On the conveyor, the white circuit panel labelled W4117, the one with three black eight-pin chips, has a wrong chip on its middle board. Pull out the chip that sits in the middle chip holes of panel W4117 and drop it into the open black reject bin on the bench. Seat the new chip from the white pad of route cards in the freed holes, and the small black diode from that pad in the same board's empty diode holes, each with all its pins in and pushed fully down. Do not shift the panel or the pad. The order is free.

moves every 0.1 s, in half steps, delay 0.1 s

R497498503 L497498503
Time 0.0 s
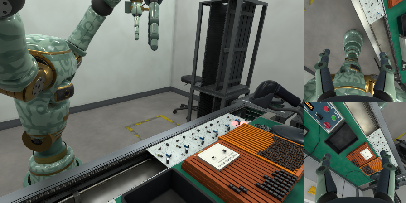C522 R503508333500600500494500600083t500451596i500549597e445489322 L490507406500600500507500400083t500550596i500451597e451479454

R497504503e513518494 L499504502e513514503
R499516502e527550484 L499518502e529538509
R501532502e527566484 L501534502e539562512
R500546500e516560489 L501546502e541574514
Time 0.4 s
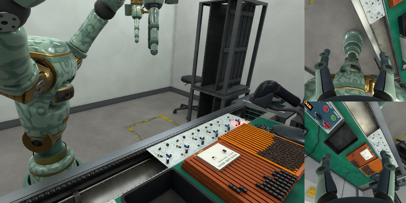C522 R503512333500600500494500600083t500450596i500549597e448497319 L490512406500600500507500400083t500550596i500451597e456486456

R499554502e506552492 L499554502e539576514
R497550503500500500500e505548495 L497550503e534570509
R497542503e506544498 L497542503e526562503
R496538501e506542500 L496538501e523560502
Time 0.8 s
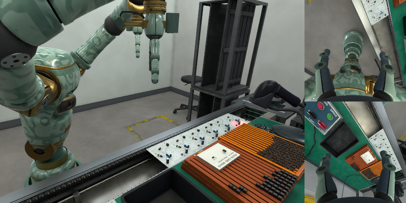C522 R503523334499600500494500600083t500450596i500549597e449508318 L491523406500600500507500400083t500550596i500451597e462501459

R496540501e504542499 L496540501e525562501
R496538501e504540499 L497540503e525562501
R495532504e504538501 L495534504e525560499
R495524504e505534505 L494524502e521556494
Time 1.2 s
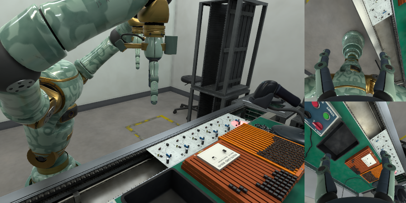C522 R503531333499600500494500600083t500450596i500549597e449515317 L490530406500600500507500400083t500550596i500451597e466510459

R494510502e504520505 Le516538491
R494498502499500498500
hold
hold
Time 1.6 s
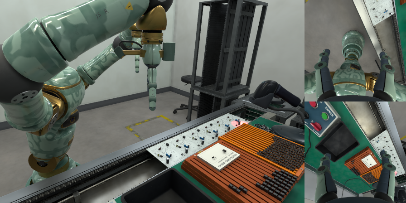C522 R502532333500600500494500600083t500450596i500549597e449519317 L490532406500600500507500400083t500550596i500451597e469518458

hold
hold
L497500503
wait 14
R501500504
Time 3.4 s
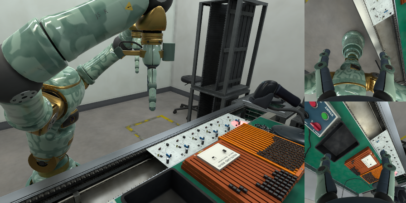C522 R503533333500600500494500600083t500450596i500549597e449519317 L490532406500600500507500400083t500550596i500451597e469518459

R506504507499500496500
R515510510498502492500
R523516516499504488500
R534520526500504484500
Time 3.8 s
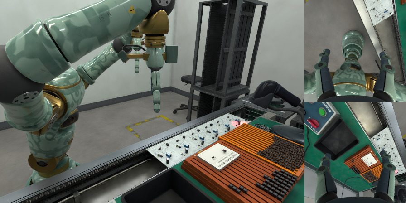C522 R505535335504600499495501600083t500450596i500549597e450520317 L490532406500600500507500400083t500550596i500451597e469518459

R542526532502504479500e523516502
R550530538503504474500e525520499
R554532545506504469500e527522501
R557534557509502466500e528522503
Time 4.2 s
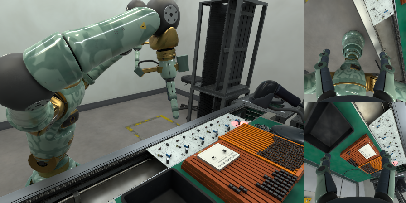C522 R516541342520598501498500600083t500450596i500549597e453522317 L490532406500600500507500400083t500550596i500451597e469518459

R560534569515500463500e530526502
R559532579522498459500e530528502
R553528589528494457500e529534500
R544522602536490457500e529538500
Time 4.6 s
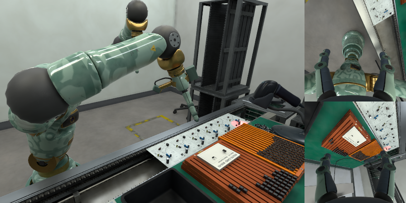C522 R531549360550585516494485599083t500450596i500549597e460529317 L490533406500600500507500400083t500550596i500451597e469518459

R533512611544486457500e529542500
R517500616552482457500e525542499
R506482612556476454500e523542500
R504456596551472445500
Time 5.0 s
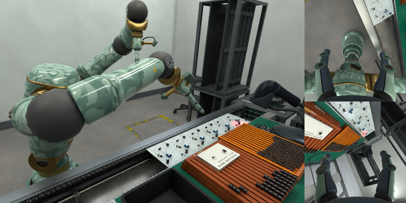C522 R536549384568553550472456585083t500450596i500549597e465538317 L490532406500600500507500400083t500550596i500451597e469518459

R505432573537470432500
R504420551522470419500e512512507
R494422539506468415500e508500508
R477434537493462415500e506494509
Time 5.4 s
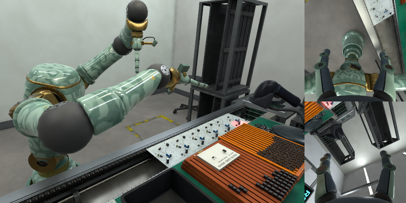C522 R537535396571508570437463568083t500450596i500549597e467541317 L490533406500600500507500400083t500550596i500451597e469518459

R462452544482456420500
R450476551471452425500
R445498557463448431500e519492524
R445522557453446442500e522492529
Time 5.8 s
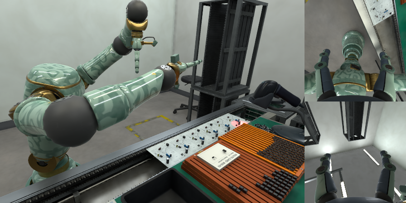C522 R527527407536488593410524538083t500450596i500549597e469539321 L490533406500600500507500400083t500550596i500451597e469518459

R445548550443448451500e526490534
R448570539438450461500e524492533
R457586524431452469500e524494535
R471596506425460477500e525496537
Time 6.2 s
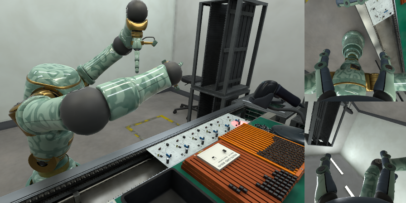C522 R517539415504520598416554492083t500450596i500549597e472537325 L490533406500600500507500400083t500550596i500451597e469518459

R482596488422468482500e522498533
R496590472421478484500e522500533
R507580459421486484500e519500532
R517566450423496484500e517500531
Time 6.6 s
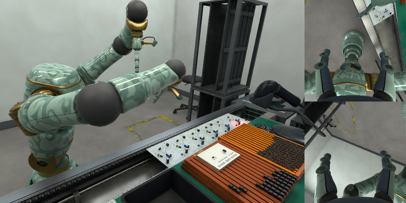C522 R515559411491570571429546446083t500450596i500549597e477536332 L490532406500600500507500400083t500550596i500451597e469518459

R525552446427502485500e517502531
R528536443434506485500e514498529
R528524445440510485500e511498526
R527512447446514486500e511500524
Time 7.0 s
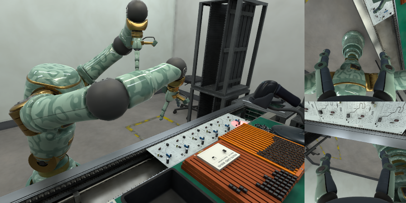C522 R522571396503598522431518430083t500450596i500549597e480536339 L490532406500600500507500400083t500550596i500451597e469518459

R523504454453516486500e510502522
R519498462459514486500e510504520
R516496467466512489500e510502520
R512494474475510490500e506500515
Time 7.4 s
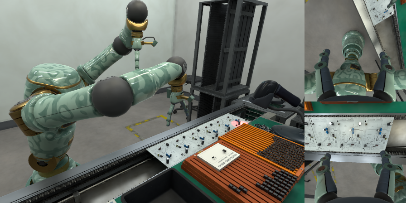C522 R527571387513599490425503434083t500450596i500549597e481536342 L490532406500600500507500400083t500550596i500451597e469518459

R507492481481508493500e505504511
R503494489488506495500
R501496496
hold
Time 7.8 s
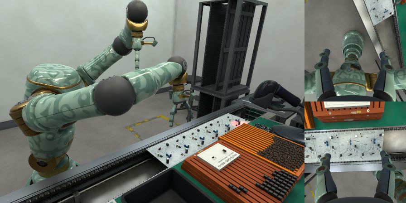C522 R528570384516597480422500437083t500450596i500549597e482536343 L490532406500600500507500400083t500550596i500451597e469518459

hold
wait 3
R494498502
hold
hold
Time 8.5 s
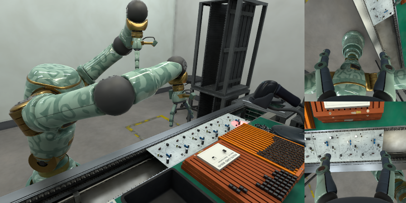C522 R528570384516597480422500437083t500450596i500549597e482536343 L490533406500600500507500400083t500550596i500451597e469518459

hold
R498504501t500508499i500490497 L502504501498502499500t500495500i500505500
R498512501t500512496i500488496 L511508501495506495500e502504508
R498522501t500512495i500489494 L521516502492512492500t500495500i500505500e502504514
R496532501t500510492i500487490 L532524504487518489500t500496500i500504500e502508522
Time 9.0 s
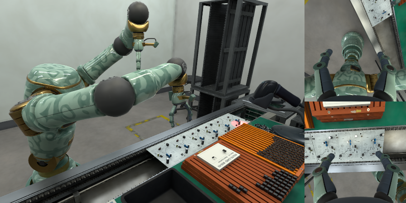C522 R528573384516597480422500437064t500462594i500537594e482537343 L493534406503600497502497400078t500545597i500456597e469518460

R496544501t500513491i500489491 L543534505484522486500t500496500i500504500e505516528
R498552501t500511492i500490493 L550538507481524484500i500504500e512530530
R498548501t500508496i500491497 L552540507479526485500t500497500i500504500e518540528
R498540501t500508498i500490499 L553540504479528485500i500504500
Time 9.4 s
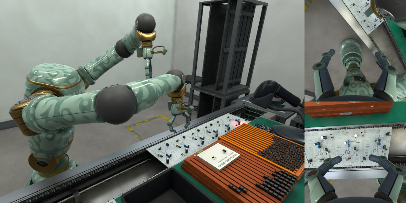C522 R528583384516597480422500437039t500475585i500525585e483542342 L504543407511598482484484403069t500540597i500460597e471524467

R498526501t500514500i500488500 L553540504481528482500t500497500i500504500
R498516499t500510500i500489500 L554540506481526482500t500497500i500504500
Ri500495500 L545536506482522486500t500497500i500504500
R496502501 L526522503490514492500t500497500i500504500
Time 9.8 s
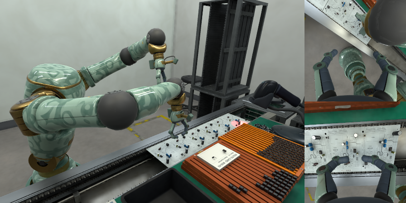C522 R528588384516597480422500437016t500486585i500513585e483544341 L515551408517592466463474411061t500537597i500465597e474533472

Rt500499498i500492496 Lt500503500i500504500
R498498501t500499500i500498500 Li500504500
Rt500503500 Li500504500
Rt500507497i500492496 Li500505500
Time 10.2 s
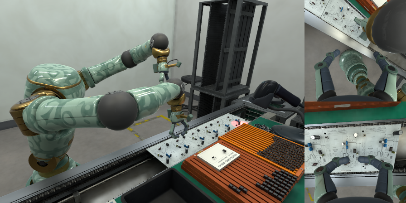C522 R528588384516597480422500437012t500486584i500509584e483544341 L516552408517592464461473412059t500539597i500469597e475534472

Rt500503500i500501500 Li500505500
Li500505500
L496496501i500505500
Li500505500
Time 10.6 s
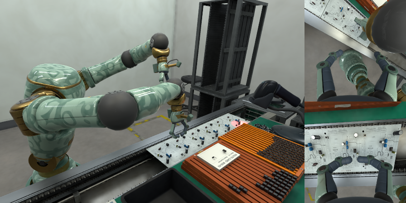C522 R528588384516597480422500437009t500489584i500510584e483544341 L516552408517592464461473412054t500540597i500475597e475534472

Ri500501501 Li500505500
Li500505500
Li500505500
Li500505500
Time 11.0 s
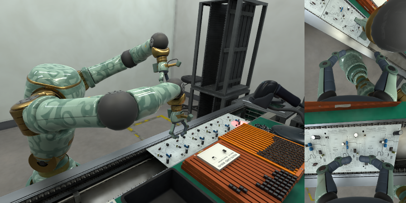C522 R528588384516597480422500437010t500489584i500511585e483544341 L516552408517592464461473412049t500540597i500480597e475534472

Li500505500
Li500506500
Li500506500
Li500506500
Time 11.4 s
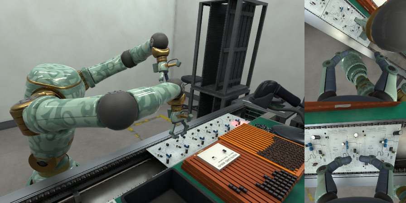C522 R528588384516597480422500437010t500489584i500511585e483544341 L516552408517592464461473412043t500540597i500486597e475534472

Li500506500
Li500506500
Li500506500
Li500506500
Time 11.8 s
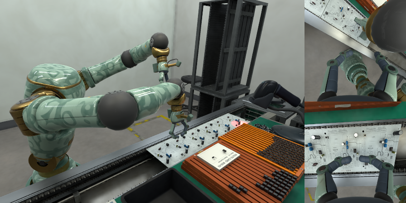C522 R528588384516597480422500437010t500489584i500511585e483544341 L516552408517592464461473412037t500540597i500492597e475534472

Li500506500
Lt500485500i500512494
Lt500490500i500503500
Lt500492499
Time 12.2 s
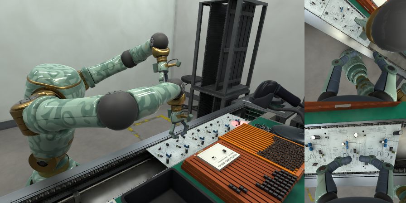C522 R528588384516597480422500437010t500489584i500511585e483544341 L516552408517592464461473412017t500530597i500502595e475534472

Lt500496499i500497502
Lt500495500
Lt500495500
Lt500495500
Lt500495500
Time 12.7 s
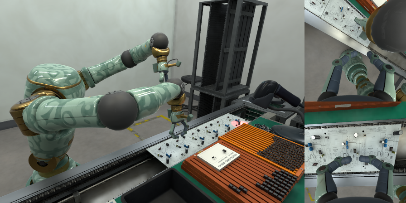C522 R528588384516597480422500437010t500489584i500511585e483544341 L516552408517592464461473412015t500525596i500499597e475534472

Lt500495500
Lt500495500
Lt500495500
Lt500495500
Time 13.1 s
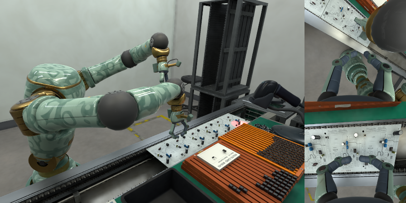C522 R528588384516597480422500437010t500489584i500511585e483544341 L516552408517592464461473412009t500520596i500499597e475534472

Lt500495500
Lt500495500
Lt500495500
Lt500495500
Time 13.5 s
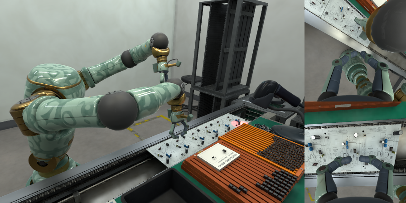C522 R528588384516597480422500437010t500489584i500511585e483544341 L516552408517592464461473412003t500514596i500499597e475534472

R498504499 L504504505498502499500t500495500
R498510499 L515510510495504497500t500495500
R500518500 L532520518492510494500t500495500
R500524500498502501500 L544530523490514492500t500495500
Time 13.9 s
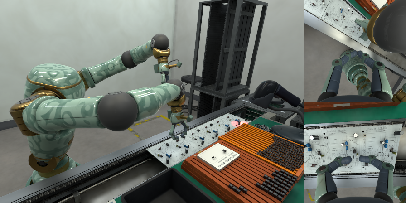C522 R528589384516597480422500437010t500489584i500511585e484545341 L519553409518591462458472414000t500508597i500498597e475537474

R499528498 L555538526485516492500t500495499i500504498
R499526498 L561544525483518490500t500485491i500522485
R499522498 L557550511482520488500t500491495i500514492
R500516500 L547554491482520488500t500496498i500507497
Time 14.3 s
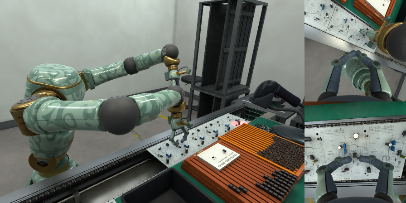C522 R529595384515597479422499438010t500489584i500511585e484547341 L529561414518585451448466422000t500505597i500498597e477544475

R498512501 L535558470483520490500t500497498
R498508501 L527560453485520490500t500497498i500506497
R498504499 L521560449485518492500
R498502499 L517556450488514493500
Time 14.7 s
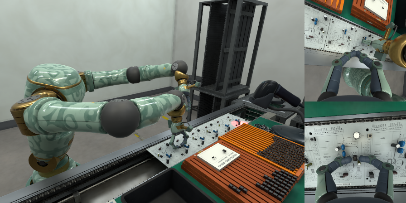C522 R529598384516597479421499438010t500489584i500511585e485549342 L539575407516576437433462437000t500506596i500498597e481557468

L511550456492508494500
L506546463497504497500
L504544470498502499500
Rt500500501 L505540472t500497498
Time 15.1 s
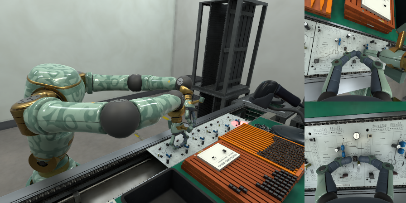C522 R529598383516597479421499438010t500489584i500510584e485549342 L542585399514573433428461443000t500506596i500498597e483562462

L502536477i500505497
Rt500499501 L501530481
L499522488
L498516492
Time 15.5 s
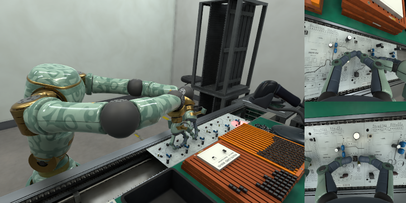C522 R529598383516597479421499438010t500490584i500510584e485549342 L543593393514572432428461443000t500506596i500499596e483566457

Rt500499502i500501501 L498510499
L496506501
L496506501
Ri500501501
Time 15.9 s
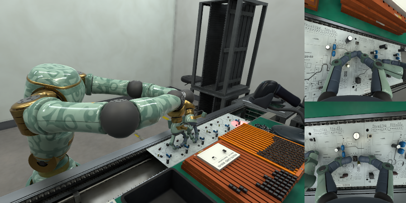C522 R529598383516597480422500438010t500490584i500510584e485549342 L543595392515572432428461443000t500507596i500500596e483567455

Lt500496498i500502499
Rt500498502
Lt500496498
hold
Rt500504501i500495501 Lt500496498
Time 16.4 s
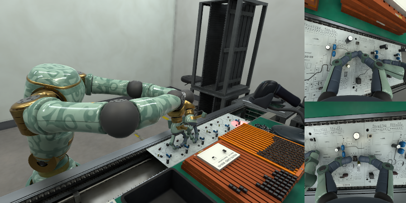C522 R529598383516597480422500438010t500490584i500510585e485549342 L543595392515572432428461443000t500508596i500501595e483567455

Ri500495500 Li500501499
Rt500504500 Lt500496498
Rt500498500i500495500
Rt500502498i500494497
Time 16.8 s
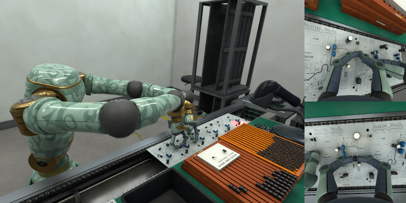C522 R529598383516597480422500438004t500492584i500507585e485549342 L543595392515572432428461443000t500508596i500501595e483567455

Rt500509493i500485489 Lt500497498
Rt500515487i500480480 Li500500499
Rt500516486i500478478
Rt500516486
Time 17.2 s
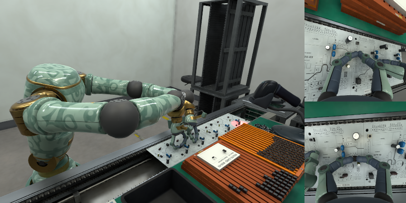C522 R529598383516597479422499438004t500492584i500507584e485549342 L543595392515572432428461443000t500508595i500501595e483567455

Ri500477477
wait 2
R498500501 Lt500497499
hold
R498498501
R498494501
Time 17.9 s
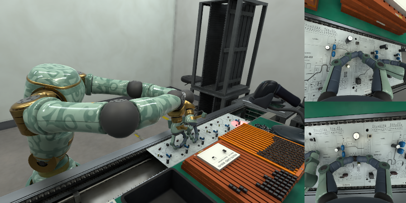C522 R529598383515597479422499438003t500492584i500507585e485549342 L543595392515572432428461443000t500509595i500501594e483567455

R498492501t500515487i500479479 Li500499500
R498492501t500513489i500481483
R498490501t500514487i500479480
R498490501t500516485i500478477
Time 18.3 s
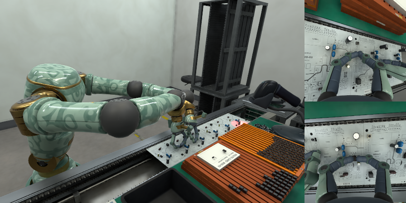C522 R529597383515597479422499438003t500492585i500506585e484548342 L543595392515572432428461443000t500509595i500501594e483567455

Rt500516484i500478476
R498496501t500513488i500481482
Rt500510492i500486489 Li500500499
Rt500508493i500487490 Lt500496498
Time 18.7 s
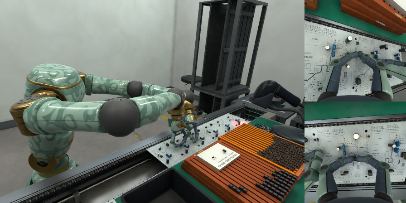C522 R529596383515597480421499438003t500492585i500506585e484548342 L543595392515572432428461443000t500509595i500501594e483567455

Li500502499
Li500501499
Lt500495498i500502499
hold
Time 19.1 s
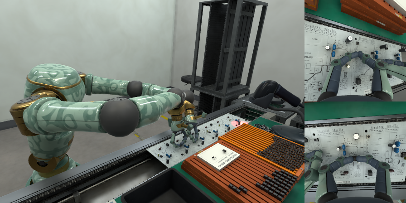C522 R529596383515597480422499438003t500492584i500507585e484548342 L543595392514572432428461443000t500508595i500501593e483567455

R496496501t500508495i500488491 Lt500496498i500501499
R496490501t500507495i500489492 L495502504
R498484499t500507496i500490493 L495496505t500497498i500500499
R495470491t500506496 L494488508t500496498i500501499
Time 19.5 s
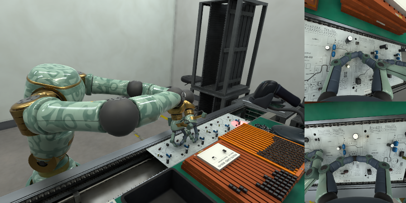C522 R529594383516597480422499438003t500492585i500506585e484547341 L543595392514572432428461443000t500508595i500500594e483567456

R492454479i500491494 L493476512500500500500t500498499i500499500
R488438464 L491458521t500499500
R486430448 L490444532
R482434434i500492494 L484436546501500498500t500505502i500494503
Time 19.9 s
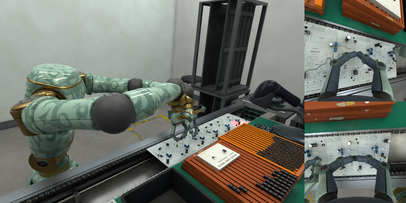C522 R527584377516597479421500438003t500492585i500506585e482544337 L542589396514572432428461443000t500508594i500498594e483565458

R479446423 L476434556505500495500t500513501i500485503
R478462413t500505496 L468438565508500490500t500517501i500478502
R477476407e453496440 L459446571511500487500t500512501i500482501
R476486403e449502441 L452454575514500484500t500505500i500490500
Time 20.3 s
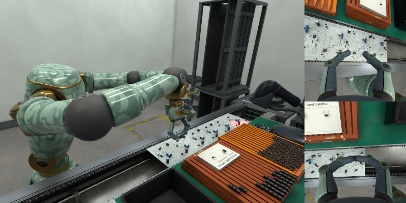C522 R523574360516597480421500438004t500492585i500507585e474540326 L537576408518574435426467442026t500521596i500484597e480559471

R475492401e450512445 L447460579515500479500
R476494399 L447464579515500479500t500499500
R476494399499500498500 L447462579517500479500t500499500i500501500
R476500403 L453466571516502481500
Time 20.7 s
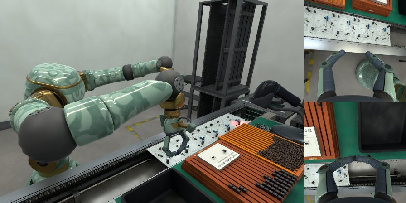C522 R518573336516597480422500438004t500492584i500506585e459543310 L526567427531578446422488438034t500523596i500477597e468553492

R478506411 L460472559512500484500t500499500
R482520426 L470480541509500489500t500499500i500501500
R485534444 L481486528507500494500
R490542463 L491494513t500499500i500501499
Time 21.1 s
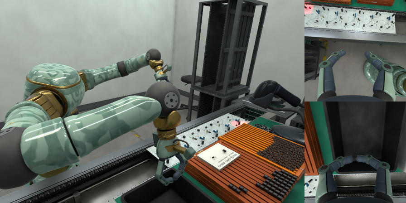C522 R514577319516597480421500438004t500492584i500506585e450549304 L519562437538579451422499438032t500522596i500479597e461552499

R492544479 Lt500499500
R495534489 Li500501500
R495522495
hold
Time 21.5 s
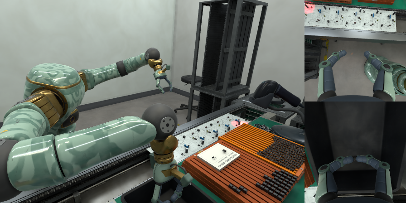C522 R513585316516597480421500438004t500492584i500506585e448552302 L519562437538579452422500438030t500521596i500479597e461552499

R498502501
hold
hold
Rt500504498i500494496 L497498503499500498500
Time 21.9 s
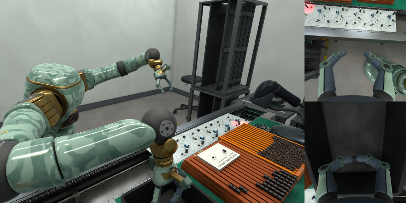C522 R514585316516597480421500438004t500492584i500506585e447552302 L519562437538579452422500438030t500521596i500480597e461552499

Rt500501499i500498499
Rt500499500i500501500
Rt500497500i500503500
Rt500496500i500504500
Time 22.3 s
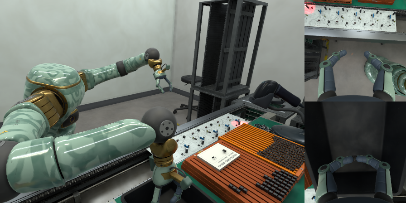C522 R514585316516597480421500438004t500491584i500507585e447552302 L519562437538578451422500438030t500521596i500480597e460552499

Rt500498500
hold
hold
hold
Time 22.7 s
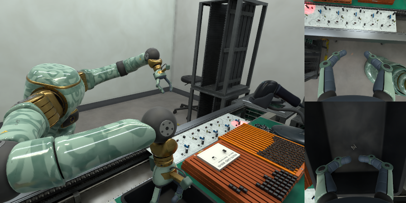C522 R514585316516597480421500438010t500489584i500510585e447552302 L519562437538579451422500438030t500521596i500480597e460552499

hold
R499488502
R501474504
R507458511
R514448519
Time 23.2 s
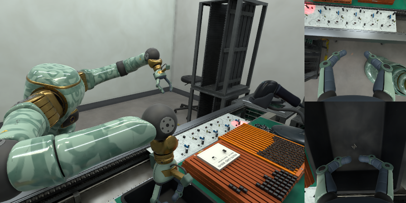C522 R514583316516597480421500438010t500489584i500510585e448551303 L519562437538579451422500438030t500521596i500480597e460552499

R525452537
R538462554e551464536
R549478572e563464547 L498500501
R556490582e572476557
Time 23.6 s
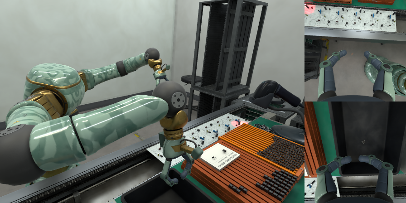C522 R521573325516597479421500438011t500489584i500510585e459544310 L519562437538579451422500438030t500521596i500480597e460552499

R559500587e574486565
R562502589e572488574
R563506584499500498500
R564510576497500497500
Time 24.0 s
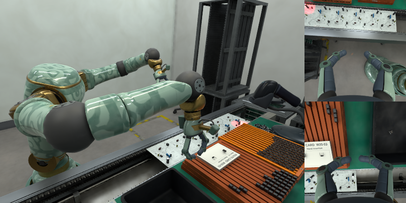C522 R534573344516597479421500438011t500489584i500510585e473541325 L519562437538578451422500438030t500521596i500480597e460552499

R568516566492500494500
R570522558492500492500
R563522547492500492500
R554520539492500494500
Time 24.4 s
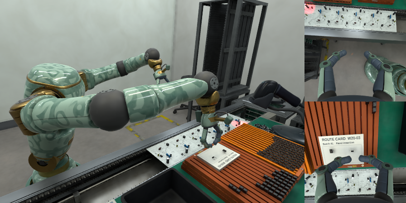C522 R549577357520595475421500438011t500489584i500510585e484543344 L519562437538578451422500438030t500521596i500480597e460552500

R538514527493500496500
R523508516495500495500
R510502506
hold
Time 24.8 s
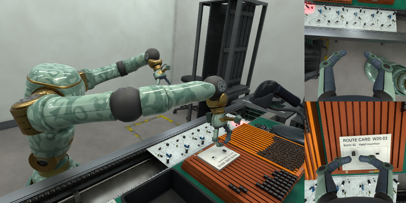C522 R557580363523593470421500438011t500489584i500510585e487545354 L519562437538578451422500438030t500521596i500480597e460552500

hold
hold
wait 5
R493500498
R493500496
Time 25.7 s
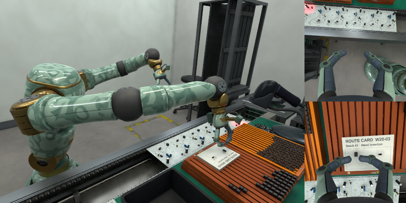C522 R558580363523593470421500438011t500489584i500510585e487546355 L519562437538578451422500438030t500521596i500480597e460552500

R493498498
hold
hold
R495504497
R497508497
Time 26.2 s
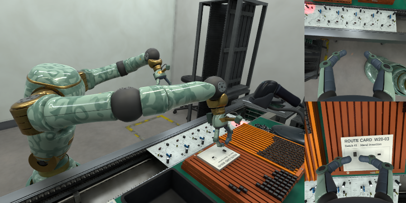C522 R557580363523593470421500438011t500489584i500510585e487546354 L519562437538578451422500438030t500521596i500480597e460552500

R497512497
R497514497
R496516495
R497514497
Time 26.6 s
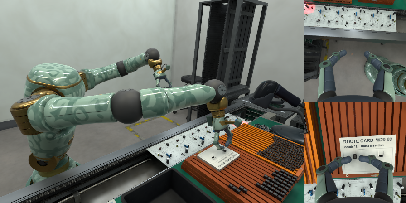C522 R558583362523593470421500438011t500489584i500510585e487547354 L519562437538578451422500438030t500521596i500480597e460552500

R495510497
hold
R496500499
hold
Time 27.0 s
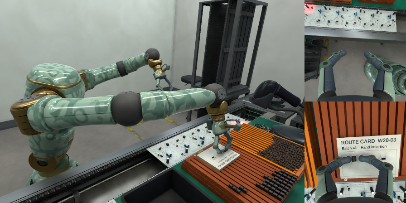C522 R558585362523593470421500438011t500489584i500510585e487548353 L519562437538578451422500438030t500521596i500480597e460552500

hold
hold
Rt500506500i500494500
hold
hold
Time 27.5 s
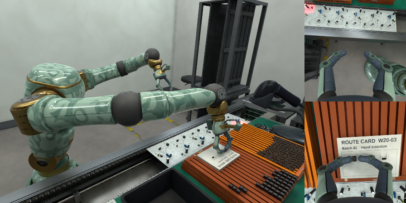C522 R558585362523593470421500438004t500492585i500508586e488548353 L519562437538578451422500438030t500521596i500480597e460552500

Rt500499499i500498498
Rt500501498i500496497
hold
Rt500503499
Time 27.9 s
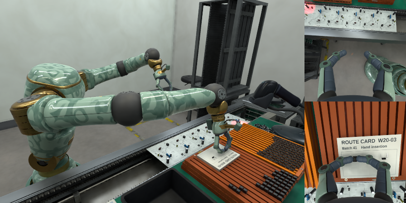C522 R558585362523593470421500438004t500492585i500507585e488548353 L519562437538578451422500438030t500521596i500480597e460552500

Ri500497499
Rt500502499
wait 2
R496496499
R496494499
R490488503
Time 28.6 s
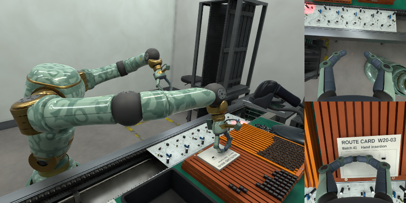C522 R558585362523593470421500438004t500492585i500507585e488548353 L519562437538578451422500438030t500521596i500480597e460552500

R482484509
R467484522
R451486534
R438492546
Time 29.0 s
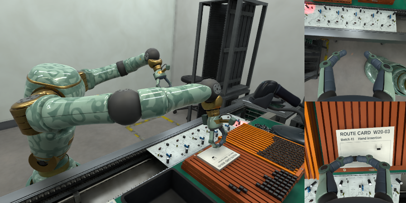C522 R552582366523593470421500438004t500492585i500507585e486545348 L519562437538578451422500438030t500521596i500480597e460552500

R429498553
R429510551
R434522547
R443534541
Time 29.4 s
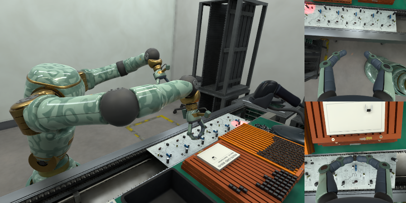C522 R537584377523592470421500438004t500492585i500507585e484543343 L519562437538578451422500438030t500521596i500480597e460552500

R451544532e502510499
R461544523
R471538516
R484528511
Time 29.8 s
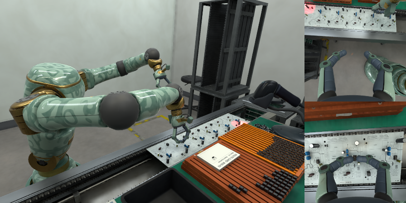C522 R529593383523593470421500438004t500492585i500507585e484545343 L519562437538578451422500438030t500521596i500480597e460551500

R493518504
R496510499
R498506499
hold
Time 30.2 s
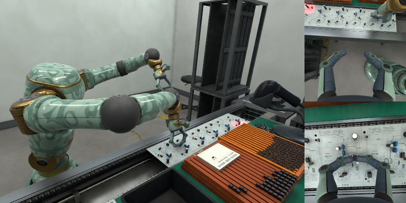C522 R528596383523593470421500438004t500492585i500507585e485547343 L519562437538578451422500438030t500521596i500480597e460551500

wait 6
R500498500
hold
R499498498
hold
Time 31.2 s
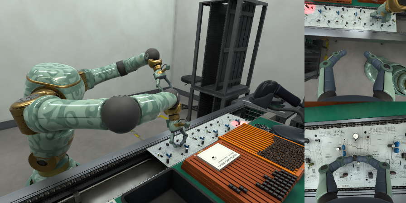C522 R529596384523593470421500438004t500492585i500507585e485547343 L519562437538578451422500438030t500521596i500480597e460551500

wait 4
R498500501
hold
R496500501
R496500501
hold
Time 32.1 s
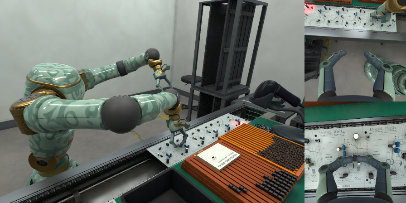C522 R529597384523593470421500438004t500492585i500507585e485547343 L519562437538578451422500438030t500521596i500480597e460551500

R498498501
hold
hold
R498502499t500503498
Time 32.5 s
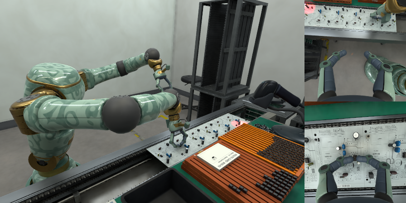C522 R529597384523593470421500438004t500492584i500507585e485547344 L519562437538578451422500438030t500521596i500480597e460551500

R498504499
hold
hold
hold
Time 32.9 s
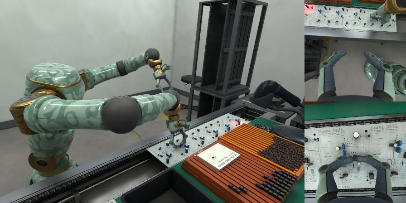C522 R529597384523593470421500438004t500492584i500507585e485547344 L519562437538578451422500438030t500521596i500480597e460551500

hold
hold
R498500501
R498502501
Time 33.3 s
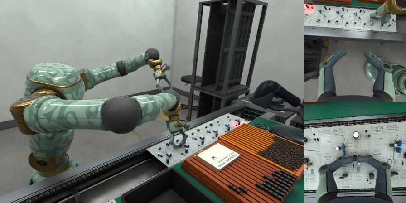C522 R529597384523593470421500438004t500492584i500507585e485548344 L519562437538578451422500438030t500521596i500480597e460551500

hold
R498502499
Rt500501500
hold
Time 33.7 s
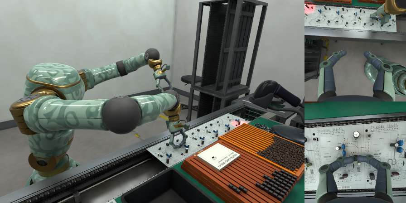C522 R529598384523593470421500438004t500493584i500508586e485548344 L519562437538578451422500438030t500521596i500480597e460551500

hold
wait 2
Rt500501500i500497499
Rt500500499i500499500
R498500499t500498500i500502500
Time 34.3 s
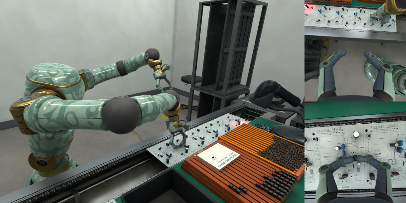C522 R529598384523593470421500438004t500492583i500507585e485548344 L519562437538578451422500438030t500521596i500480597e460551500

Rt500497500i500503500
hold
Rt500499500
Ri500502501
Ri500502501
Ri500503501
hold
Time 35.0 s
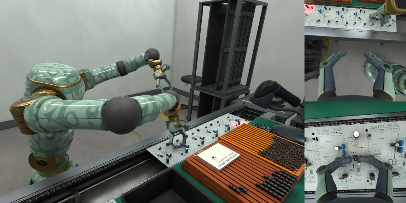C522 R529598384523593470421500438009t500490584i500510585e485548344 L519562437538578451422500438030t500521596i500480597e460551500

R499496498
R499494498
R498492501
R498492501i500499500
R498492499i500499499
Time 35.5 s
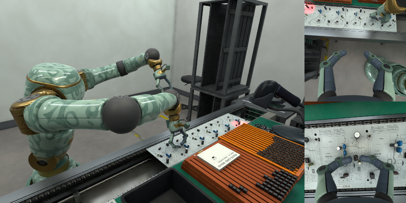C522 R529597384523593470421500438011t500490584i500512586e485547344 L519562437538578451422500438030t500521596i500480597e460551500

Rt500499501
hold
hold
R496500499505500505500t500505500i500495500
R493502498511500509500t500505500
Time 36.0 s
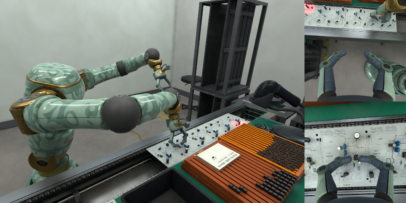C522 R529596384523593471421500438011t500489584i500511585e485547343 L519562437538578451422500438030t500521596i500480597e460551500

R495500497513500509500i500495500
R497498497513500509500t500503500i500495500
Rt500498500i500495500
R499500498502500501500t500500499i500498499
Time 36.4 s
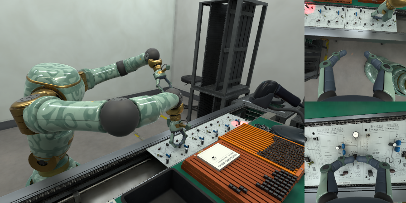C522 R528596384516596479421500438000t500494585i500505585e484548341 L519562437538578451422500438030t500521596i500480597e460551500

R498498501502500499500t500503497i500495496
R498498501t500507496i500492494
Rt500507496i500491493
R498500499t500504498i500494496
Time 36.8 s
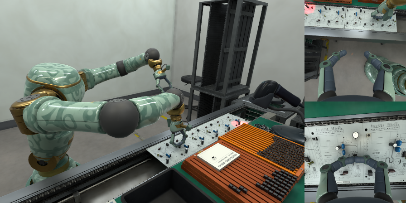C522 R528597384516597480421500438000t500495583i500503583e484548341 L519562437538578451422500438030t500521596i500480597e460551500

R498502499t500501500i500498499
R498504499
R498504499
R498506499i500498499
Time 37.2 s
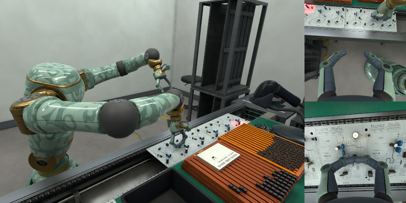C522 R528597384516597480421500438000t500496583i500503583e484549341 L519562437538578451422500438030t500521596i500480597e460551500

Rt500503498i500495497
Rt500505497i500492495
hold
R498504499
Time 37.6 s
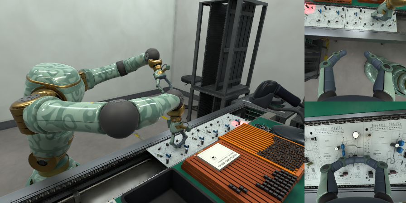C522 R528597384516597480421501438000t500495582i500503583e484549341 L519562437538578451422500438030t500521596i500480597e460551500

hold
Rt500504497
hold
hold
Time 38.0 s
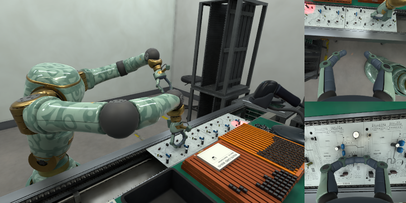C522 R528597384516597480421500438000t500495582i500503583e484549341 L519562437538578451422500438030t500521596i500480597e460551500

R498504499t500505498
R498506499
Rt500506498i500491496
R498508499
hold
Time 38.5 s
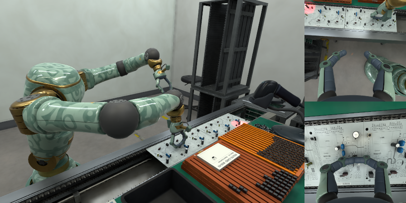C522 R528598384516597480421501438000t500495582i500503582e484549341 L519562437538578451422500438030t500521596i500480597e460551500

hold
hold
R497510497
hold
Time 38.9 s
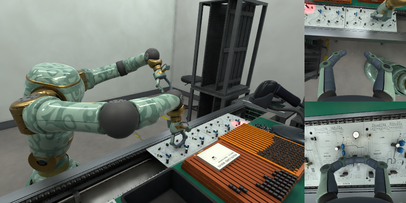C522 R528598384516597480421501438000t500495582i500503583e484549341 L519562437538578451422500438030t500521596i500480597e460551499

R497512497
hold
R498514499
hold
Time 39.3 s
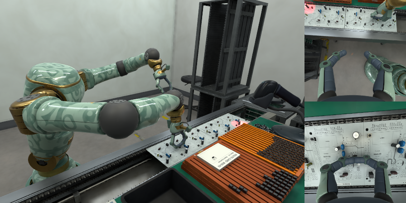C522 R528598384517597480421501438000t500495582i500503582e484549341 L519562437538578451422500438030t500521596i500480597e460551499

hold
R497510497t500504499i500493497
R497504497t500500501i500498500
R497496497498500501500t500495502i500505502
R498484494498500499500t500492503i500509503
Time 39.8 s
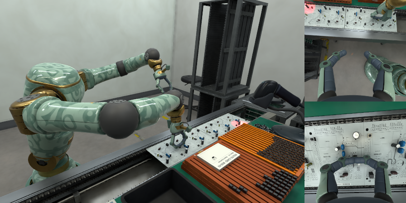C522 R528598384516597480421500438000t500495582i500503582e484549341 L519562437538578451422500438030t500521596i500480597e460551499

R506468490495500495500t500493502i500509502
R512456482489500491500
R519450472482500486500
R525448462476500482500
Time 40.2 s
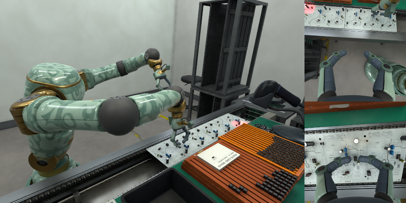C522 R530592381519595476421500438012t500488584i500511585e484546341 L519562437538578451422500438030t500521596i500480597e460551500

R531454454474500480500
R535462445474500480500
R536476441474500480500
R535488437476500482500
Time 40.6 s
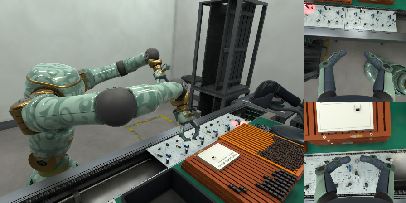C522 R538582370533584457421500438014t500487584i500512585e482541340 L519562437538578451422500438030t500521596i500480597e460551500

R532500442481500484500
R527504449484500486500 L498498499
R519504462487500489500
R510502476492500494500
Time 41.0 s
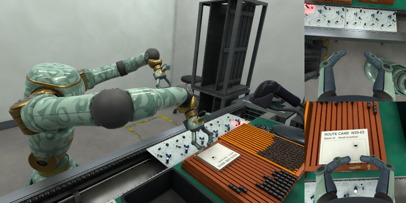C522 R545581359541574447421500438014t500487584i500512585e481542338 L519562437538578451422500438030t500521596i500480597e460551500

R503500489
hold
R498498499
hold
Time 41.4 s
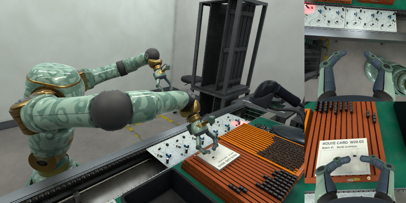C522 R546582356543571444421500438014t500487584i500512585e481542337 L519562437538578451422500438030t500521596i500480597e460551500

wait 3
R499502498
R501506496
R503508495
R504510493
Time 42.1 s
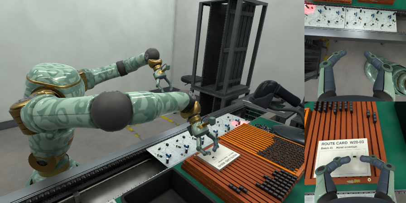C522 R547583355543571444421500438014t500487584i500512585e481543337 L519562437538578451422500438030t500521596i500480597e460551500

R505510495
R503508495
R499506498
hold
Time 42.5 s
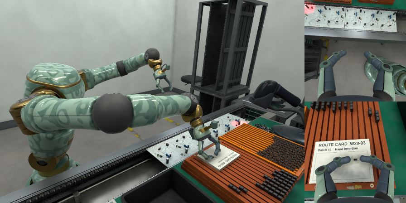C522 R548585355543571444421500438014t500487584i500512585e482544337 L519562437538578451422500438030t500521596i500480597e460551500

R498500499
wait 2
Rt500506500i500495500
hold
Ri500495500
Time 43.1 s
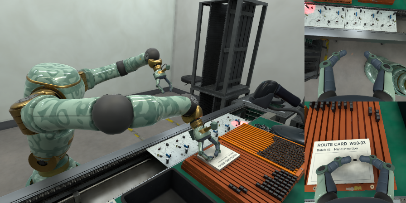C522 R548585354543571444421500438007t500491584i500509585e482544337 L519562437538578451422500438030t500521596i500480597e460551500

Rt500503500i500495500
Rt500500498i500496497
hold
hold
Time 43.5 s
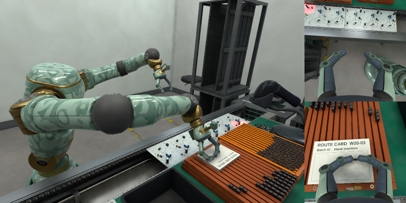C522 R548585354543571444421500438006t500491584i500508585e482544337 L519562437538578451422500438030t500521596i500480597e460551500

Rt500502499i500498499
hold
hold
R498496501
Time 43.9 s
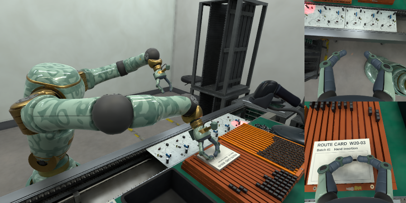C522 R548585354543571444421500438006t500491584i500508585e482544337 L519562437538578451422500438030t500521596i500480597e460551500

R498492501
R498486499
R496484499504502499500
R494484500508508498500
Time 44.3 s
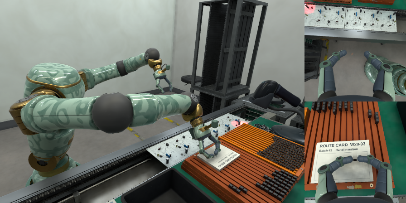C522 R548583355543571445421501439006t500491584i500508585e481543337 L519562437538578451422500438030t500521596i500480597e460551500

R493486498512514499500
R491490496518520497500
R491494496522524496500e501496504
R489498497524526498500
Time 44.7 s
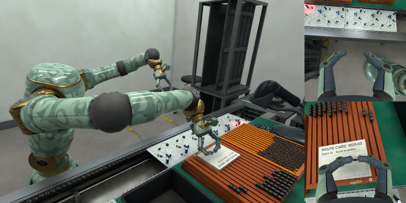C522 R547581354537577449413509451006t500491584i500508585e481542337 L519562437538578451422500438030t500521596i500480597e460552500

R489498499526526497500
R489498497526528497500t500502499i500497498
R489498497526528497500
R489498497526528497500
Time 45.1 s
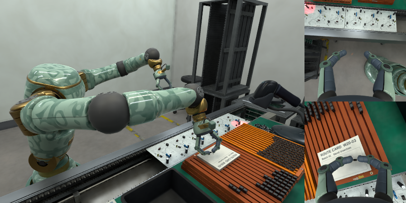C522 R545581354530585456407517469006t500491584i500508585e480543335 L519562437538578451422500438030t500521596i500480597e460552499

R489498497526526497500
R489500497524526498500
R489498497526528497500
R489498497526528495500
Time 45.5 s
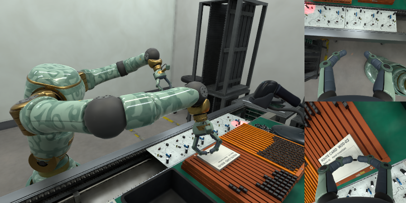C522 R543582354524592469403523495006t500491584i500508585e479544332 L519562437538578451422500438030t500521596i500480597e460552499

R488498495526526495500
R486500495526526497500
R487500497526526497500
R489498497524528498500
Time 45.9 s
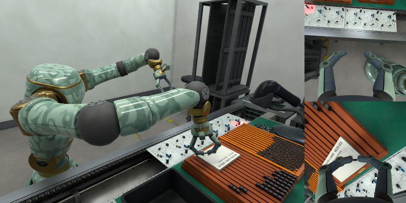C522 R540582353522596483405525519006t500491584i500508585e477546328 L519562437538578451422500438030t500521596i500480597e460552499

R489498497524528498500
R489498497526526497500
R489500497526526497500
R487500497526528497500
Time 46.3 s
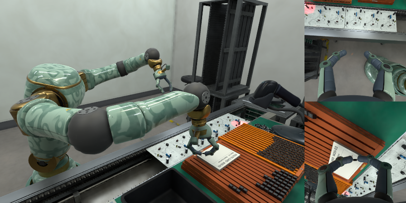C522 R539582352521598497412520542006t500491584i500508585e474547323 L519562437538578451422500438030t500521596i500480597e460552499

R487500497526528497500
R487498497526526495500
R489498497526526495500
R489500497524526498500
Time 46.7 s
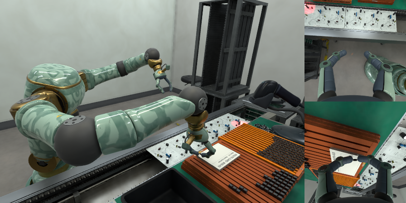C522 R537582352524596510421514560006t500491584i500508585e471549319 L519562437538578451422500438030t500521596i500480597e460552499

R487500497524526498500
R489504499522524498500
R491508498518520497500
R494512500512514499500
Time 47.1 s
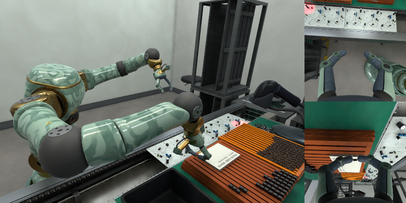C522 R535583352529593522435502576006t500491584i500508585e466552314 L519562437538578451422500438030t500521596i500480597e460552499

R494512500508508498500
R496510499
R498508501
hold
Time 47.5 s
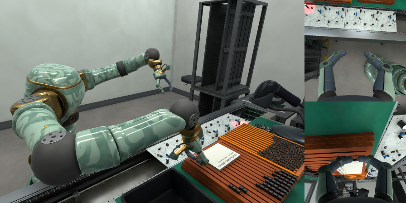C522 R534586352531592524438500579006t500491584i500508585e465554313 L519562437538578451422500438030t500521596i500480597e460552499

R498500501
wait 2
R498500501
hold
R498504501
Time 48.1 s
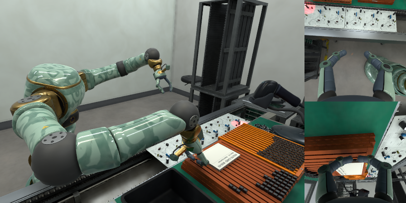C522 R534586352531592524438500579006t500491584i500508585e465554313 L519562437538578451422500438030t500521596i500480597e460552499

R496506501
R496504501
R498502501
hold
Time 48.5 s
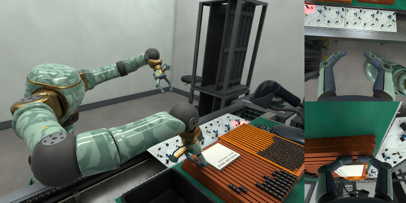C522 R534587352531592524438500578006t500491584i500508585e465554312 L519562437538578451422500438030t500521596i500480597e460552499

hold
hold
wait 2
R497498503
hold
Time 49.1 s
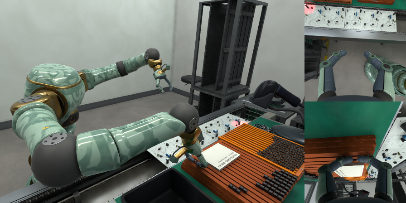C522 R534588352531592524438500578006t500491584i500508585e465554312 L519562437538578451422500438030t500521596i500480597e460552499

hold
R498498501
hold
Ri500498499
Rt500501500i500499500
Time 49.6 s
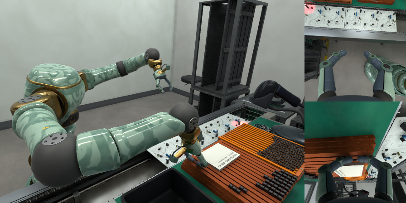C522 R534588352531592524438500578006t500491584i500508585e465554312 L519562437538578451422500438030t500521596i500480597e460552499

Rt500499500i500501500
Rt500497500i500503500
hold
hold
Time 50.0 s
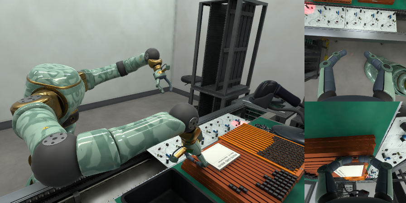C522 R534588352531592524438500578009t500489585i500510585e465554312 L519562437538578451422500438030t500521596i500480597e460552499

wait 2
R498496501
R498492501t500499500i500501500
R498490501498496501500
R498490501498490501500i500501500
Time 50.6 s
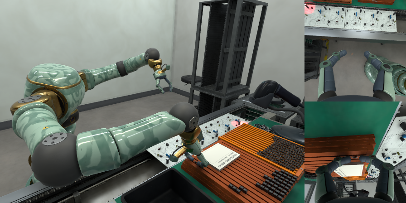C522 R534587352531592524438500578013t500488584i500512585e465554313 L519562437538578451422500438030t500521596i500480597e460552499

R498490501496480499500
R498492501491474498500
R498494501489468499500
R498496501489464499500e509490510
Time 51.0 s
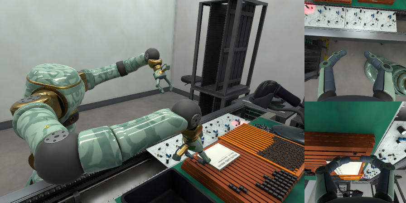C522 R534585352528593524428503570014t500487584i500512585e466553313 L519562437538578451422500438030t500521596i500480597e460552499

R498496501489464497500
R498498501489464497500
R498500501489464499500
R498498501489464499500
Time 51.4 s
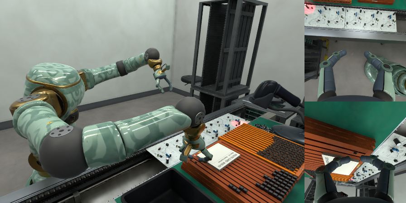C522 R534585352522595523411510545014t500487584i500512585e468552315 L519562437538578451422500438030t500521596i500480597e460551500

R496496501489462499500
R496496501489462499500
R498498501489464497500
R498498501489464497500
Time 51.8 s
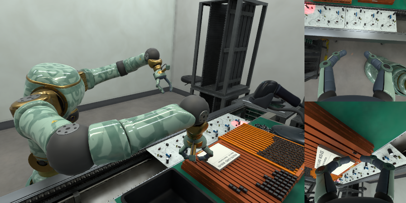C522 R534585352517596522403513521014t500487584i500512585e469552317 L519562437538578451422500438030t500521596i500480597e460551500

R498498501489464499500
R498498501489464499500
R498498501489464497500
R498496501489464497500
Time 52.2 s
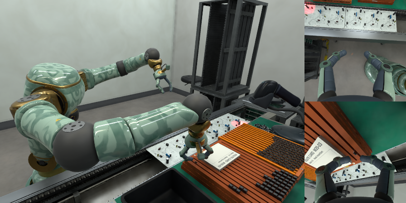C522 R534585352513598517402515490014t500487584i500512585e471551319 L519562437538578451422500438030t500521596i500480597e460551500

R498496501489464499500
R498498501489464499500
R498498501489462499500
R496498501489464497500
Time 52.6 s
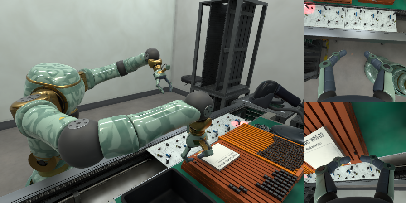C522 R534585352510599513408514463014t500487584i500512585e472551321 L519562437538578451422500438030t500521596i500480597e460551500

R496498501489468499500
R498498499491472498500
R498498501493480498500
R498498501496488499500
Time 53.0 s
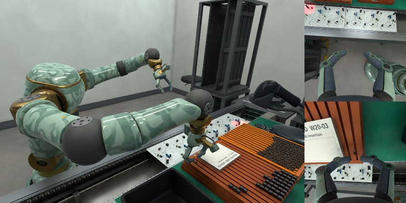C522 R534585352509599508420512442014t500487584i500512585e473550321 L519562437538578451422500438030t500521596i500480597e460551500

hold
R498498501500498500500
hold
hold
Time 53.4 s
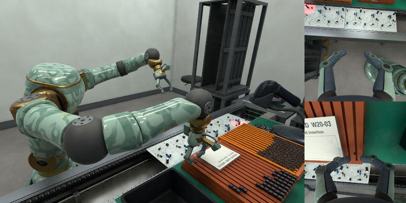C522 R534585352509599507422511438014t500487584i500512585e473550322 L519562437538578451422500438030t500521596i500480597e460551500

hold
R496502499
R496504499
R496506501
R496508501
R496508499
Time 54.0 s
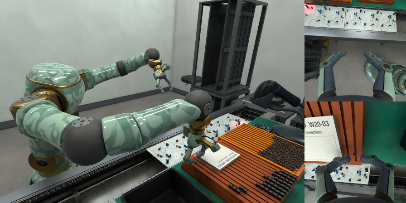C522 R534586352509599507422511438014t500487584i500512585e473551321 L519562437538578451422500438030t500521596i500480597e460551500

R496506499
R498504501
hold
hold
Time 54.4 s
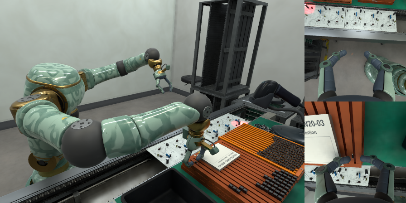C522 R534587352509599507422511438014t500487584i500512585e473552321 L519562437538578451422500438030t500521596i500480597e460551500

hold
Rt500502499i500497498
R498498499
Rt500505500i500495500
Ri500496501
Ri500496501
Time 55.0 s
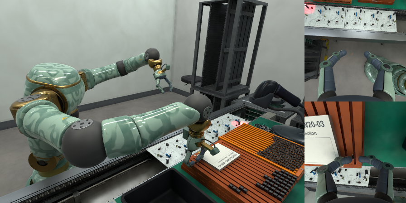C522 R534587351509599507422511438007t500490584i500509584e473552321 L519562437538578451422500438030t500521596i500480597e460551500

Rt500498500i500495500
Ri500495500
Ri500495500
Rt500503499i500498498
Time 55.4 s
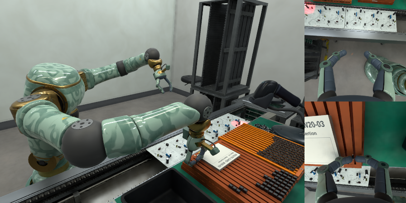C522 R534587351509599507422511438003t500490584i500504585e473552321 L519562437538578451422500438030t500521596i500480597e460551500

Rt500505500i500498500
hold
Rt500500501i500499500
Rt500500499i500498499
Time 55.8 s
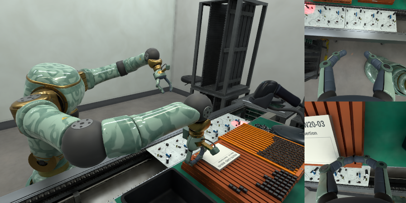C522 R534587351509599507422511438000t500493584i500503585e473552321 L519562437538578451422500438030t500521596i500480597e460551500

Rt500501500i500497498
hold
hold
Rt500501500
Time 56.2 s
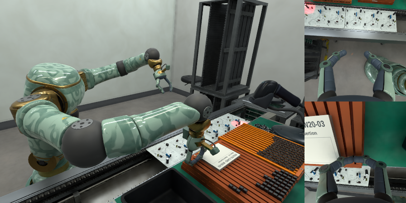C522 R534587351509599507422511438000t500493584i500502584e473552321 L519562437538578451422500438030t500521596i500480597e460551500

R498500499
R496500499
R495500497
hold
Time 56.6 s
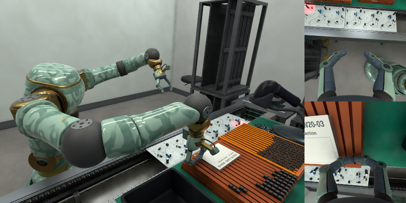C522 R534587351509599507422511438000t500493583i500502584e473552321 L519562437538578451422500438030t500521596i500480597e460551500

hold
hold
hold
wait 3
R496500501
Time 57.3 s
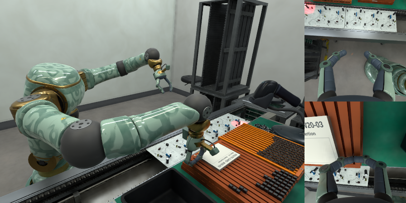C522 R533587351509599507422511438000t500493583i500502584e473552321 L519562437538578451422500438030t500521596i500480597e460551499

hold
hold
Rt500499501i500500499
R498500499t500497501i500506500
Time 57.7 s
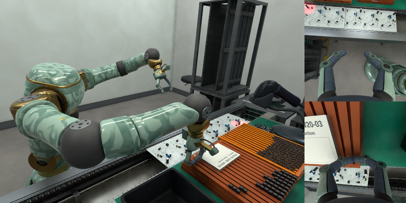C522 R533587351509599507422511438000t500494583i500502584e472552320 L519562437538578451422500438030t500521596i500480597e460551499

Rt500495501i500509500
Ri500508501
R498500501t500495502
hold
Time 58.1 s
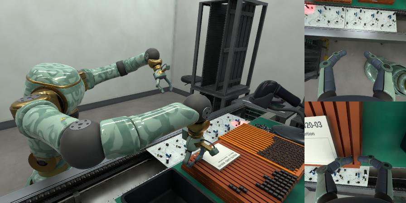C522 R533587351509599507422511438009t500490583i500510585e472552320 L519562437538578451422500438030t500521596i500480597e460551499

hold
Rt500497502i500501500
Rt500500501
Rt500501500
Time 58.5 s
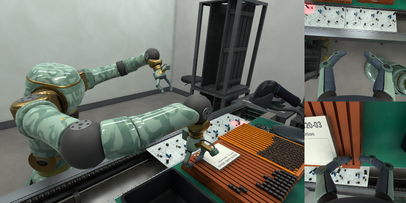C522 R533588351509599507422511438013t500487585i500511585e472552320 L519562437538578451422500438030t500521596i500480597e460551500

hold
Rt500501499
hold
hold
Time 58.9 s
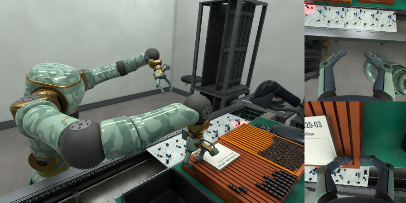C522 R533588351509599507422511438012t500488584i500511585e472552320 L519562437538578451422500438030t500521596i500480597e460551500

hold
hold
hold
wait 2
R499498504i500499500
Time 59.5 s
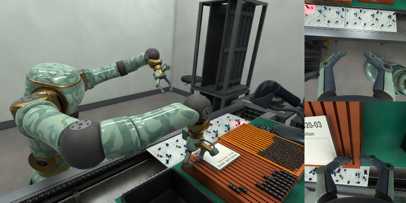C522 R533588351509599507422511438012t500488584i500511585e472552320 L519562437538578451422500438030t500521596i500480597e460551500

R500498506t500502499i500497498
Rt500504500i500497500
R498498501t500502500i500497499
Rt500502501i500498501
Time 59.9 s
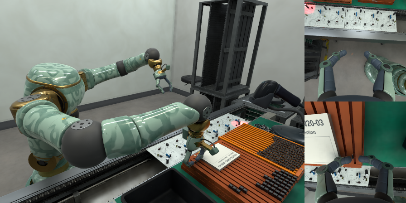C522 R534588352509599507422511438007t500491584i500509584e473552321 L519562437538578451422500438030t500521596i500480597e460551500

Rt500500499i500498499
Rt500499500i500500501
Rt500501499i500498499
Rt500501501i500500501
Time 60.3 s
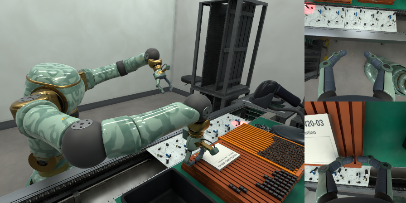C522 R534588352509599507422511438005t500491584i500507584e473552321 L519562437538578451422500438030t500521596i500480597e460551500

hold
hold
Ri500501500
hold
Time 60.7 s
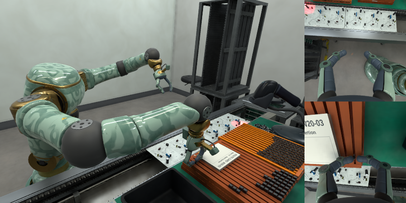C522 R534588352509599507422511438004t500492584i500507585e473552321 L519562437538578451422500438030t500521596i500480597e460551500

hold
hold
Rt500505500i500495500
hold
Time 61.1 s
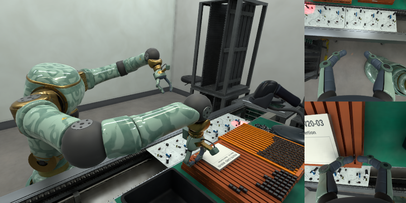C522 R534588352509599507422511438005t500492585i500508585e473552321 L519562437538578451422500438030t500521596i500480597e460551500

Rt500505500i500495500
Rt500500499i500498499
Rt500500498i500497498
hold
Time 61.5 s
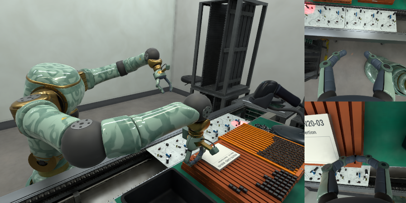C522 R534587352509599507422511438000t500495585i500505585e473552321 L519562437538578451422500438030t500521596i500480597e460551500

hold
Ri500498499
hold
hold
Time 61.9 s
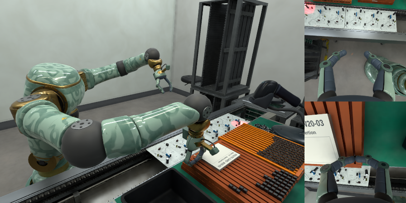C522 R534587352509599507422511438000t500494584i500505584e473552321 L519562437538578451422500438030t500521596i500480597e460551499

R498496501
R498494501
R499490502
R499488502500498500500
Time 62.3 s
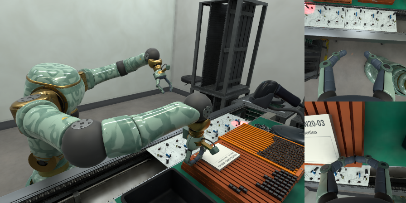C522 R534587352509599507422511438000t500494584i500505584e473552321 L519562437538578451422500438030t500521596i500480597e460551500

R498486509500492500500
R498486515500486500500
R498488523498478501500
R498490530498472501500
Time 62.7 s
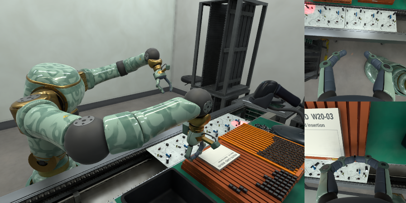C522 R534584354508599507427511433000t500494584i500505584e474551322 L519562437538578451422500438030t500521596i500480597e460551500

R499492534498466499500
R499494535498464499500
R498494538496464501500
R498494538496462501500e518490528
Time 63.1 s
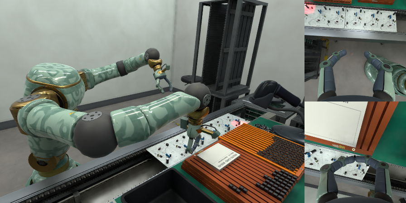C522 R534583361506600507446509417000t500494584i500505584e476550326 L519562437538578451422500438030t500521596i500480597e460551500

R498494538498462501500
R497494536498464501500
R498494538498464499500
R500496537498462499500
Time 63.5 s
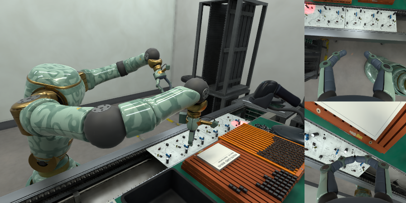C522 R534582370504600506474507404000t500494584i500505584e480548332 L519562437538578451422500438030t500521596i500480597e460552499

R500500539496462501500
R500504539496464501500
R501508541498464501500
R501510543498462501500
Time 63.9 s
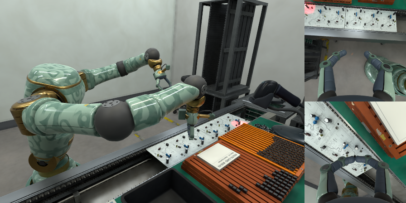C522 R534583378502600505498505400000t500494584i500505584e483548337 L519562437538578451422500438030t500521596i500480597e460552499

R501512543498462499500
R501514543498464499500
R501514543498464501500
R501512543496462501500
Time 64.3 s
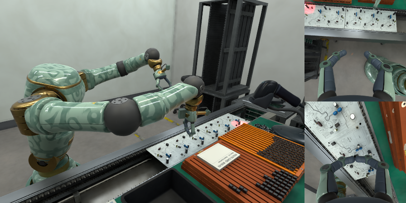C522 R535586388501600503529503404000t500494584i500505584e486550347 L519562437538578451422500438030t500521596i500480597e460552499

R501512543496462499500t500501500
R501512543498464499500
R500510537498468501500
R500508531498472501500
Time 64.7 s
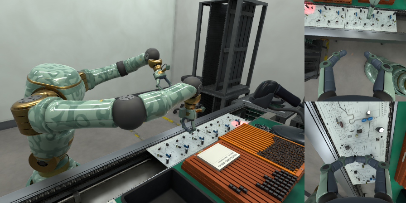C522 R536589397500600501551501414000t500494584i500505584e488551353 L519562437538578451422500438030t500521596i500480597e460552499

R500506523498480501500
R497504513500488500500
R497500505
hold
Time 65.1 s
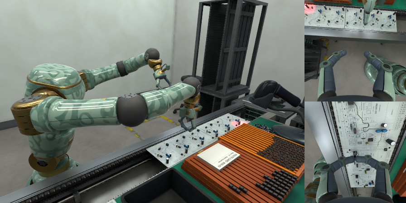C522 R536590401500600500562500421000t500494584i500505584e489551359 L519562437538578451422500438030t500521596i500480597e460552499

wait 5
R497500497
hold
hold
R495498497
hold
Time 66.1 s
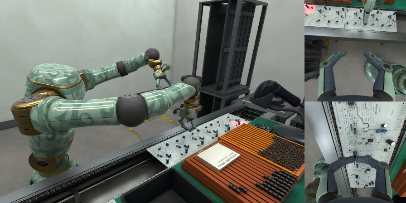C522 R536590401500600500562500421000t500494584i500505584e489551359 L519562437538578451422500438030t500521596i500480597e460552499

hold
R495500495502500501500
R489502491505500503500
R481504484507500504500t500502499
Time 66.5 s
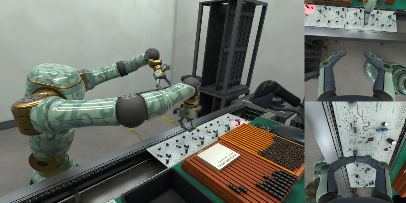C522 R536591400499600502562502421000t500494584i500505584e489552357 L519562437538578451422500438030t500521596i500480597e460552499

R478508479508500506500
R477512477508500508500
R478514479508500508500i500497498
R482512486507500504500
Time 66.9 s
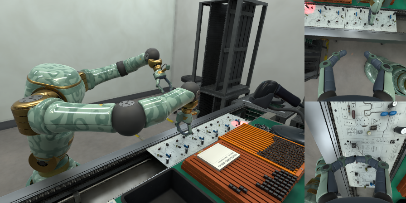C522 R532593397494600507561509422000t500495584i500505585e488553351 L519562437538578451422500438030t500521596i500480597e460552499

R490510492
R493508496
R495506497
hold
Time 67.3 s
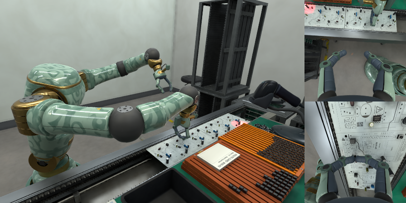C522 R530595395493599509561512422000t500495584i500505585e487556347 L519562437538578451422500438030t500521596i500480597e460552499

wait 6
R499500498
hold
hold
hold
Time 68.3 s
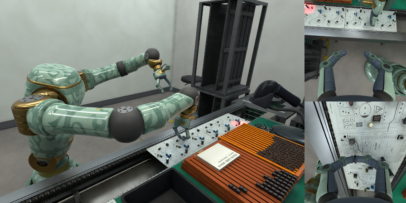C522 R530595395493599509561512422000t500495584i500505585e487556347 L519562437538578451422500438030t500521596i500480597e460552499

hold
hold
R498498501
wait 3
R498500499
R498502499
R498502499
hold
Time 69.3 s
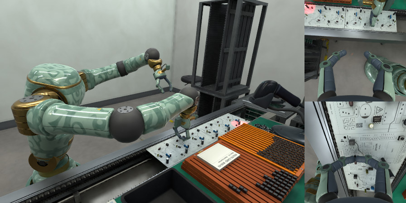C522 R530596395493599509561512422000t500495584i500505584e487556347 L519562437538578451422500438030t500521596i500480597e460552499

hold
hold
hold
R498502499
hold
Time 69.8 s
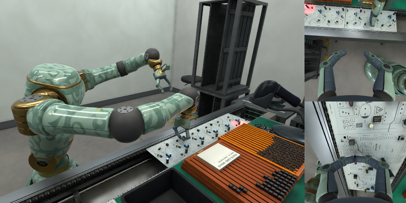C522 R530596395493599509561512422000t500495584i500505584e487556347 L519562437538578451422500438030t500521596i500480597e460552499

hold
hold
hold
hold
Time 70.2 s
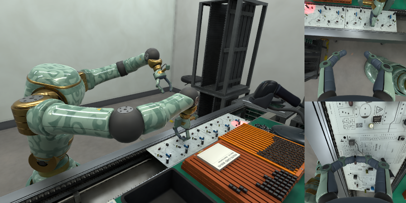C522 R530596395493599509561512422000t500495584i500505584e487556347 L519562437538578451422500438030t500521596i500480597e460552499

hold
R496502499
R496504499
hold
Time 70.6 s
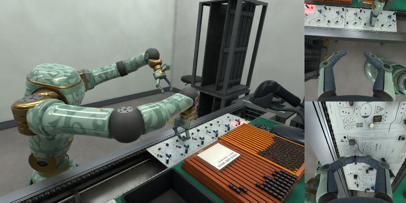C522 R530596395493599509561512422000t500495584i500505584e487556347 L519562437538578451422500438030t500521596i500480597e460552499

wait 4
R498502499
R498500499
R498498499
R498494499
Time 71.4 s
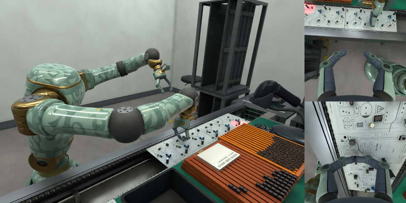C522 R530596395493599509561512422000t500495584i500505584e487556347 L519562437538578451422500438030t500521596i500480597e460552499

hold
R498494501
hold
hold
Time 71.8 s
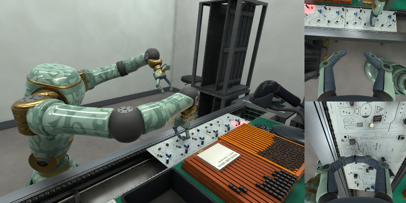C522 R530595395493599509561512422000t500495584i500505584e487556347 L519562437538578451422500438030t500521596i500480597e460552499

hold
hold
hold
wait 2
R498498499505500505500
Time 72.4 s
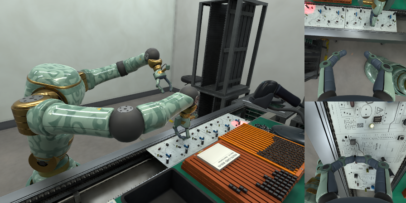C522 R530595395493599509561512422000t500495585i500505584e487556347 L519562437538578451422500438030t500521596i500480597e460552499

R497500497511500509500
R497500497513500511500
R498500499513500509500
hold
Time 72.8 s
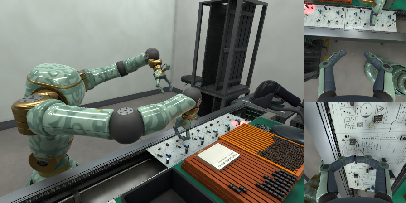C522 R530595395487598517560521423000t500494585i500505584e487557347 L519562437538578451422500438030t500521596i500480597e460552499

R498498499502500501500
hold
hold
hold
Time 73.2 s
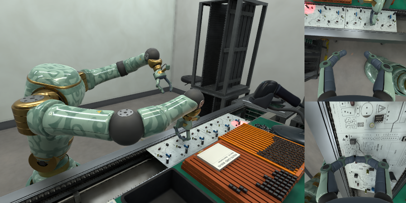C522 R530595395485597519560524424000t500494585i500505584e487557347 L519562437538578451422500438030t500521596i500480597e460552499

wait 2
R498502499
R498504499
hold
Ri500498500
hold
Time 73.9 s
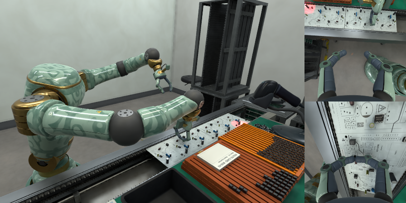C522 R530596395485597519560524424000t500494584i500505584e487558347 L519562437538578451422500438030t500521596i500480597e460552499

hold
hold
R498502499t500503498i500496498
R498504501i500495497
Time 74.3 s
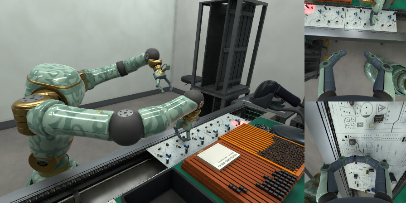C522 R530596395485597519560524424000t500494584i500505585e487558347 L519562437538578451422500438030t500521596i500480597e460552499

hold
R498504499
Ri500496498
hold
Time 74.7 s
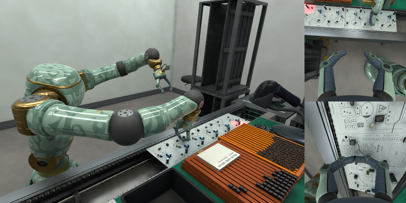C522 R530596395485597519560524424000t500494584i500505584e487558347 L519562437538578451422500438030t500521596i500480597e460552499

hold
R498506499t500505497i500494497
Rt500506497
R498506499i500493497
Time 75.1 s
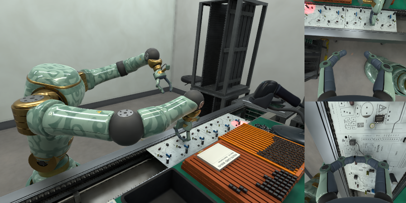C522 R530596395485597519560524424000t500494584i500504583e487558347 L519562437538578451422500438030t500521596i500480597e460552499

hold
hold
hold
hold
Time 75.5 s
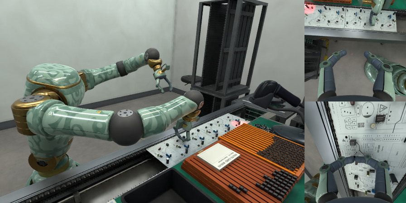C522 R530596395485597519560524424000t500494584i500504583e487558347 L519562437538578451422500438030t500521596i500480597e460552499

R497504497497500497500t500505498i500497499
R499504496492500494500
R499502496487500491500i500499500
R499500496484500488500t500504498
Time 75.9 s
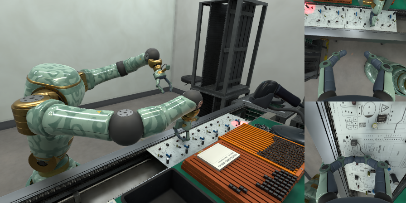C522 R530596396487598516561521423000t500493584i500503583e487558347 L519562437538578451422500438030t500521596i500480597e460552499

R499500496484502488500
R499500496489502491500i500499500
R499500496495500495500
hold
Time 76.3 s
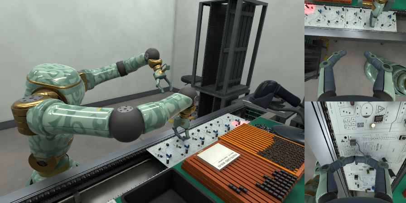C522 R530596395496600506561508421000t500494584i500504584e487556348 L519562437538578451422500438030t500521596i500480597e460552499

Ri500499500
Rt500502499
Ri500498500
hold
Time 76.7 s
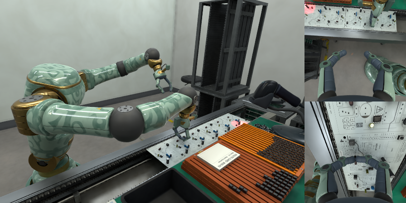C522 R530596395496600506562507422000t500495583i500505584e487556348 L519562437538578451422500438030t500521596i500480597e460552499

hold
R498500499
R498496499
R500492500498500501500
R503488503498500499500
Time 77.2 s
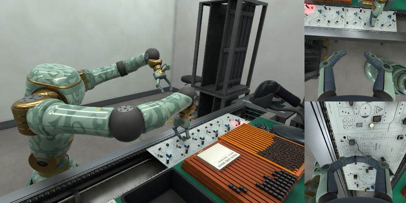C522 R531596395495600505562507422000t500495583i500505585e487555348 L519562437538578451422500438030t500521596i500480597e460552499

R509484510497500497500t500501500i500497498
R512480515496500495500
R515480519495500495500
R517482518495500495500
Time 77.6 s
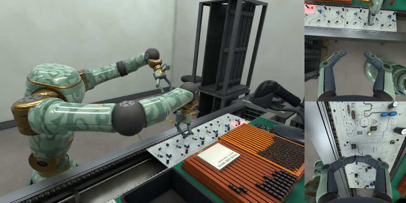C522 R533592398498600503562504421000t500495584i500505585e488554351 L519562437538578451422500438030t500521596i500480597e460552499

R512486515495500497500
R506490509
R503494503499500498500
hold
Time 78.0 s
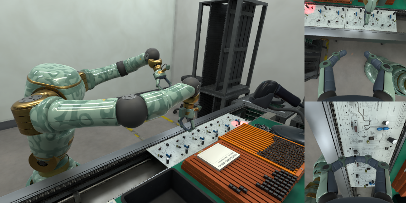C522 R536590401499600500562500421000t500495584i500505585e489552358 L519562437538578451422500438030t500521596i500480597e460552499

hold
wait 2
R494500493
R489502491
R484506486
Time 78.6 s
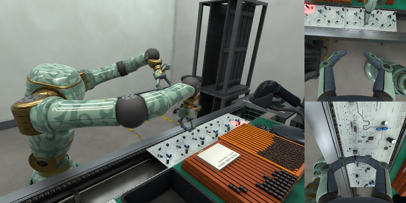C522 R536590400500600500562500421000t500495584i500505585e489552358 L519562437538578451422500438030t500521596i500480597e460552499

R478510481
R478512479501500502500
R480512481
R486512487
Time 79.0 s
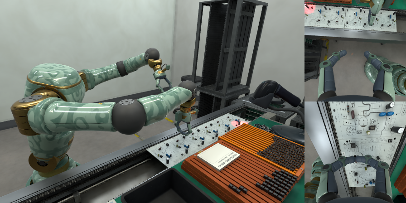C522 R532593397499600500562501421000t500495584i500505585e488553352 L519562437538578451422500438030t500521596i500480597e460552499

R490512492
R495508495
R495504497
hold
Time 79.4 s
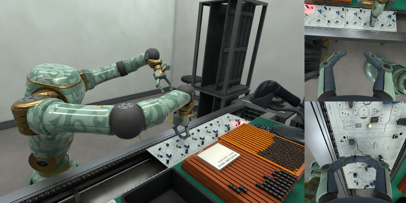C522 R531595395499600500562501421000t500495584i500505585e487554348 L519562437538578451422500438030t500521596i500480597e460552499

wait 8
R498500499
hold
R498502499
hold
hold
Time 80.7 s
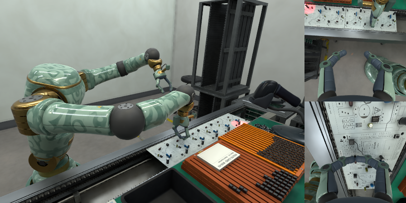C522 R530596395499600500562501421000t500495584i500505585e487554348 L519562437538578451422500438030t500521596i500480597e460552499

hold
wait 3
R496498501
hold
hold
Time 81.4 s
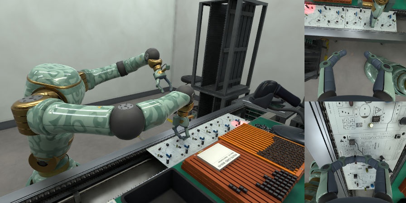C522 R530596395499600500562501421000t500495584i500505585e487554348 L519562437538578451422500438030t500521596i500480597e460552499

R498498499
hold
hold
hold
hold
hold
R498498499
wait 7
R499498498
hold
R498498499
hold
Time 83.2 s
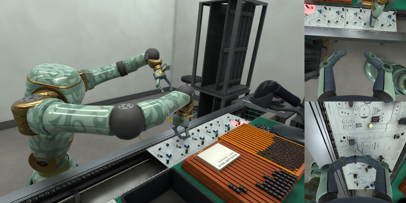C522 R530595395499600500562501421000t500495584i500505585e487554348 L519562437538578451422500438030t500521596i500480597e460552499

hold
R498502499
hold
R498502499
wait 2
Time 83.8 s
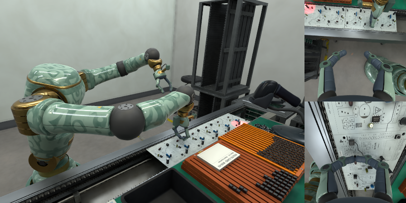C522 R530596395499600500562501421000t500495584i500505585e487555348 L519562437538578451422500438030t500521596i500480597e460552499

hold
hold
hold
R498500499
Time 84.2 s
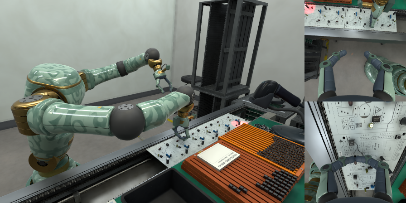C522 R530596395499600500562501421000t500495584i500505585e487555348 L519562437538578451422500438030t500521596i500480597e460552499

R498502499
R498504499
R498504499
R498504499499500498500
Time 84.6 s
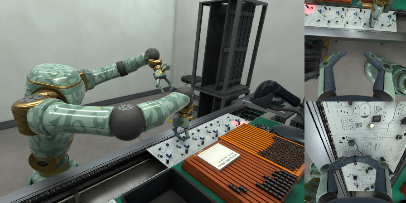C522 R530597395499600500562501421000t500495584i500505585e487555348 L519562437538578451422500438030t500521596i500480597e460552499

R498504499
hold
hold
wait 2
Rt500501500i500498499
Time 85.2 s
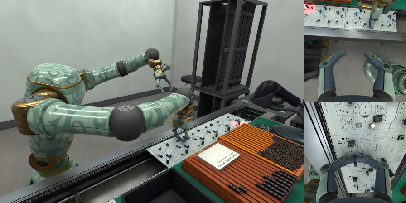C522 R530598395500600500562500421000t500495584i500505585e487555348 L519562437538578451422500438030t500521596i500480597e460552499

Rt500500499i500499500
Rt500498500i500502500
hold
hold
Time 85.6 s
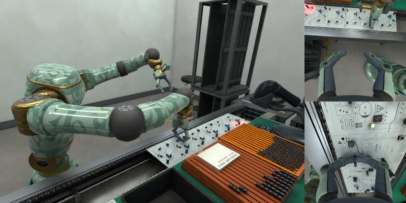C522 R530598395500600500562500421001t500494584i500505585e487555348 L519562437538578451422500438030t500521596i500480597e460552499

hold
Ri500501500
hold
R498496499
R498494499
R498492499
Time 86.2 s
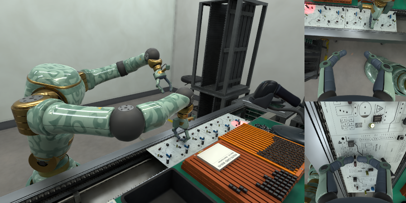C522 R530597395500600500562500421003t500493584i500507585e487555348 L519562437538578451422500438030t500521596i500480597e460552499

hold
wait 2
Rt500505500i500495500
hold
Ri500495500
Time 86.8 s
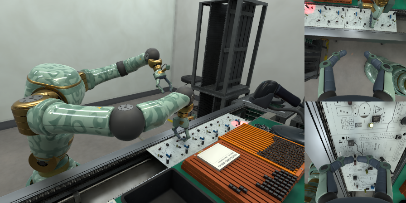C522 R530597395500600500562500421000t500495584i500506585e487555348 L519562437538578451422500438030t500521596i500480597e460552499

Rt500500499i500497498
Rt500502498i500495497
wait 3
R498500499
R498504499
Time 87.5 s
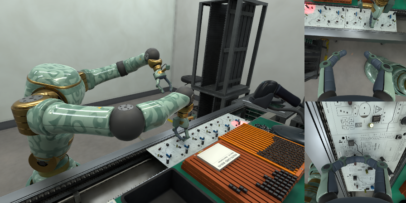C522 R530597395500600500562500421000t500496584i500503585e487555348 L519562437538578451422500438030t500521596i500480597e460552499

R498506499
hold
R498502499t500503498i500495497
Rt500506496i500491494
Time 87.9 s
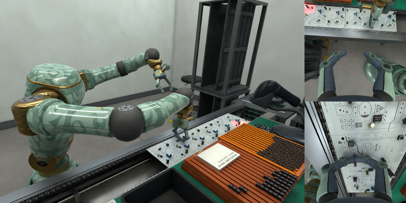C522 R530598395500600500562500421000t500496584i500504584e487555348 L519562437538578451422500438030t500521596i500480597e460552499

Rt500507496i500490493
hold
hold
hold
R498504499
hold
hold
R498506499
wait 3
R498502499
R498498499
R498488499t500501499i500496497e502488506
R498474499t500491501i500507500
R498456499t500484501i500516500
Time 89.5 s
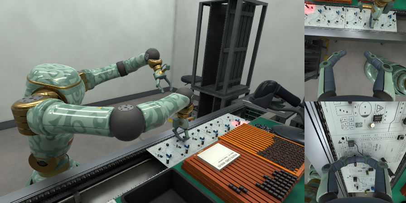C522 R530596395500600500562500421000t500496584i500504584e487553348 L519562437538578451422500438030t500521596i500480597e460552499

R498444501t500484502i500516501
R498444501t500490501
R498450499
R498462499
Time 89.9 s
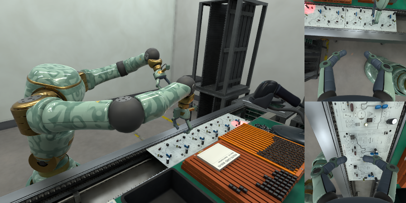C522 R531585395500600500562500421028t500480585i500519585e487548349 L519562437538578451422500438030t500521596i500480597e460552499

R498474499
Rt500500499
hold
hold
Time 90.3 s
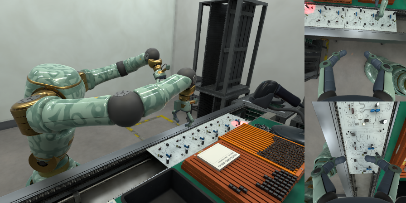C522 R531581395500600500562500421029t500479585i500520585e487547350 L519562437538578451422500438030t500521596i500480597e460552499

hold
hold
hold
R498498499
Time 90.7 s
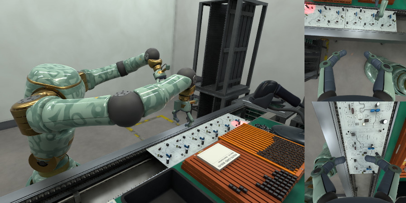C522 R531581395500600500562500421029t500479584i500520585e487547350 L519562437538578451422500438030t500521596i500480597e460552499

hold
hold
hold
hold
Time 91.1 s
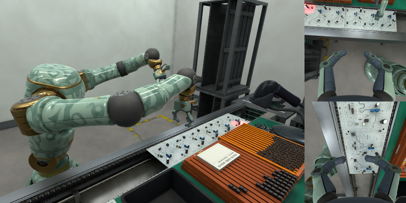C522 R531581395500600500562500421029t500479584i500520585e487547350 L519562437538578451422500438030t500521596i500480597e460552499

done
